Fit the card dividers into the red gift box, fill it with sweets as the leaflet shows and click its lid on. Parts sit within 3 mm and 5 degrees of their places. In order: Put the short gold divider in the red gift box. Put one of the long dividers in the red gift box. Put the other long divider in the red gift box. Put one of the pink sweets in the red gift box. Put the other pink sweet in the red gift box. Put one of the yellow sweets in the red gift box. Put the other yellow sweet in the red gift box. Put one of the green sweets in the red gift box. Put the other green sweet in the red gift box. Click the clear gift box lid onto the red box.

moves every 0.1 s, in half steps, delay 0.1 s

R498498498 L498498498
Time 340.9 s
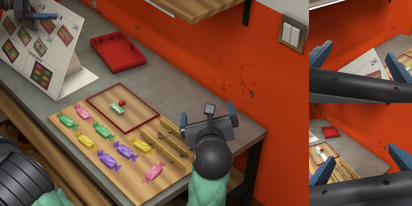C540 R533714498505519598595470501110e509821408 L422700616598513516509543410110e290785639

B496503500
B487510500
B476518500
B465525500
B458530501
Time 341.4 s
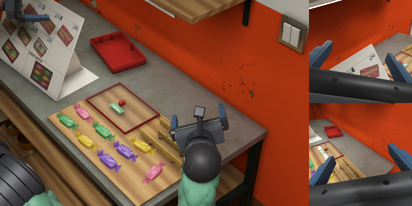C540 R524714496505519598596470501110e502821407 L413700614598513516509543410110e283785638

B456533501
B457532500
B462528500
B470523501
B481514501
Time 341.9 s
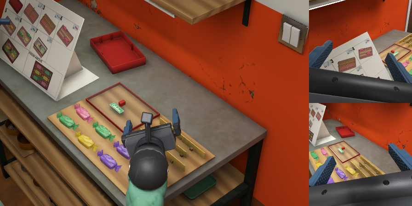C540 R496714490505519598595470501110e474821401 L385699608598512516509543410110e256785632

R504500500
hold
hold
hold
hold
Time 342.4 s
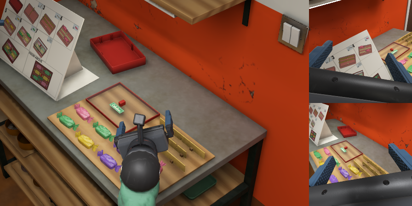C540 R493715490504519598596471501110e469821400 L382700608598513516509543410110e250785630

hold
hold
hold
hold
R496496500
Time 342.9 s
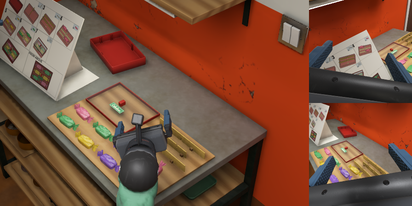C540 R492714490505519598595470501110e469821400 L381700608598513516509543410110e250785630

R494496506498498500500
R495496512498496498500
R495494518498494498500e515490513
R492494527496492498500e519486517
R490496533494492496500e523480514
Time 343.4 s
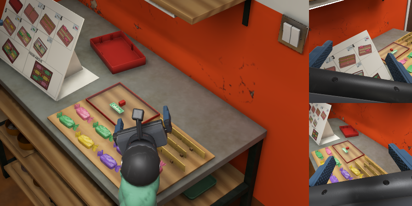C540 R492713493501521598595470505110e471820401 L381700608598513516509543410110e250785630

R489496537492490497500e527476514
R487496541490488497500e531474518
R485494547490488497500e533470520
R483496549490488497500e535468520
R482498551488486495500e537462519
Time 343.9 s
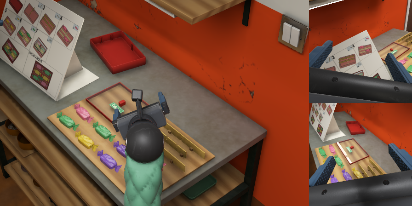C540 R489713505492530595593468518110e479813405 L381700608598513516509543410110e250785630

R482502553485486493500e540458521
R482504555483486493500
R482506555483486493500
R482508553481486493500
R482512551479486493500e537444515
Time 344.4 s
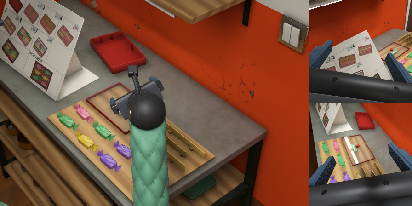C540 R484715521482544588587466535110e490801411 L381700608598513516509543410110e250785631

R483516549479488493500e537438509
R485520545477488492500e535440512
R489524543477490492500e533440514
R493526539477492492500e531438510
R496528530477492494500e527440508
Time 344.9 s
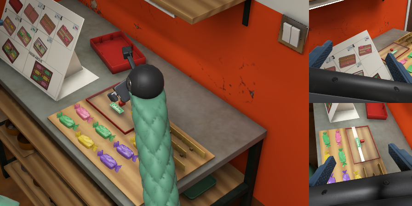C540 R481721535476564574580470552110e500784413 L381700608598513516509543410110e250785630

R502530524475492494500e525442506
R507534520475494492500e522442504
R509534515477496492500e520442499
R515534509477498494500e518444495
R518534503477500494500e516444493
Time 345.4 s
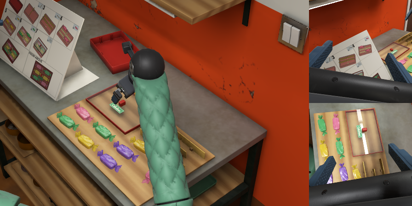C540 R482730541477579557575477562110e506767413 L381700608598513516509543410110e249785630

R522534498478500496500e512452495
R524534494478500496500e510454495
R525532490480502495500e508458493
R527530486482504495500e507458489
R527528484482504495500e505466492
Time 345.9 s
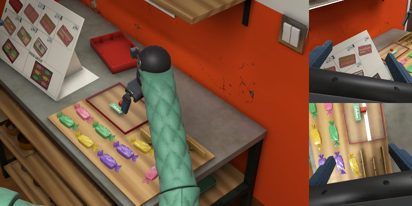C540 R489742540482591537575488566110e509752410 L381700608598513516509543410110e249785630

R529526482484502497500e504468494
R527524480486502497500e501470492
R525522478486504497500e502476494
R521518483488504499500e502480498
R519516483490504499500e502482496
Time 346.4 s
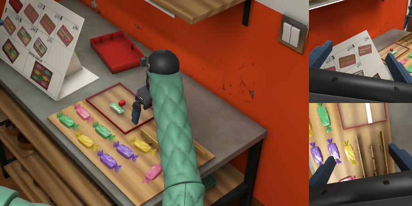C540 R496749536485596525576495565110e510742405 L381699608598513516509543410110e249785630

R517512485492502499500e502482496
R513508487494502498500e502490500
R509504489494502498500e502496506
R505504492e500500506
Re501500508
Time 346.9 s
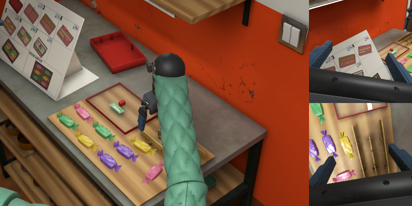C540 R501753532486598517578500563110e510738402 L381700608598513516509543410110e250785631

R498498498500500500500
hold
hold
hold
hold
hold
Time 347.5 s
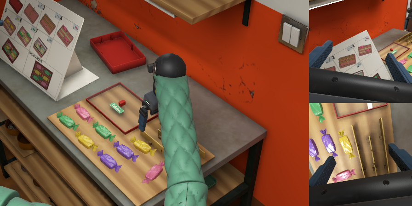C540 R502753532486598517578500563110e510738402 L381700608598513516509543410110e249785630

R496494498
R494494498
hold
R498496498
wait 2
R512502497500500500460
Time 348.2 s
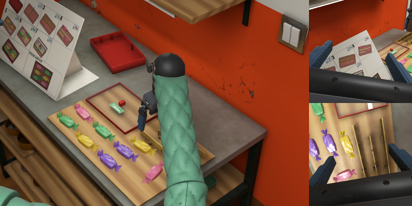C540 R501753531486598517578500563110e510738402 L381700608598513516509543410110e249785630

R528510494500500500460
R539514491500500500460
R541516491500500500460
R533514492500500500460
R524508494500500500466
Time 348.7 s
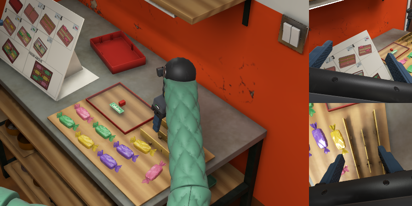C540 R508755530486597517578500563070e509738400 L381700608598513516509543410110e249785630

hold
hold
R498496500
hold
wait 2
R496512498
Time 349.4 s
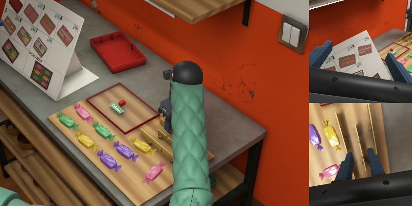C540 R513758529486597517578500563030e509739399 L381700608598513516509543410110e249785630

R494528498
R496536500
R498538500500500498500
R498536498
R496534498
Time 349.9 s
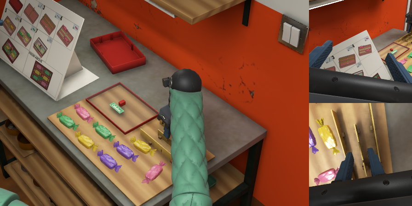C540 R512764530486597517578500563030e508741398 L381700608598513516509543410110e249785630

R496530500
R498522500
R498516500
R498508498
R498502498
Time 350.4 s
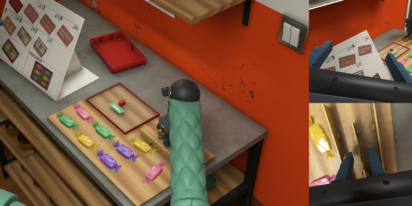C540 R512774530486598517578500563030e508743397 L381700608598513516509543410110e249785630

hold
hold
R498496500500500500470
hold
hold
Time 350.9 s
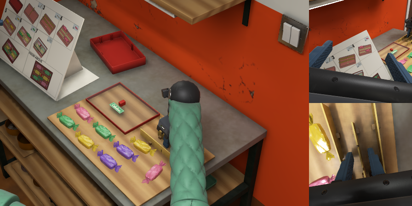C540 R512774530486598517578500563027e508744397 L381700608598513516509543410110e249785630

hold
hold
hold
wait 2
R498476500
R496454506e507490518
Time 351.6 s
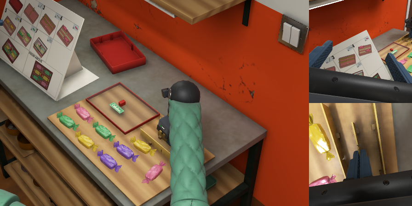C540 R512774530486598517578500563002e508744397 L381700608598513516509543410110e249785630

R486436529e515484547
R476430556500504500500e521490575
R468446582500514500500e521506599
R461468601500524500500e518512613
R460486609500536498500e514510617
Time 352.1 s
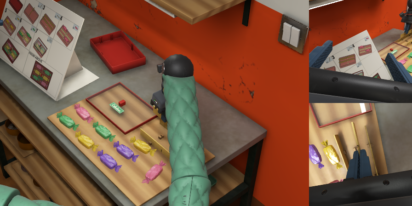C540 R508760541487598518581500559002e511741410 L381700608598513516509543410110e250785631

R458494609500546498500e510508614
R460494609500552498500
R460496609500556498500
R459496607502556500500
R461498605502554500500
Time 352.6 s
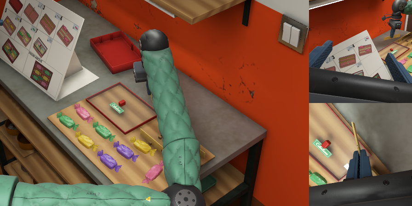C540 R496759574497598520599500514002e513742441 L381700608598513516509543410110e249785630

R463498605500554498500
R461496605500554498500
R459498605500554500500
R461498603502554500500
R461496605502556498500
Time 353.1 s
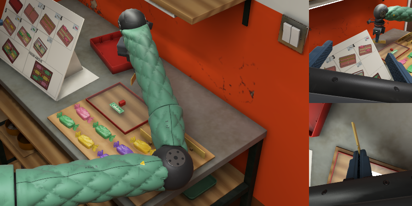C540 R486759601506598519595500468002e508741472 L381700608598513516509543410110e249785630

R463496605500556498500
R461498605500554500500
R461500603500552500500
R463504601502548500500
R463506599502540500500
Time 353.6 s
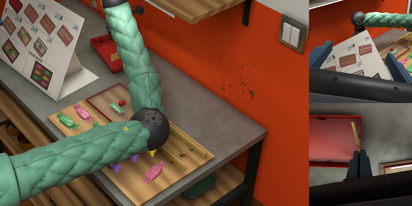C540 R474759634515598512562500422002e494738505 L381700608598513516509543410110e250785631

R468508586502526498500
R471508574500516498500
R482506551502508500500
R486504533
R497502514502500500500
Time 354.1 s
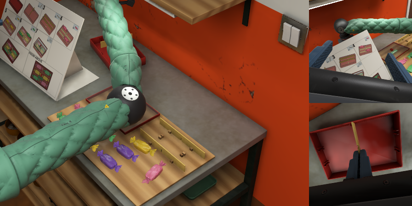C540 R467762654518598509546499411002e478735527 L381700608598513516509543410110e250785631

R500498502500500500500
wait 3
R500498498
hold
R502498496
hold
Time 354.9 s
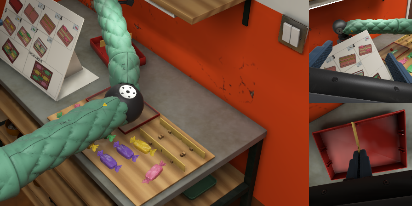C540 R466762656518598509546500411002e476735529 L381700608598513516509543410110e250785631

R502498496
hold
hold
R500508498500500502500
R498520498
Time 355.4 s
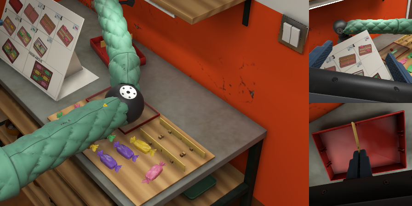C540 R466763656518598509546500411002e477735528 L381700608598513516509543410110e250785631

R498524496498500504500
R500518496
R504508498
R506500500
R504500500502500498500
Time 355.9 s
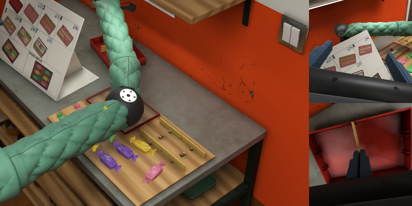C540 R467768656515598508546500411002e476738528 L381700608598513516509543410110e250785631

R500506498504500496500
R498514496504500494500
R498520496
R498522496502500498500
R500520496
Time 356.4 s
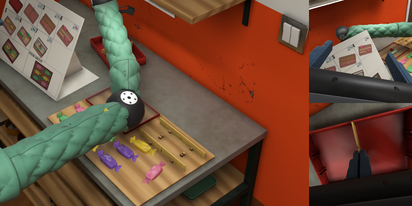C540 R467772656519598510546500411002e477739527 L381700608598513516509543410110e250785631

R500514496
R500506498
R500500498
R500500498
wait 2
R500500498500500500520
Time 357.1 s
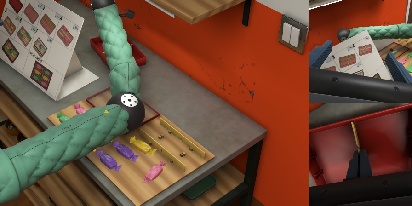C540 R467775656519598510546500411002e477741527 L381700608598513516509543410110e250785631

hold
hold
hold
R500482496
R502460494
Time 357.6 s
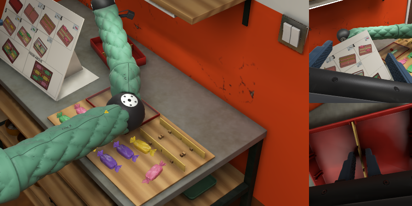C540 R467776656519598510546500411022e477742527 L381700608598513516509543410110e250785631

R504440478500500500508
R512426449500496500500
R522434420502488498500
R529456398502476496500
R532478383502462496500
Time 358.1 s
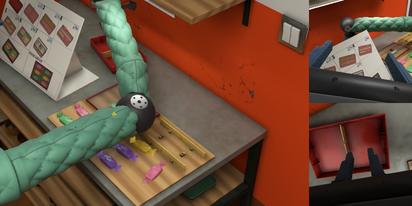C540 R470760643520597513552500415030e485736519 L381700608598513516509543410110e250785631

R534490381504450496500
R534496379506442496500
R532498379506438496500
R528500382506440496500
R530498380508440497500
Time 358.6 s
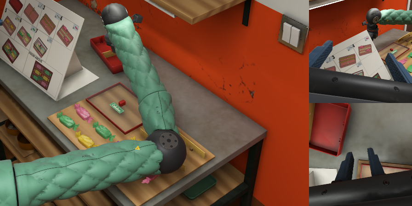C540 R479758612516595527587500450030e504739485 L381700608598513516509543410110e250785631

R530498380508440499500
R530500378508438499500
R528498378508438499500
R528498380508440501500
R528500378508438501500
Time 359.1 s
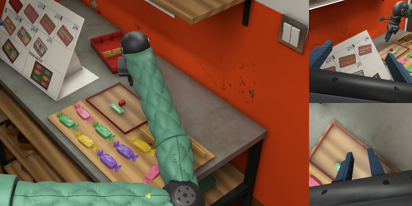C540 R487758579499592539600499505030e513743444 L381700608598513516509543410110e249785630

R528500380508440503500
R527502376508442503500
R527506374506446506500
R524508386504458506500
R525510396502470504500
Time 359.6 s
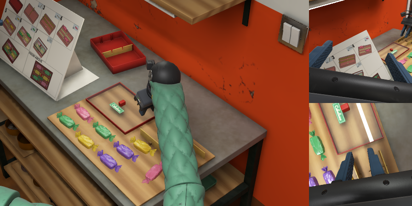C540 R495759546476589539584500554030e510744407 L381699608598513516509543410110e249785630

R520510418502482502500
R512508445
R506504468
R501500486
hold
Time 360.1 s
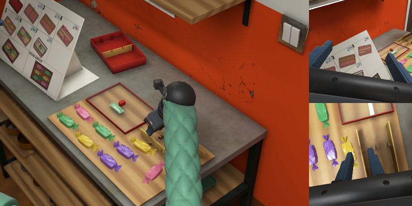C540 R499762530470588537578500563030e505741387 L381699608598513516509543410110e249785630

hold
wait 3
R496496502
hold
R496496500
hold
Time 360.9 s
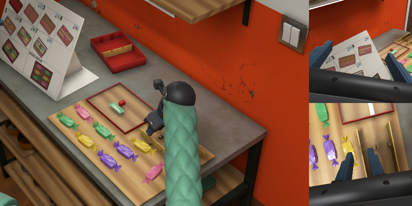C540 R499762530470588537578500563030e505741387 L381700608598513516509543410110e249785630

hold
R496510500
R496524500
R498532498
R498534498
R498532500
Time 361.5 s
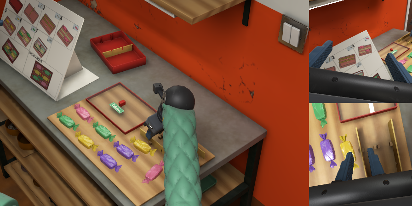C540 R499765530470588537578500563030e505742386 L381700608598513516509543410110e249785630

R498526500
R498518498
R498508498
R498502500
hold
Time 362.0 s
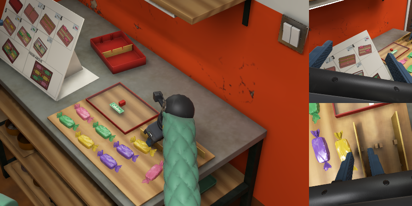C540 R499773530470588537578500563030e504744385 L381699608598513516509543410110e249785630

R498502500500498500470
hold
R498502500500500498500
hold
hold
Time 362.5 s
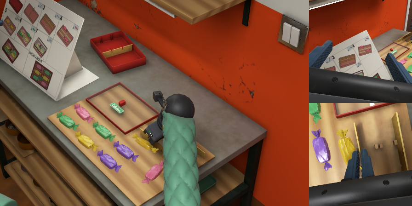C540 R498772530470588537577500563007e504744386 L381699608598513516509543410110e249785630

R498504498
hold
hold
R498482500
R496460506
R490436533e520496551
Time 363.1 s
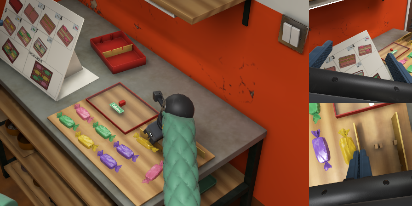C540 R499772530470588537577500563002e504744386 L381700608598513516509543410110e249785630

R482428561
R474446588498502500500
R472470608500504500500 L496498500
R470488614500504500500
R472492614500506498500
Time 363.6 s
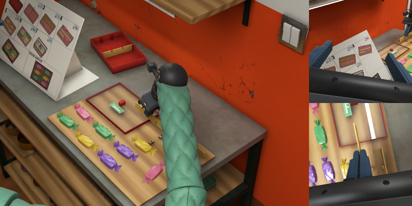C540 R494758549471588537578500562002e510745408 L381700608598513516509543410110e250785631

R472496612500506498500e511508624
R468496615502506500500
R470496614502508500500
R472498616502508498500
R472498614500506498500
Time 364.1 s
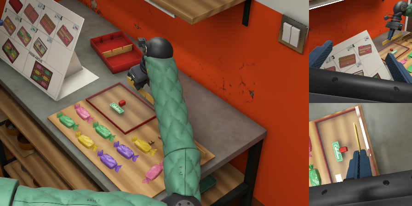C540 R486758581473588538582501558002e513747441 L381700608598513516509543410110e249785630

R472496616500506500500
R472496616502506500500
R472498616502508498500
R474498612502508498500
R474498614502506500500
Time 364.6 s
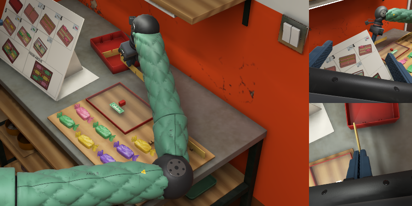C540 R478758614475589539585501553002e507747473 L381700608598513516509543410110e249785630

R474498614502506500500
R474500614502508498500
R476502612
R476504612502506500500
R479506596
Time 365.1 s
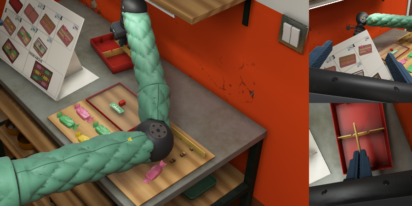C540 R471758643477589540587501549002e495743503 L381700608598513516509543410110e250785631

R482508579
R488504559
R495502536502502498500
R499500516
hold
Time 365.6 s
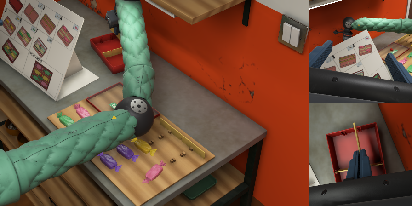C540 R465761667478589540589500547002e483740520 L381700608598513516509543410110e250785631

R502496496
hold
hold
hold
R502498496
R502498494
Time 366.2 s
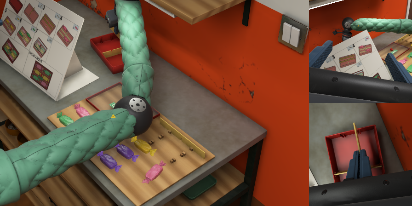C540 R466761667479589541589500546002e483739521 L381700608598513516509543410110e250785631

R502496494
hold
hold
hold
R500510496
R502522496498500500500
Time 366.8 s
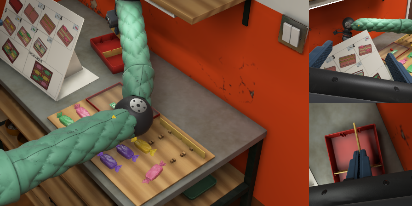C540 R466761667479589541589500546002e483740520 L381700608598513516509543410110e250785631

R502522498
R500516498
R498508500500500498500
R496502502
R496500500502500500500
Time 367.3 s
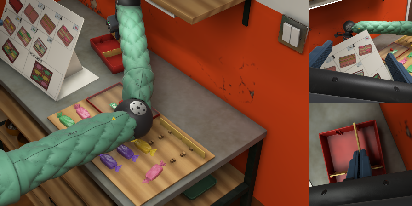C540 R466766667479589540589500546002e483742520 L381700608598513516509543410110e250785631

R500506498502500502500
R502514496504500502500
R502518494504500502500
R502520494
R500518496
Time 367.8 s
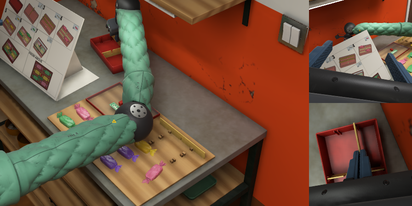C540 R466770667478588542589500546002e483745519 L381700608598513516509543410110e250785631

R500514498
R500508498
R500502496
hold
hold
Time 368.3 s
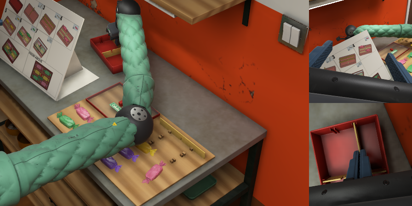C540 R466774667478588542589500546002e483747519 L381700608598513516509543410110e250785631

hold
R502498498500500500521
hold
hold
hold
R500484496
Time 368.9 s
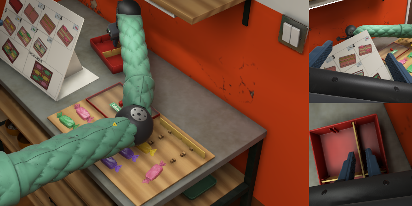C540 R466774667478588542589500546023e483747519 L381700608598513516509543410110e250785631

R500462494
R506440475500500500508
R518428449
R532434420500498502500
R539458395500496502500
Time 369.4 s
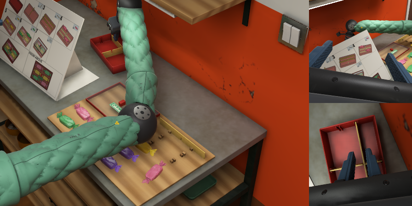C540 R467765664479588542589500546023e487742515 L381700608598513516509543410110e250785631

R544480385500496500500
R544494383500494500500
R544498381500492502500
R542498381500492502500
R546498379500492502500
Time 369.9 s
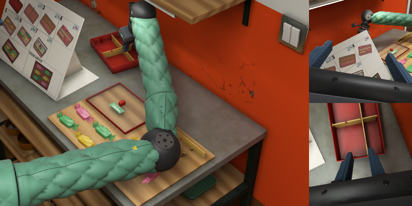C540 R479758632476588542587499550031e502744488 L381700608598513516509543410110e250785631

R544498381500492502500
R546498381500492502500
R544500381498492502500
R544498383498492500500
R546498379500492500500
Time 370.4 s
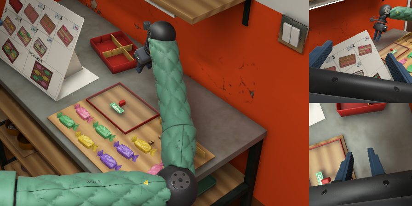C540 R491758603473587541583500555031e511747457 L381700608598513516509543410110e249785630

R544500379500492502500
R546500381500494502500
R544504383500494502500
R546504381500494500500
R540510387498494500500
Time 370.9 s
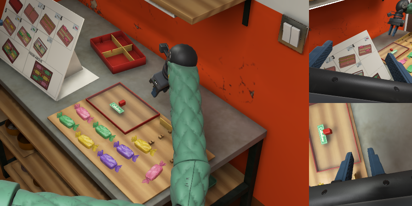C540 R505758568470587540580500561031e512747426 L381700608598513516509543410110e249785630

R537510399
R529512424
R518508449500498500500
R508504471
R501498488
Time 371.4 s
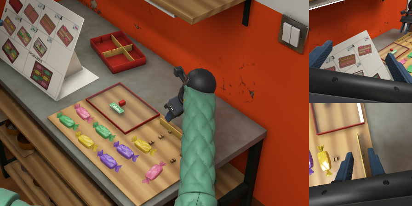C540 R514761544469587538578500563031e509746403 L381699607598513516509543410110e249785630

hold
R498496500
hold
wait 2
R496496502
R494496502
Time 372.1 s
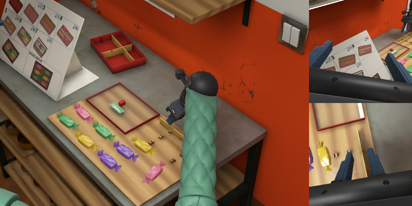C540 R515761542469587538577500563031e509746401 L381700608598513516509543410110e250785630

hold
hold
hold
R498512500
R498526500
R500532500
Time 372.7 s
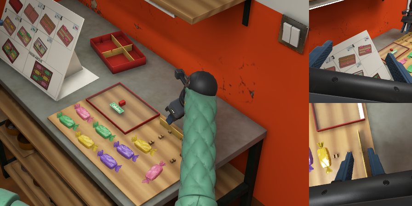C540 R514763543469587538577500563031e509746402 L381699608598513516509543410110e249785630

R500532500e500506504
R498530498
R498524498500500500500
R498516498
R498510500
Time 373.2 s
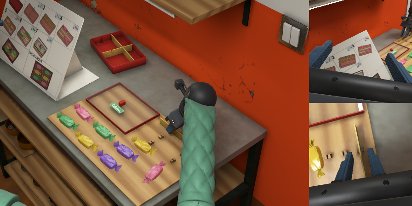C540 R514772543469587538577500563031e508748400 L381700608598513516509543410110e250785631

hold
hold
R498496498500500500470
hold
hold
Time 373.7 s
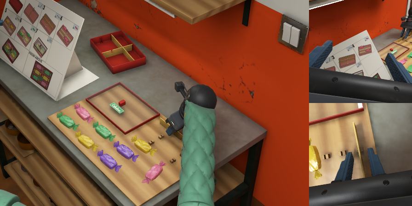C540 R514773543469587538577500563031e508748400 L381700608598513516509543410110e250785631

hold
hold
hold
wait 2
R496474502
R493450509
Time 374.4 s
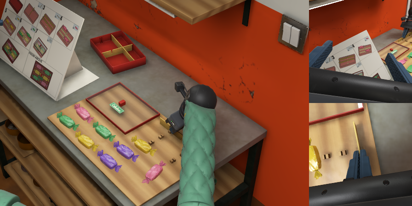C540 R514773543469587538577500563002e508748400 L381700608598513516509543410110e250785631

R482434531
R468430560
R454450587500502500500
R447472604500504500500
R444486610500506500500
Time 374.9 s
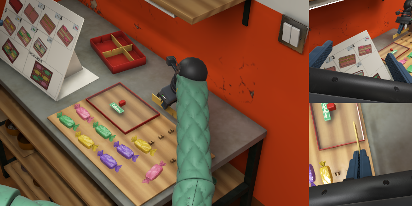C540 R507759558469587538578501563002e511747414 L381700608598513516509543410110e250785630

R444492610500506498500
R445494608502506498500e500506614
R445498608502508500500e496502613
R445496608500508500500
R446498610500508498500
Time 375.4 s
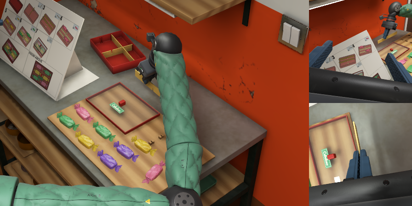C540 R492758589471587539582501558002e512748444 L381700608598513516509543410110e249785630

R446496610502508498500
R445496608502506500500
R445498608500506500500
R445498608500508498500
R445498608502508498500
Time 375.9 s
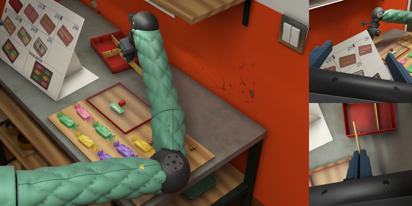C540 R476758620474588540585501553002e507747475 L381700608598513516509543410110e249785630

R449498606502508500500
R449502606502506500500
R447508606502506500500
R455510595
R460510581
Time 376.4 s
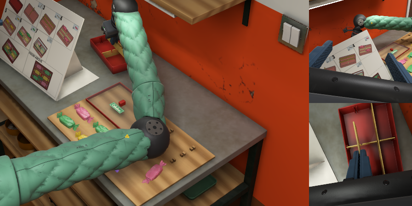C540 R463759647477588542588501548002e494744503 L381700608598513516509543410110e250785631

R474508556502502498500
R484504533
R493500515
hold
hold
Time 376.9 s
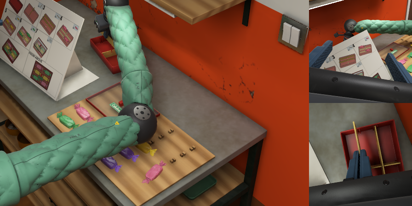C540 R456762662478588542589500547002e486743516 L381700608598513516509543410110e250785631

hold
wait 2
R502496496
R504496494
hold
hold
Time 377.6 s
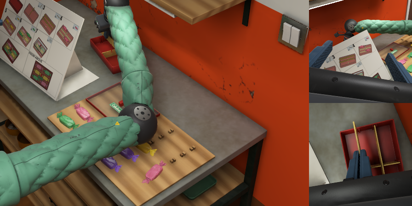C540 R456762661478588543589500547002e486743516 L381700608598513516509543410110e250785631

hold
R500510496498500500500
R500522496
R500522498
R500516498500500498500
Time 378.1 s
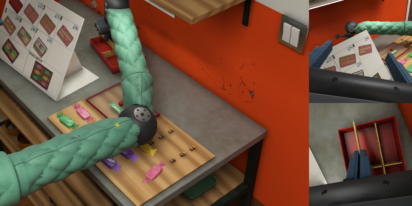C540 R456765661478588542588500547002e486744516 L381700608598513516509543410110e250785631

R498508500
R496502502
R498502500
R500506496502500502500
R502512496504500504500
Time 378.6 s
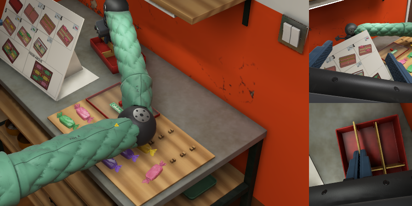C540 R456768662478588542588500547002e485745516 L381700608598513516509543410110e250785631

R502518496
R500520496
R500518496
R500512496
R500508496
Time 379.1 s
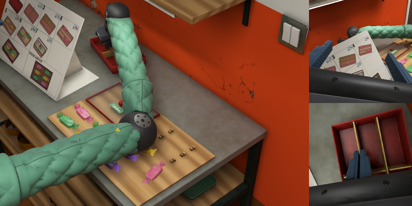C540 R456773662477587543588500547002e486749515 L381700608598513516509543410110e250785631

hold
R502500498
R500500498500500500500
hold
R500500498500500500520
hold
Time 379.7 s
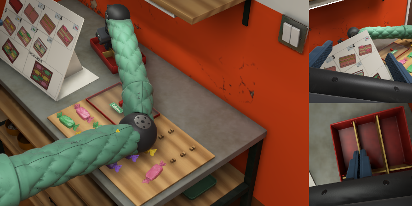C540 R456774662477587543588500547002e486750514 L381700608598513516509543410110e250785631

hold
hold
R500492496
R500476496
R503456492500500500520
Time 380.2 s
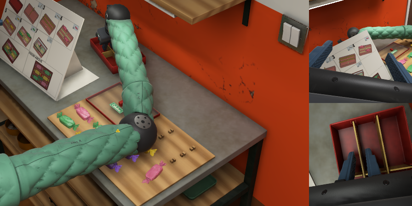C540 R456774662477587543588500547022e486750514 L381700608598513516509543410110e250785631

R512434475
R523426452
R533438424
R539462403500498500500
R537480393500496500500
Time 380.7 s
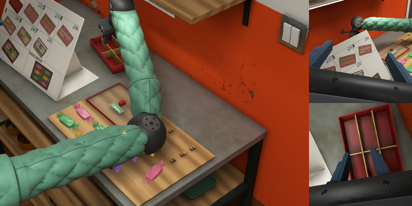C540 R462759649477587543588500547042e492744507 L381700608598513516509543410110e250785631

R528492392500494500500
R520498388500494502500
R512498385500494502500
R502498382
R490498384498496500500
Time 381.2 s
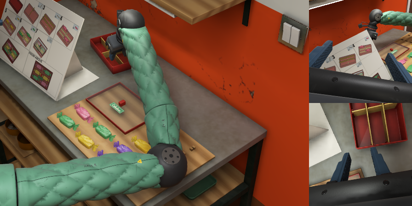C540 R468757619475587543586499550042e505747480 L381700608598513516509543410110e249785630

R478500385498494500500
R466500388500494502500
R456504391498494502500
R449506397498494502500
R441508402
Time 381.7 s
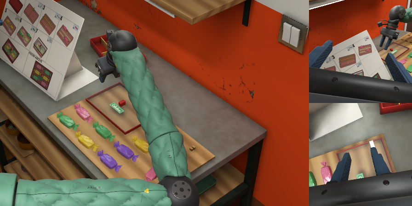C540 R460758589474587542584500554042e511750454 L381700608598513516509543410110e249785630

R437514408500496500500
R438516422500496500500
R446518438498496502500
R459514457
R474510472
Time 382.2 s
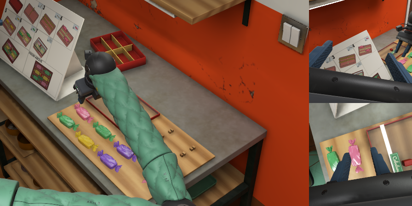C540 R445762568472587541583500556042e512752438 L381700608598513516509543410110e249785630

R485504485
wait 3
R500498498
hold
hold
R498498500
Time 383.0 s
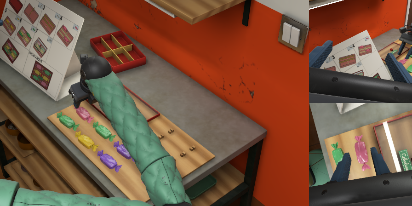C540 R442763565472587540582500557042e512753436 L381700608598513516509543410110e249785630

hold
R500498498
hold
R500500496
R501508492
R503518490500498500500
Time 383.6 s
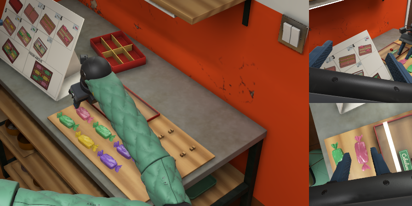C540 R442764565472587540582500557042e512753436 L381700608598513516509543410110e249785630

R503524490
R503528492
R502528494e497510492
R500524496
R500514498
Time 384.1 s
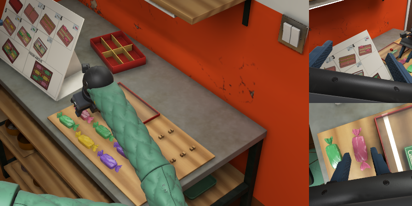C540 R443771563471587540582501557042e511755432 L381700608598513516509543410110e249785630

R500508498
hold
R498498498
R498498498502498500478
hold
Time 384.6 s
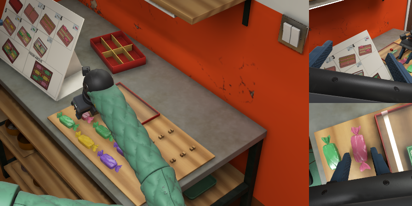C540 R443774563471587540582500558042e511756431 L381700608598513516509543410110e249785630

R500498498500500500500
hold
hold
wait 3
R500476500
R502452506
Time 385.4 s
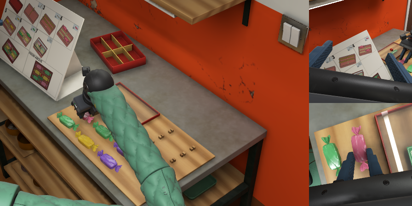C540 R443774563471587540582500558026e511757431 L381700608598513516509543410110e249785630

R510436529
R522432557
R532448582498502498500
R537470600498504496500
R538486610498506496500e489488605
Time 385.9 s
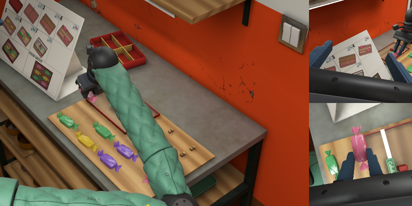C540 R448759575471587540582501558026e512751444 L381700608598513516509543410110e249785630

R538494610498506496500e487486599
R538496612498506496500
R536498610498506496500
R534498614498506496500
R532498612496506496500
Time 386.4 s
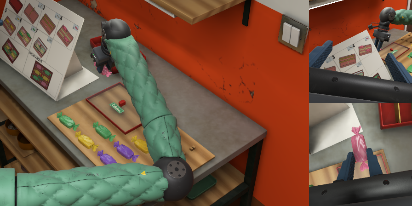C540 R458758606475589537584501554026e508747471 L381700608598513516509543410110e249785631

R530500610496506496500
R528498612498506496500
R526502612498506494500
R524504613498506494500
R522506613498506496500
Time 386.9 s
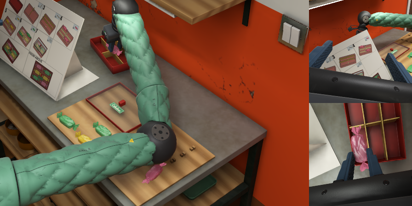C540 R466758638479592534587501550026e497741499 L381700608598513516509543410110e250785631

R519508605500506496500
R516512591
R513512571500502498500
R510508551
R504504530502502498500
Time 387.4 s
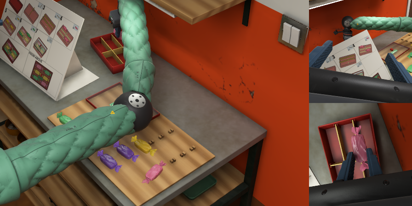C540 R470762665482593532588501547026e481736523 L381700608598513516509543410110e250785631

R503502512
hold
hold
hold
R500508498488500495500
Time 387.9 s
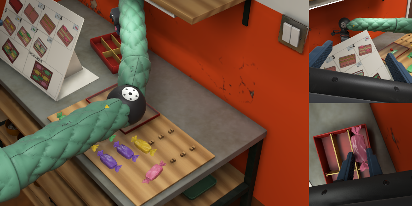C540 R471763670483593533589500546026e478735527 L381700608598513516509543410110e250785631

R500520498477500490500
R496520500477500488500
R500518498483500489500
R500514498489500493500
R498510498494500496500
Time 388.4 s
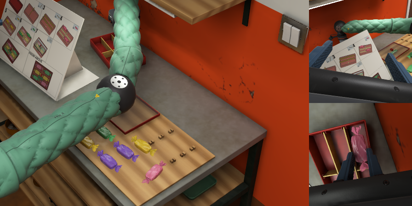C540 R471768671491598517589500546026e471731534 L381700608598513516509543410110e250785631

R498504498
R500502498500500500510
R500500498500500500507
hold
hold
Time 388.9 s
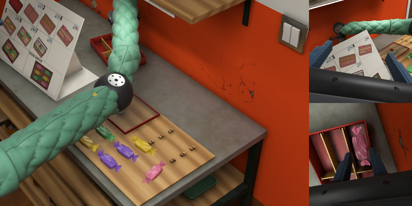C540 R470770671492599515589500546036e469731536 L381700608598513516509543410110e250785631

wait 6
R500494496
hold
hold
hold
R499476492500500500510
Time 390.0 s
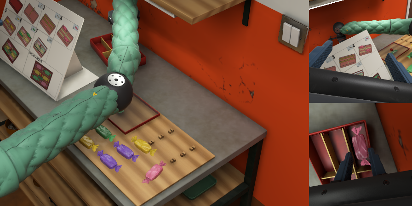C540 R470770671492599515589500546033e469730536 L381700608598513516509543410110e250785631

R501456484
R505448456
R509452423502502500500
R515466403502506502500
R515484395502508504500
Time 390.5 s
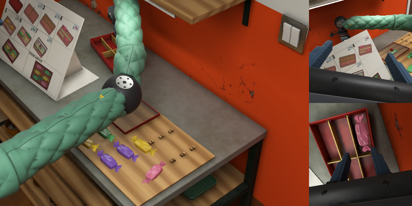C540 R472760662493598516589499546043e478728527 L381700608598513516509543410110e250785631

R514494389502514504500
R514496387504520504500
R514498385506524504500
R516498385506526504500
R518498380506528504500e547536392
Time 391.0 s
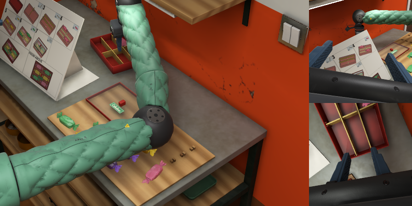C540 R476758633494597521595499532043e498734499 L381700608598513516509543410110e250785631

R518500380506530504500e540534391
R518500382508530503500
R518498382508528501500
R518498380506528502500
R518498382506528502500
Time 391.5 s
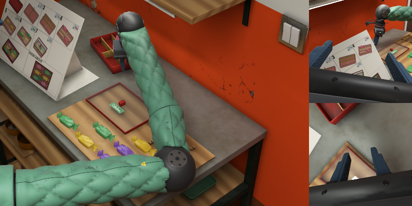C540 R481758601499595530600499505043e510739466 L381700608598513516509543410110e249785630

R520498380508530501500
R518498380508530499500
R518500382506528500500
R520498380506530500500
R518498382508528497500
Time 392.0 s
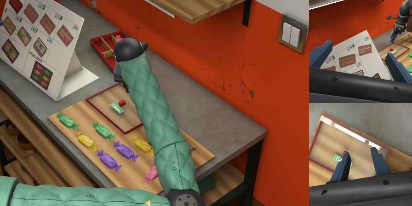C540 R485758572508593536598500480043e514741432 L381700608598513516509543410110e249785630

R520498380508528497500e483486377
R518498384506528498500
R518498384506528498500
R518500384506528498500
R518502382506526496500
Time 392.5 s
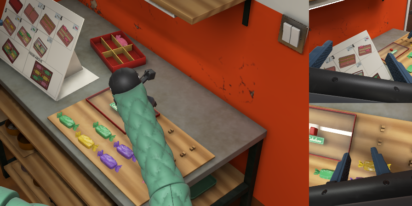C540 R492758537521590539588500452043e508737396 L381700608598513516509543410110e249785630

R518508382504522496500
R516512385504518498500
R513516401502510500500
R510516417500506500500
R506512441
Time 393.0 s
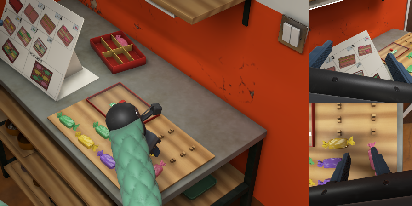C540 R497761506531587538577501436043e493728361 L381699607598513516509543410110e249785630

R503508462
R501504482
hold
hold
hold
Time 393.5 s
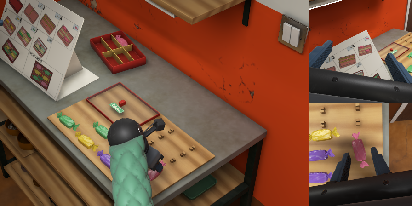C540 R498764497531587538576501436043e485724351 L381700608598513516509543410110e249785630

hold
hold
R496496500
R496496502
R496496502
hold
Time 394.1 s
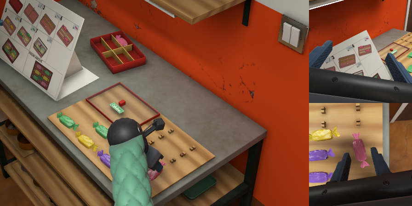C540 R498764497531587538576500436043e485724351 L381699608598513516509543410110e249785630

hold
R496506502500498498500
R494516502500494498500
R492522503500492500500
R494524500500492500500
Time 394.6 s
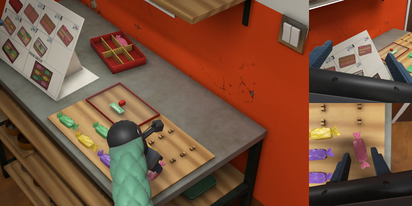C540 R497767498531587538578500438043e486724351 L381700608598513516509543410110e249785630

R496526500
R496524500
R496518500
R498510500
hold
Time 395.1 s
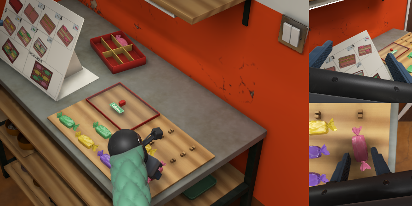C540 R497773498530587539580500440043e485724351 L381700608598513516509543410110e249785630

hold
R498496500500500500478
hold
hold
hold
hold
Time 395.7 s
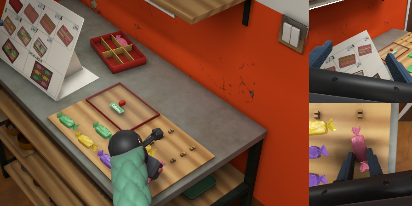C540 R497774498529587539580500440026e485724351 L381700608598513516509543410110e249785630

hold
R496496498502500500494
hold
hold
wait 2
R498476502
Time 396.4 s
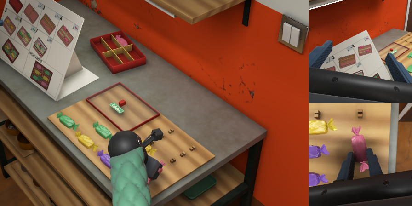C540 R497774498529587540580501440026e485724350 L381699608598513516509543410110e249785630

R497452508
R490434533498498500500
R482430563498496500500
R477446594498488500500e576538615
R474472610498482500500e575538627
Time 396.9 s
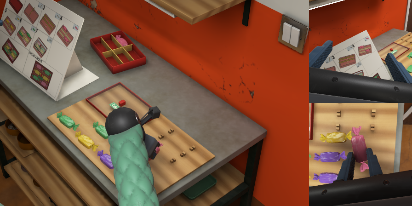C540 R495760508528587540581500442026e492728359 L381699608598513516509543410110e249785630

R470484620498474500500
R468494619498470500500
R466496617498468502500
R466496619498466502500
R468496617498466500500
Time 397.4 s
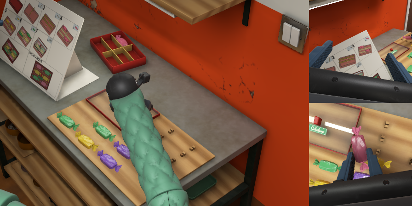C540 R487758537517589543593500463026e508737395 L381700608598513516509543410110e250785631

R468498619496466500500
R470498614496466500500
R470496614498466500500
R468496617498466500500e503508628
R468496615498468498500
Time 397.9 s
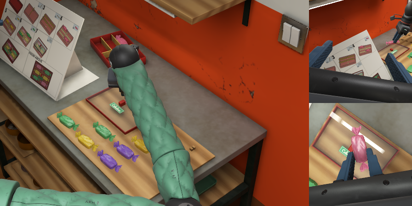C540 R478758573500591542600500498026e514742431 L381700608598513516509543410110e250785631

R468496615498466498500
R470498612498466500500
R472498614498466498500
R472502614498468498500
R472504610498472498500
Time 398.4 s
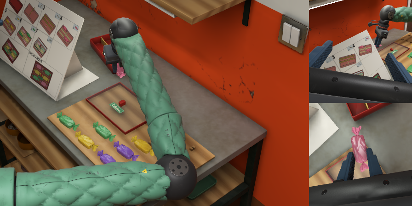C540 R470758606488592537595500530026e510742465 L381700608598513516509543410110e249785631

R474506610498476498500
R479510596500484498500
R482512581502490500500
R488508559
R493504537
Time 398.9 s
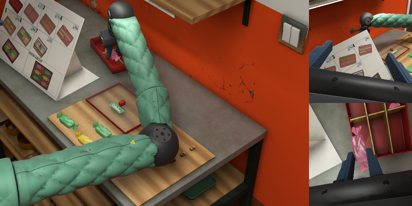C540 R463761631483593533589500546026e500742493 L381700608598513516509543410110e250785631

R499500514
R500498502
hold
hold
hold
hold
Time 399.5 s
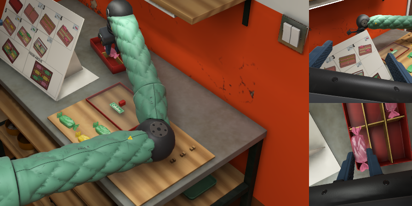C540 R462762636483593533589500546026e498742498 L381700608598513516509543410110e250785631

R502498496
R504498494
hold
hold
hold
R502508500487500493500
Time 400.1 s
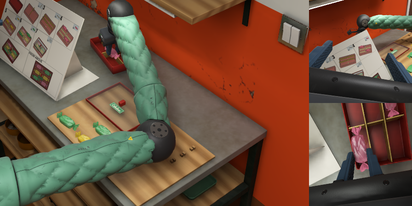C540 R463762636483593533589500546026e498742498 L381700608598513516509543410110e250785631

R502520502477498488500
R498522502477498488500
R498520500481500489500
R500516498487500493500
R498508500494500496500
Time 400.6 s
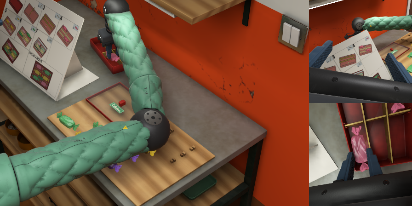C540 R463768637490598518588500547026e494738505 L381700608598513516509543410110e250785631

R500506498
R498502498500500500510
R498498498502500500507
hold
R502496498500500500500
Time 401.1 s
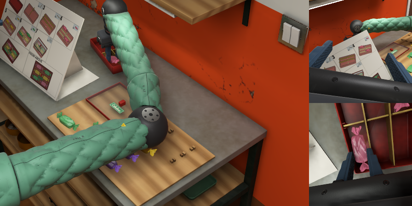C540 R462770637492599515588500547035e493738507 L381700608598513516509543410110e250785631

hold
R500498498
hold
hold
hold
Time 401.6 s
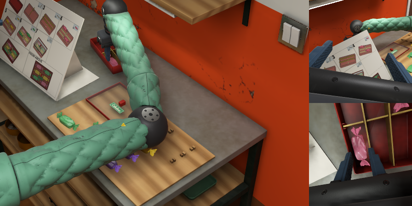C540 R463770637492599515588500547033e493738507 L381700608598513516509543410110e250785631

R500476494500500500510
R503456486
R511446457502500500500
R521452424502498502500
R525466402504496504500
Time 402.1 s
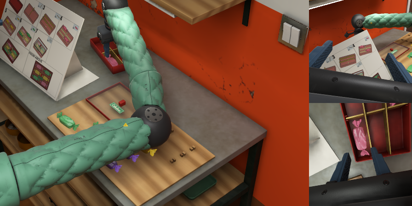C540 R464762631492598516588499547043e495734504 L381700608598513516509543410110e250785631

R522482390506494506500
R516492385508490505500
R510498385511488507500
R506498381511490507500
R500498380509490507500
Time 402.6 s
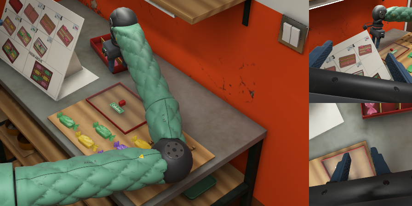C540 R469758602486596523584499554043e508738475 L381700608598513516509543410110e250785631

R492496382511488509500
R486498385511488509500
R480500381509488509500
R474498384509488509500e504510381
R466500386509490509500
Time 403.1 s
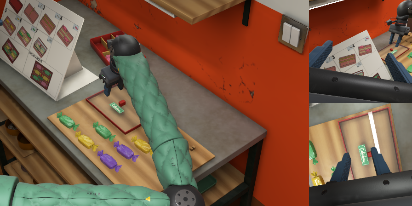C540 R466758570477592530578499562043e513743442 L381700608598513516509543410110e249785631

R460502389509490509500
R456510391509488509500
R452514393507490510500
R453516407505494508500
R459516425502496504500
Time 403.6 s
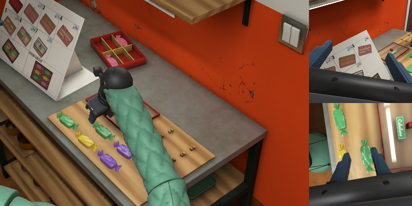C540 R455760541468588535573499568043e511744409 L381699608598513516509543410110e249785630

R468514448e489492451
R480510467500498502500
R489504485
hold
R498498498
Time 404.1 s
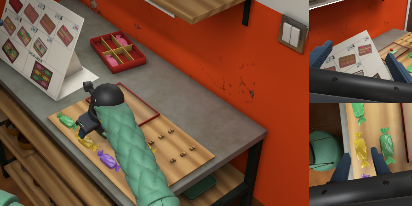C540 R449763531466587536572500570043e507742395 L381700608598513516509543410110e249785630

hold
hold
hold
R496498500
hold
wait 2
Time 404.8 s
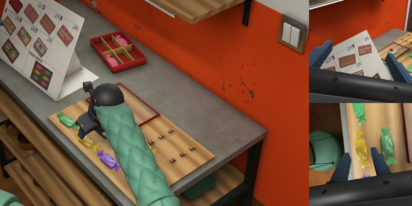C540 R449764531466587536572500570043e507743395 L381700608598513516509543410110e249785630

R498508500
R496520500
R496526500500502500500
R498528498
R500526498
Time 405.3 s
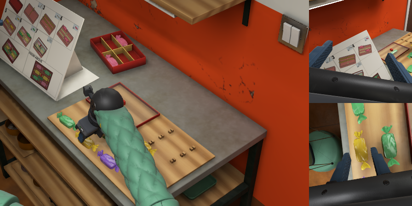C540 R449769531466587536572500569043e507744395 L381700608598513516509543410110e249785630

R500520498
R498514500
R498508500
hold
hold
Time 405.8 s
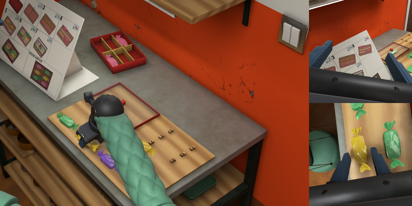C540 R449773531466587536572500569043e507746394 L381700608598513516509543410110e249785630

R498498498500500500478
hold
hold
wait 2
R500498498500500500494
hold
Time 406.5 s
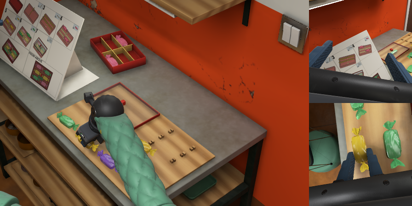C540 R449774531466587536572500569026e506746393 L381700608598513516509543410110e249785630

hold
hold
R498476500
R500454506
R510438529
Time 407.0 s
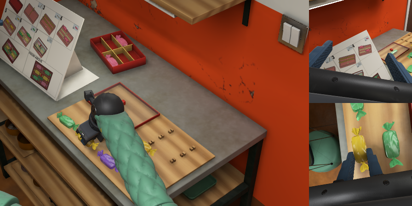C540 R449772531466587536572500569026e507745394 L381700608598513516509543410110e249785630

R522430555
R534446582498502498500e525500598
R539468600498504498500e522504611
R538484610500506498500e516510615
R536494612500508496500
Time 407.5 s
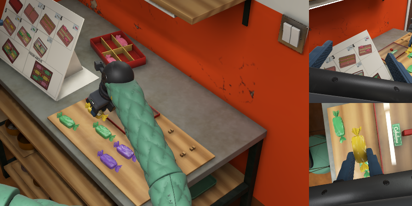C540 R457758551467588535573501568026e512744414 L381700608598513516509543410110e250785630

R532498610500510496500
R528498612500510496500
R524498613498510496500
R522498617498510496500
R516500615500510496500e488494611
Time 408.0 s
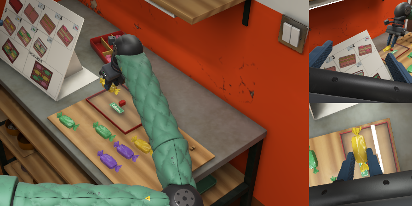C540 R465757583471589535579501562026e513746444 L381700608598513516509543410110e249785630

R514500617500510496500
R510496614500510496500
R504498612498510498500
R500498614498510498500
R496500617500510496500
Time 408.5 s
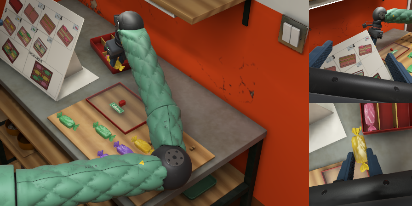C540 R467758615476591535584501555026e507743474 L381700608598513516509543410110e249785630

R494500613500510496500
R490502615500508498500
R486508615500508498500
R484512609500508496500
R481514596
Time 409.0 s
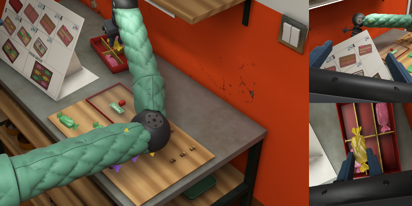C540 R464759648480592534588501548026e495739504 L381700608598513516509543410110e250785631

R482516579502504498500
R488512555
R492506535
R497502514
hold
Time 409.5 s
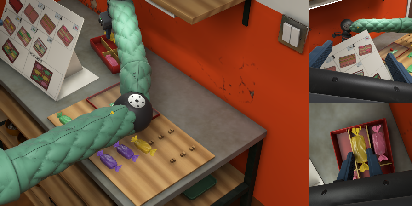C540 R460763664482592535589500546026e483737521 L381700608598513516509543410110e250785631

hold
R500496498
R500498498498500500500
R500508500490498495500
R500518500481498491500
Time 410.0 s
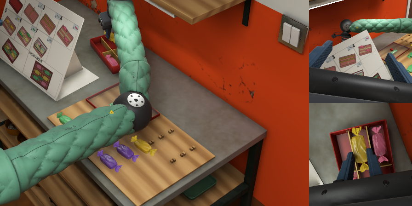C540 R460764665482592534589500546026e482737522 L381700608598513516509543410110e250785631

R498522500481500489500
R500520500485500491500
R502514498492500495500
R498510498496500498500
R498506500
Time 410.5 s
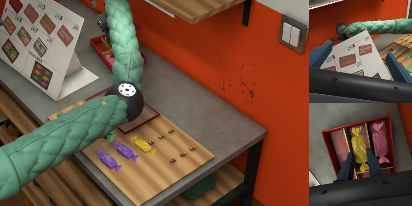C540 R460770666489597521588500547026e476734528 L381700608598513516509543410110e250785631

R498502500500500500510
R500500498500500500507
hold
hold
hold
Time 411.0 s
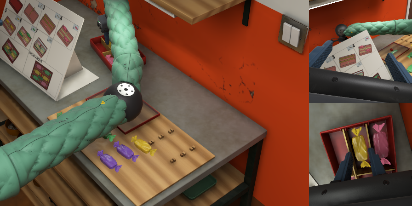C540 R460771666489597520588500547033e476734529 L381700608598513516509543410110e250785631

hold
hold
hold
R502494494
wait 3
R500476494500500500510
R503454486
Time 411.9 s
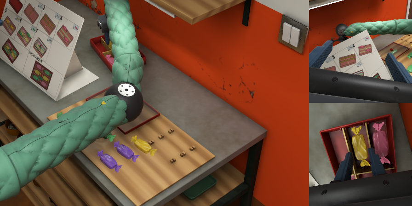C540 R460771666489597520588500547033e476734529 L381700608598513516509543410110e250785631

R511442453
R518448419502498500500
R527462394504496502500
R526482386504496504500
R526494382504494504500
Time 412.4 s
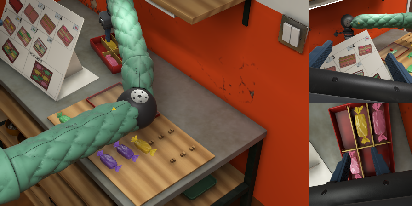C540 R463759654489597522588499548043e488731515 L381700608598513516509543410110e250784631

R526498380504492506500
R524496380506492506500
R526498380506492506500
R528498380506492506500
R528498378504492506500
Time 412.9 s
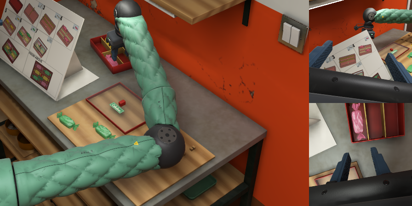C540 R471758619484595527585499553043e505737484 L381700608598513516509543410110e250785631

R526498378504490506500
R526498378507490508500
R526498380507492508500
R526498382506492506500
R526498380506492506500
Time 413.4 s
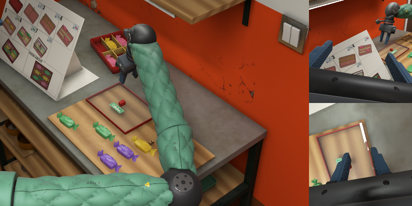C540 R479758586477592532580499560043e513742449 L381700608598513516509543410110e249785630

R526498380504490506500
R528500378505490508500
R526504380507492508500
R526508378504494506500
R526510382504494504500e473486378
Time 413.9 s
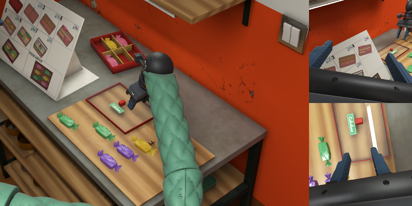C540 R486758554470589535576499566043e512743413 L381700608598513516509543410110e249785630

R523516394502494504500e472480392
R518518411
R512514439500498502500
R509508461
R503504480
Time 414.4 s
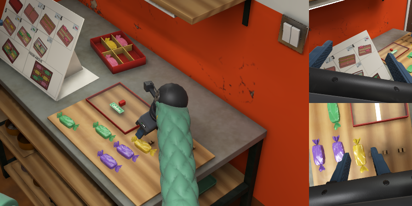C540 R492763528467587536573500568043e504739384 L381699607598513516509543410110e250785631

hold
hold
hold
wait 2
R496496502
hold
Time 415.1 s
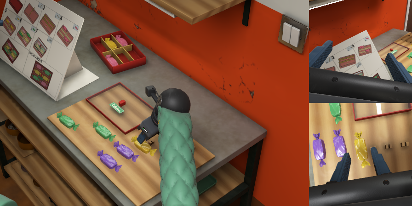C540 R493763525466587536573500568043e503738382 L381700608598513516509543410110e250785631

hold
hold
R498508500
R496520500500498500500
R496526500
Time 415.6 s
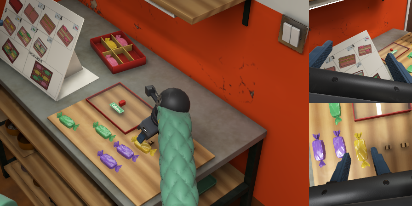C540 R493764526466587536573500568043e503738382 L381699608598513516509543410110e250785631

R498526500500498500500
R498526498
R498522498
R498514500
R498508500
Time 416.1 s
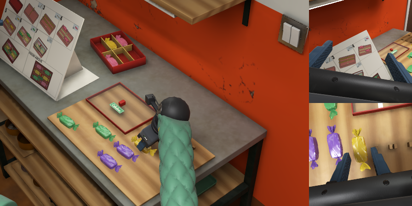C540 R493772526465587535572500570043e503740381 L381700608598513516509543410110e250785631

hold
hold
R498496500500500498478
hold
hold
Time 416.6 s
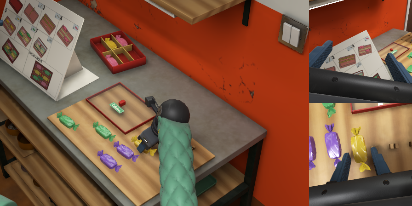C540 R493774526466587535572500570043e503741381 L381700608598513516509543410110e250785631

hold
hold
hold
R496496500500500500494
hold
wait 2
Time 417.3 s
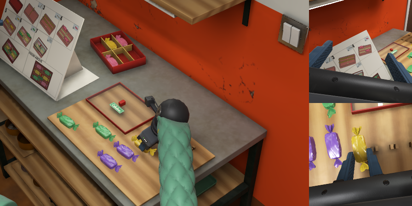C540 R493773526466587535572500570026e503741382 L381700608598513516509543410110e250785631

R498474500
R497450508
R492434535
R485432567500502500500
R481450596498504500500
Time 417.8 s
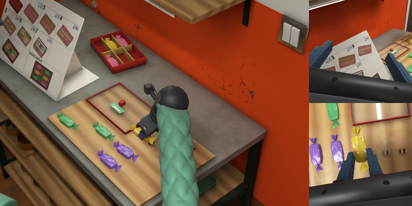C540 R492763531466587535572500569026e505740386 L381699607598513516509543410110e250785631

R478470614498506498500e535512630
R476486620498508496500e527514634
R476492620498510496500e521514631
R476498620498512496500
R478498620498512496500
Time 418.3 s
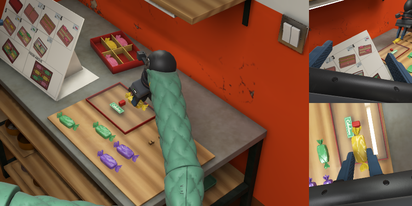C540 R486758563470589535577501564026e512743419 L381700608598513516509543410110e250785631

R478498620500512496500
R478498622498512496500
R480498618498510496500
R478498618498510496500
R480502616498512496500
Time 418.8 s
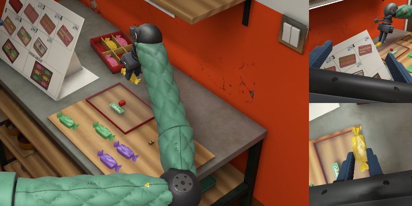C540 R480758596476591535583501556026e512744454 L381700608598513516509543410110e250785631

R480502618498512496500
R480506618498510496500
R480510616500510496500
R483514601500508498500
R486516587
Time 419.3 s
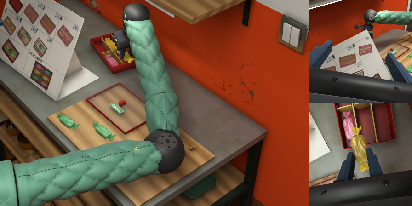C540 R475760626481592534587500549026e503741486 L381700608598513516509543410110e250785631

R492512563502502498500
R495508538502502498500
R499504516
hold
hold
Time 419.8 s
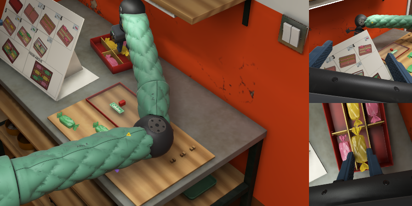C540 R472763642482592534589500547026e497740500 L381700608598513516509543410110e250785631

hold
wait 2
R502496496
R502496494
hold
hold
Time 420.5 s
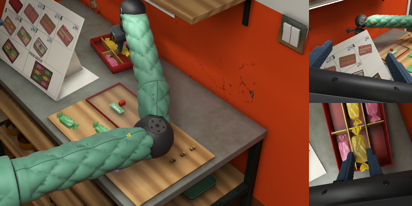C540 R473763642482592534589500547026e497740500 L381700608598513516509543410110e250785631

hold
R502508498490500495500
R502520498481498491500
R500524500481498491500
R500520498485500491500
R498514498492500495500
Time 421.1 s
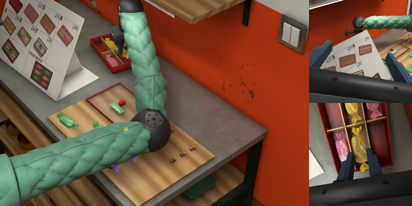C540 R473767642486596524588500547026e494738505 L381700608598513516509543410110e250785631

R500510500496500498500
R500506500
R498502500500500498510
R498500498500500498507
R498498498500500500500
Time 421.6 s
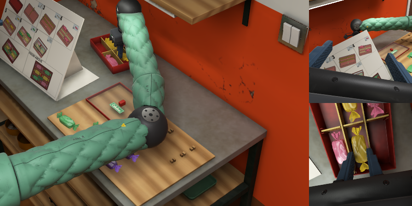C540 R473771642489597520588500547026e493738507 L381700608598513516509543410110e250785631

R500496498
hold
hold
R500476494
R501454486500500500510
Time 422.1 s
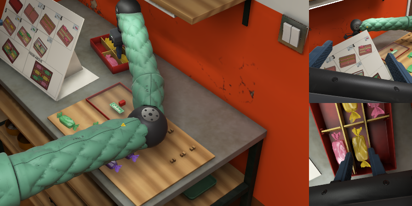C540 R472771643489598519588500547033e493738507 L381700608598513516509543410110e250785631

R501442456
R501448422502498502500
R499462398506494504500
R492480384508488505500
R482492381508486505500
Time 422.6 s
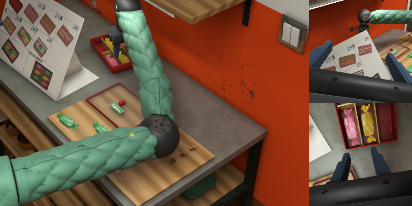C540 R472759625488597522587499550043e500734494 L381700608598513516509543410110e250785631

R476496383509484507500
R468498386509484509500
R460500387509484509500e523522402
R450498387509484509500e518522407
R444496392509484509500e512526413
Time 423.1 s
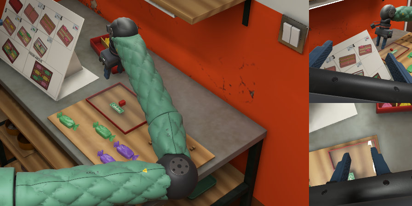C540 R464758594478593529579499562043e510741464 L381699608598513516509543410110e249785631

R436500394509484509500e508528415
R431504399509484509500e504526419
R427508407507484510500e501522432
R422512411505484510500
R424516423505488508500
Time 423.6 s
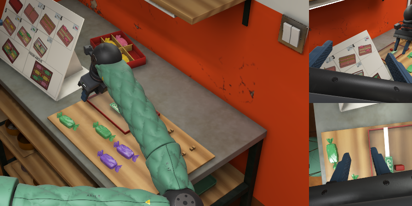C540 R446759567467589532569499573043e513746440 L381700608598513516509543410110e249785630

R435518436
R451516455500496504500
R466510470
R485504485
R496500494500500500500
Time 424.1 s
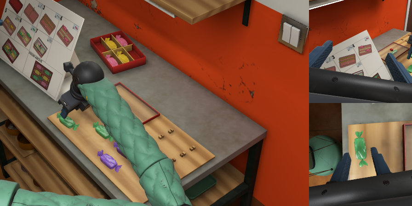C540 R432763554463587532565500576043e512749431 L381700608598513516509543410110e249785630

R498498498
hold
hold
hold
R498506498500506500500
R496516500500510500500
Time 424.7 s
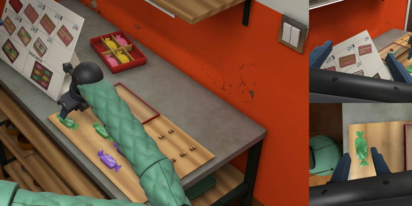C540 R432764554463587532566500575043e512750431 L381700608598513516509543410110e249785630

R496522500500510500500
R498524498500510500500
R500526498
R500526498
R498520498
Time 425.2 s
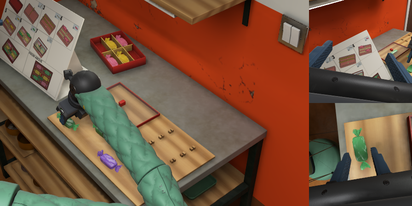C540 R432770554466587535571500570043e512752429 L381700608598513516509543410110e249785630

R500510498
R500504498
hold
hold
R498498498500500500478
hold
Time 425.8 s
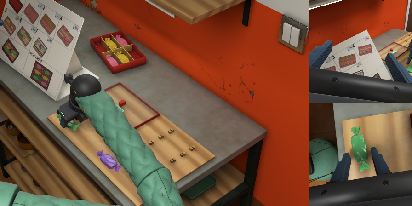C540 R432774554466587535571500570043e511754429 L381700608598513516509543410110e249785630

hold
R500496498
Re502496500
hold
R500498498502500500494
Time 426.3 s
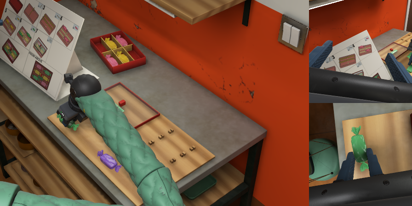C540 R432774554465587535571500570026e512753429 L381700608598513516509543410110e249785630

hold
R500496498500500500500
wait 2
R498498498
hold
R498498498
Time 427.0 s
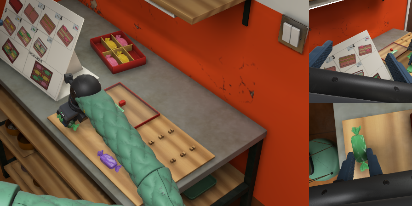C540 R431774554465587535571500570026e512753428 L381700608598513516509543410110e249785630

R498498500
hold
hold
hold
R500474498
R504450504
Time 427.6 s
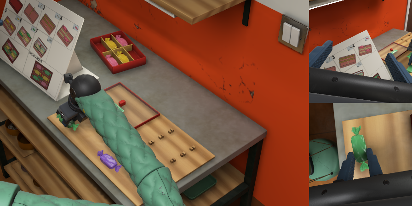C540 R431773554465587535571500570026e512753429 L381700608598513516509543410110e249785630

R522434529
R540432555500502500500
R554450578498506498500
R565474594498510496500e499486576
R569488601498512496500e496488581
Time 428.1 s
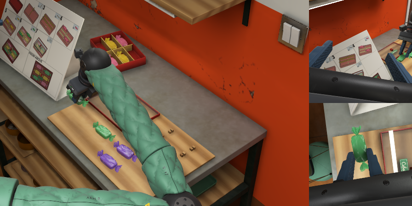C540 R439759565466587535573500569026e513748439 L381700608598513516509543410110e249785630

R569494603498512494500
R568498606496512494500
R564500606496514494500
R562500608498514494500
R560498606498514496500
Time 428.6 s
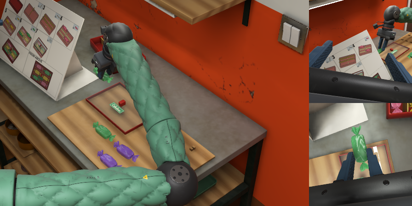C540 R459758598474590534581501559026e510744462 L381700608598513516509543410110e249785630

R560498610498514496500
R558502610496512494500
R554506609496512494500
R552508609498512494500
R545512599500510496500
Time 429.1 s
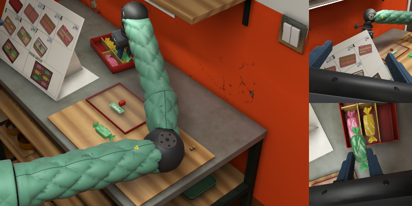C540 R475759629480593532587501550026e503740487 L381700608598513516509543410110e249785631

R538512584
R526512560502504498500
R517508537
R509502515
hold
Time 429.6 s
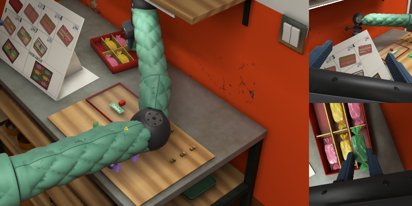C540 R482762647483593533589500546026e495738504 L381700608598513516509543410110e250785631

hold
R502510498487500493500
R502522498475500488500
R498522500477500488500
R498520500483500491500
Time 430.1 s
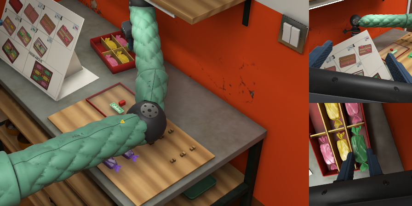C540 R482766647488597522589500546026e492735509 L381700608598513516509543410110e249785631

R500516498488500495500
R500510498494500496500
R500504500
R498502500500500498510
R498500498500500500507
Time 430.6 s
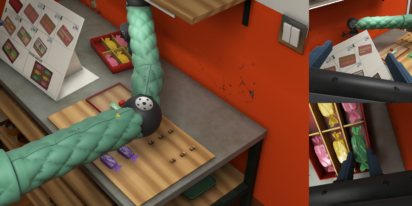C540 R482770648492599515589500546026e489733514 L381700608598513516509543410110e250785631

hold
hold
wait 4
R502494496
hold
hold
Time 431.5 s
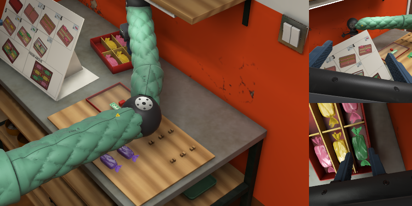C540 R482770648492599515589500546033e489734514 L381700608598513516509543410110e250785631

hold
R500478494500500500510
R497458486
R491448459
R487452427502498502500
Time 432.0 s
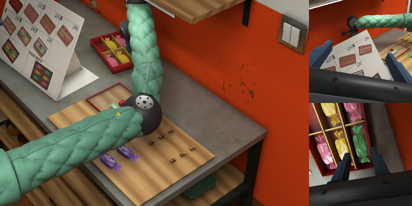C540 R482766647492599515589500546043e489731513 L381700608598513516509543410110e250785631

R485466405506496504500
R482482391508492503500
R478494387508490505500
R476496389509490509500
R476498389509488509500
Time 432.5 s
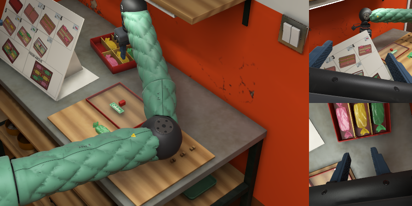C540 R478759625490598519587499550043e503734489 L381700608598513516509543410110e250785631

R476498385511488509500
R478498387511490509500
R478498389509490509500e521520394
R476498389509488509500
R476496385509488509500
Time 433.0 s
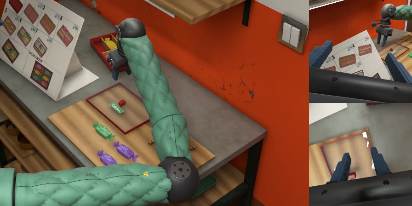C540 R472758592480594528581499559043e512740458 L381700608598513516509543410110e249785630

R478500387509488509500
R478504385511488509500
R478510387509490509500
R478512391507490510500
R479516403505492508500
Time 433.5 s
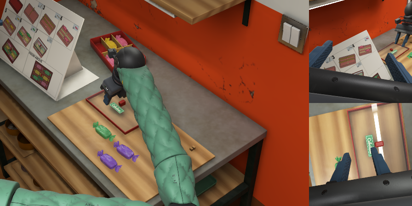C540 R466759561470589534574499567043e513744425 L381699608598513516509543410110e249785630

R482516421502496504500
R488514441500498502500
R493508462
R497504480
R498500494
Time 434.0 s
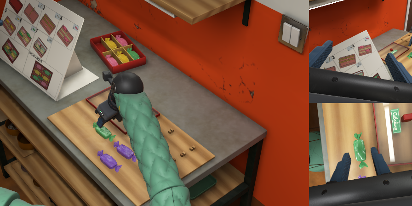C540 R462763543466587536572499569043e509744403 L381699608598513516509543410110e249785630

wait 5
R498498500
hold
hold
hold
R496506500500502500500e502500502
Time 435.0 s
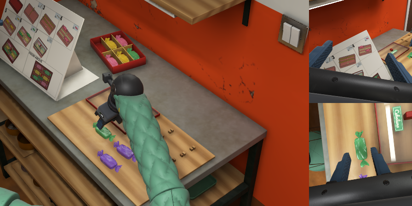C540 R462764541466587535572500570043e509744403 L381700608598513516509543410110e249785630

R494516500500506500500
R496522500500508500500
R496526500
R498528500500502500500
R498524498
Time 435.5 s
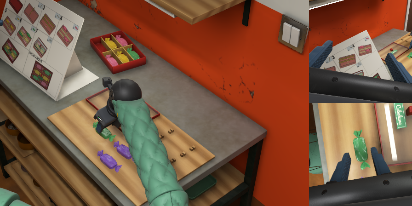C540 R461769542467587536575500567043e509745402 L381700608598513516509543410110e250785631

R498516498
R498508498
hold
R498500500
R498498500500500500478
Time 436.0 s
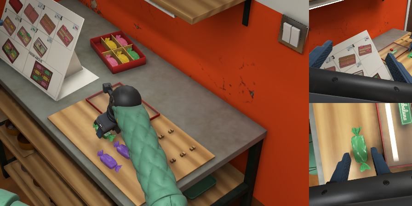C540 R461773542467587537575500566043e509747401 L381700608598513516509543410110e250785631

hold
hold
hold
hold
hold
hold
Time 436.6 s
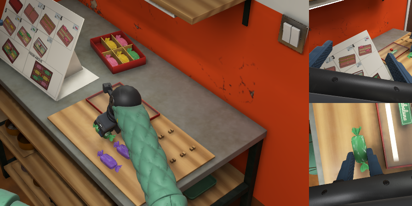C540 R461774542467587536575500566026e509747401 L381700608598513516509543410110e250785631

hold
R500498498500500500494
hold
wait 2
R498478500
R500454506
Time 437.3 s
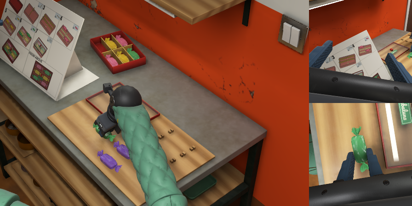C540 R461774542467587536575501566026e509747401 L381700608598513516509543410110e250785631

R506436530
R512432555
R520446583500504498500e519492599
R523468603500506498500
R520484611498506496500
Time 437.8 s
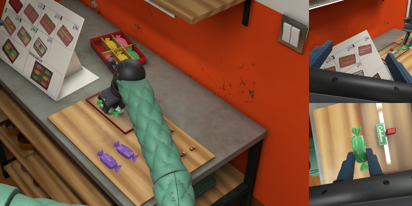C540 R465759556468587537576501565026e512744415 L381700608598513516509543410110e250785630

R516494613498508496500
R512498615498508496500
R508498616498508496500
R502498612498510496500
R498498616498510494500
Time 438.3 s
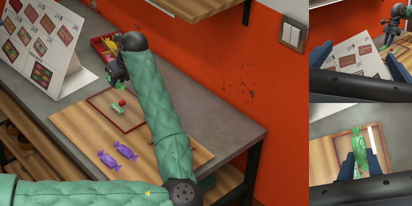C540 R469758584472589535579501561026e513745447 L381700608598513516509543410110e249785630

R494500613498510494500
R488498613498508496500e472484620
R482498614498508496500
R478498612498510496500
R472502610498510496500
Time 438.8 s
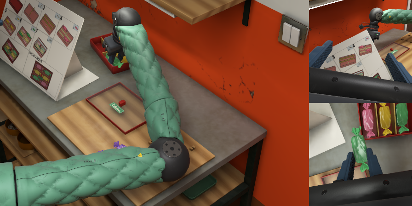C540 R465758620478592534584501553026e506741479 L381700608598513516509543410110e249785631

R469502606498508496500
R463506605498508498500
R461510603500508498500
R462510589
R467510572502502498500
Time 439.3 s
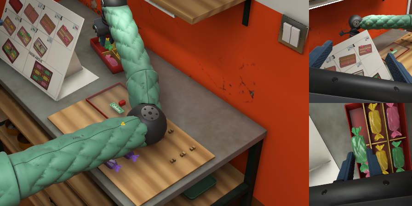C540 R456760649482593532588501547026e492737508 L381700608598513516509543410110e250785631

R474510552500502498500
R484506529
R493502513
hold
hold
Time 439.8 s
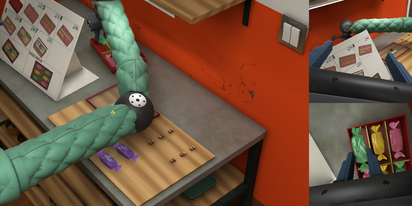C540 R451763660483593532589500546026e484735520 L381700608598513516509543410110e250785631

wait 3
R500496496
hold
R502496496
hold
hold
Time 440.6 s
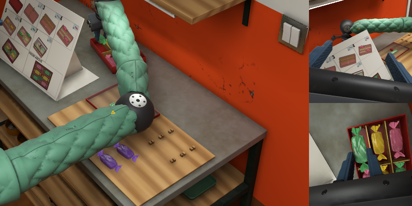C540 R451763660483593532589500547026e484736520 L381700608598513516509543410110e250785631

R500508500490500495500
R500520500477500490500
R498522500477500488500
R498518500483500489500
R498514500489500493500
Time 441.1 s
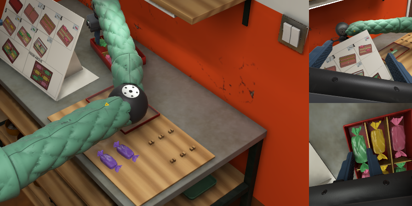C540 R451767660489597520589500546026e479733525 L381700608598513516509543410110e250785631

R500510500494500496500
R500506498
R498502498500500500510
R498500498500500500507
hold
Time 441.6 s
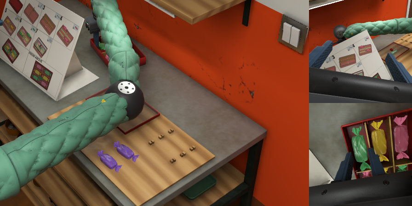C540 R450770661492599515589500547032e477732528 L381700608598513516509543410110e250785631

hold
hold
hold
R500490498500500500467
R502484500502500500500
R515484513506500502500
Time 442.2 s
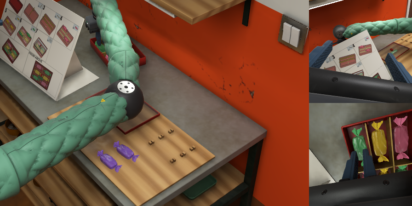C540 R450769661492599515588500547001e476732529 L381700608598513516509543410110e250785631

R530488528510500505500
R535494538513500507500
R533502536513502507500
R519510521510502503500
R506516506
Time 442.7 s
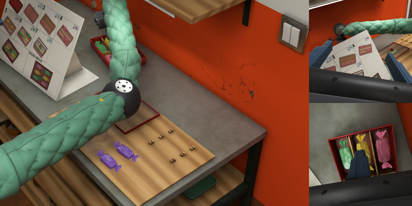C540 R457768669488597523589501546000e474732531 L381700608598513516509543410110e250785631

R502516498
R500516496
R500514496
R500508498
R500502498
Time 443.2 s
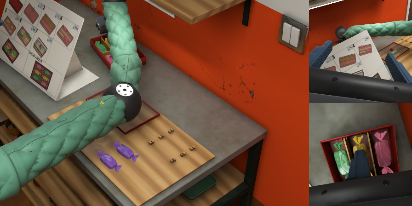C540 R458774670488596525589500546000e475735530 L381700608598513516509543410110e250785631

R500500496
R500498494
hold
R502498494
hold
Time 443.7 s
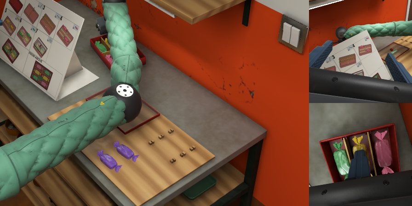C540 R458774670488596525589499546000e475736530 L381700608598513516509543410110e250785631

R500496496
R500492496
R500482496
R500472496
R500466498
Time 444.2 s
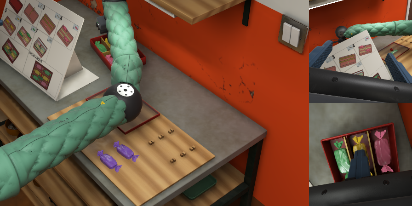C540 R458772669488596525589500546000e475735530 L381700608598513516509543410110e250785631

R500466498
R500474498
R500486496500498500533
R500492496
hold
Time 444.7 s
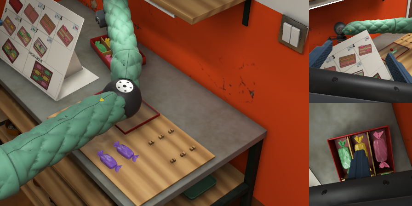C540 R458766669488596525588499547000e475732530 L381700608598513516509543410110e250785631

hold
hold
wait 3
R501476490
R502458478500502500500
R508458443500508500500
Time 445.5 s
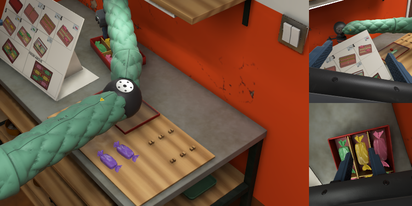C540 R458765669488596525588500547033e475731530 L381700608598513516509543410110e250785631

R514470409500518500500
R518482386498536500500
R520490380498550502500
R520496378498558502500
R519498376496564500500e550518412
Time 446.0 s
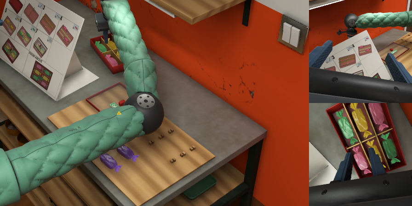C540 R461759648493596526596499528033e492730509 L381700608598513516509543410110e250785631

R519498376496566500500e542512419
R519498374496566502500
R521498372496566502500
R521502370496566502500
R519504372496564502500
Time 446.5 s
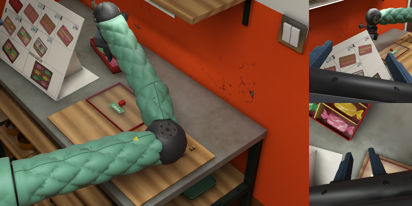C540 R467758615508597524595500468033e505731483 L381700608598513516509543410110e250785631

R517506374496562502500
R514508389498546502500
R513508403498530502500
R509506431498516500500
R507506453
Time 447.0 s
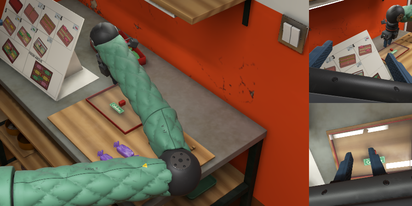C540 R472760581517597516565501424033e512733459 L381700608598513516509543410110e249785631

R502502476
hold
R500498498
hold
hold
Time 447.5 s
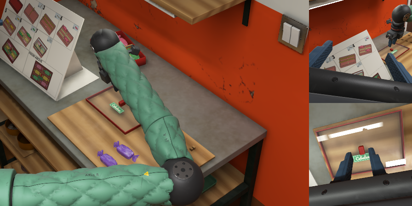C540 R473762575518597515563500423033e513734454 L381700608598513516509543410110e249785631

hold
R500510498
R500524498
R502532496
R502532496
R500530496
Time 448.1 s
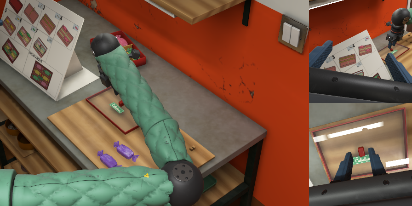C540 R473766575518597515563500423033e513736453 L381700608598513516509543410110e249785631

R498524498
R500516498
R500508498
hold
hold
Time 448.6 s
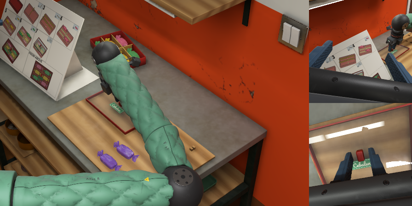C540 R474773575518597515563500423033e513739452 L381700608598513516509543410110e249785631

R500498498500502502467
hold
R500498498500500500500
hold
hold
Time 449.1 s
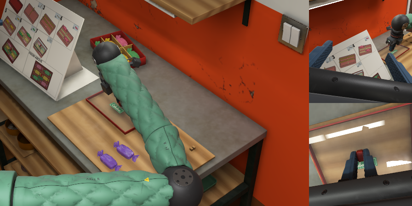C540 R473773575517597514563500422013e513739453 L381700608598513516509543410110e249785631

hold
R500478498
R500456504e499476518
R502440528
R504434556500502500500
R504450584500504500500
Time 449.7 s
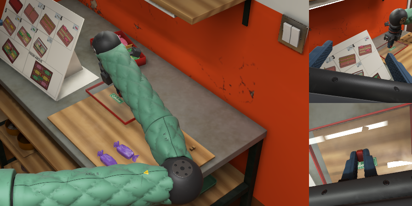C540 R474764579517597514563500422013e513735456 L381700608598513516509543410110e249785631

R503468602500506500500
R502486608500508498500
R498490610502510498500
R494494609502510500500
R492496609502510500500
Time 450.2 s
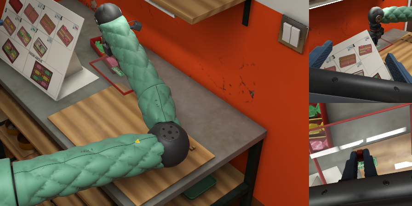C540 R474758609518598512557500418013e506730482 L381700608598513516509543410110e250785631

R489496607502510498500
R486496609502510498500
R483494607502510498500
R481496602502510498500
R480496592
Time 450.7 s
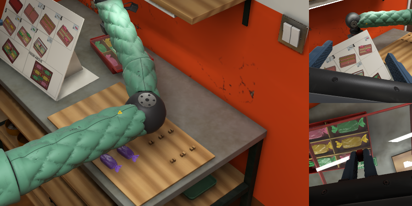C540 R470758639519598510549499413013e492727510 L381700608598513516509543410110e250785631

R481496577502504500500
R486496555
R492496533
R497496512
hold
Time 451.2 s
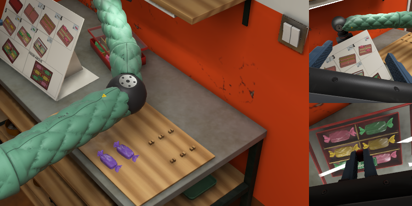C540 R466757656520598510546499411013e478725527 L381700608598513516509543410110e250785631

hold
hold
R500512500
R500528502498500502500
R500530502496500504500
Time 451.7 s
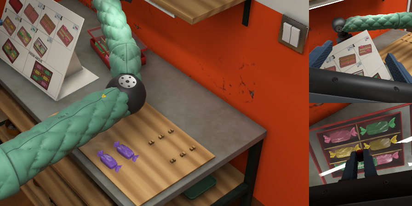C540 R466760656520598510546500411013e478725527 L381700608598513516509543410110e250785631

R500522500496500502500
R500514498
R500508496498500500500
R499502492
R497500490
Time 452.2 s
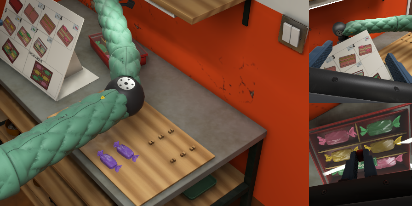C540 R466766657518598507546497411013e477728528 L381700608598513516509543410110e250785631

R497502490504500500500
R498506494
R500506496504500498500
R500506498506500496500
R500504498
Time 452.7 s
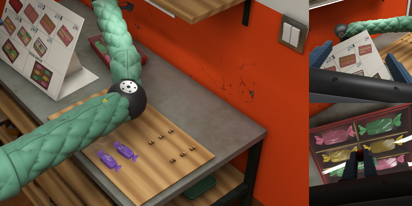C540 R466768656519598510546500411013e478730527 L381700608598513516509543410110e250785631

R502502498
R500502498
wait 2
R500506496
R500510496
R502512496
R502516498
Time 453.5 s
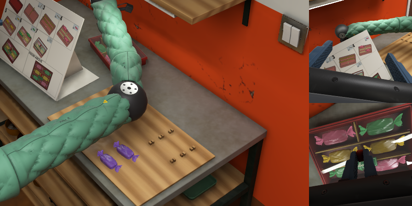C540 R466769656520597511546500411013e479731526 L381700608598513516509543410110e250785631

hold
hold
R500506498
R500500498
R500494498
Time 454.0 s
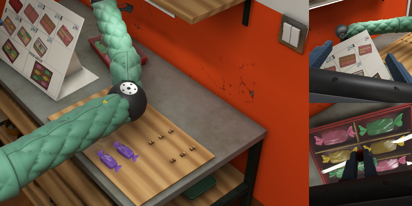C540 R466769656520597511546500411013e479731526 L381700608598513516509543410110e250785631

R500490496
R500488496
hold
R500488496
hold
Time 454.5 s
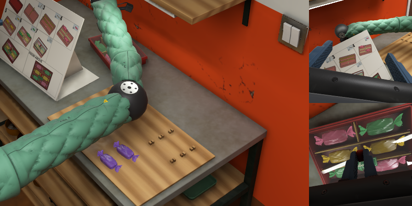C540 R466768656520597511546500411013e479730526 L381700608598513516509543410110e250785631

hold
hold
R500498496
R500502496
R500502496
R498500498500500500519
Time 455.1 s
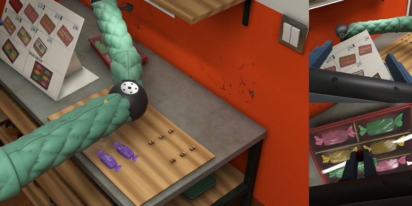C540 R466769656520597511546500411013e479730526 L381700608598513516509543410110e250785631

hold
hold
hold
R502494496
R502478496
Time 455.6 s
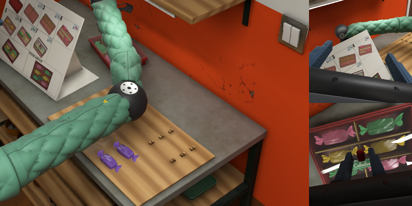C540 R466769656520597511546500411032e479730526 L381700608598513516509543410110e250785631

R502458494
R505442480
R509438461
R518452439
R522476420
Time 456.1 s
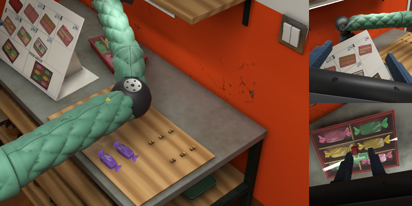C540 R467757650520597511546500411032e482725523 L381700608598513516509543410110e250785631

R528490410
R528494410
R526496412
R524494414
R522494418
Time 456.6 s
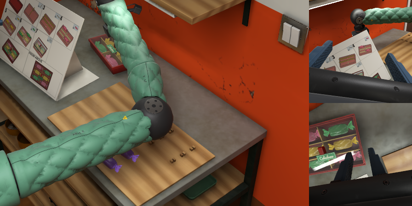C540 R475755627520597511546501411032e496726503 L381700608598513516509543410110e250785631

R521494424
R516496443
R509498463
R505500482
R502498494
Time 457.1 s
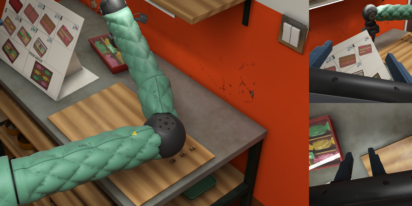C540 R479754612520597511546500411032e504728488 L381700608598513516509543410110e250785631

hold
hold
hold
hold
hold
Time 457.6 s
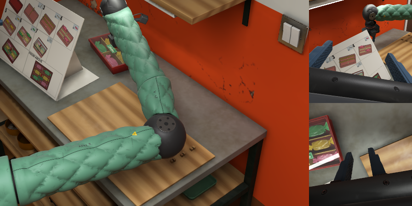C540 R479754612520597511546500411032e504728487 L381700608598513516509543410110e250785631

hold
hold
hold
hold
hold
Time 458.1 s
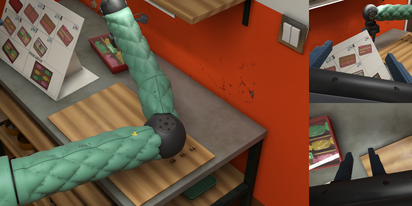C540 R479754612520597511546500411032e504728488 L381700608598513516509543410110e250785631

done
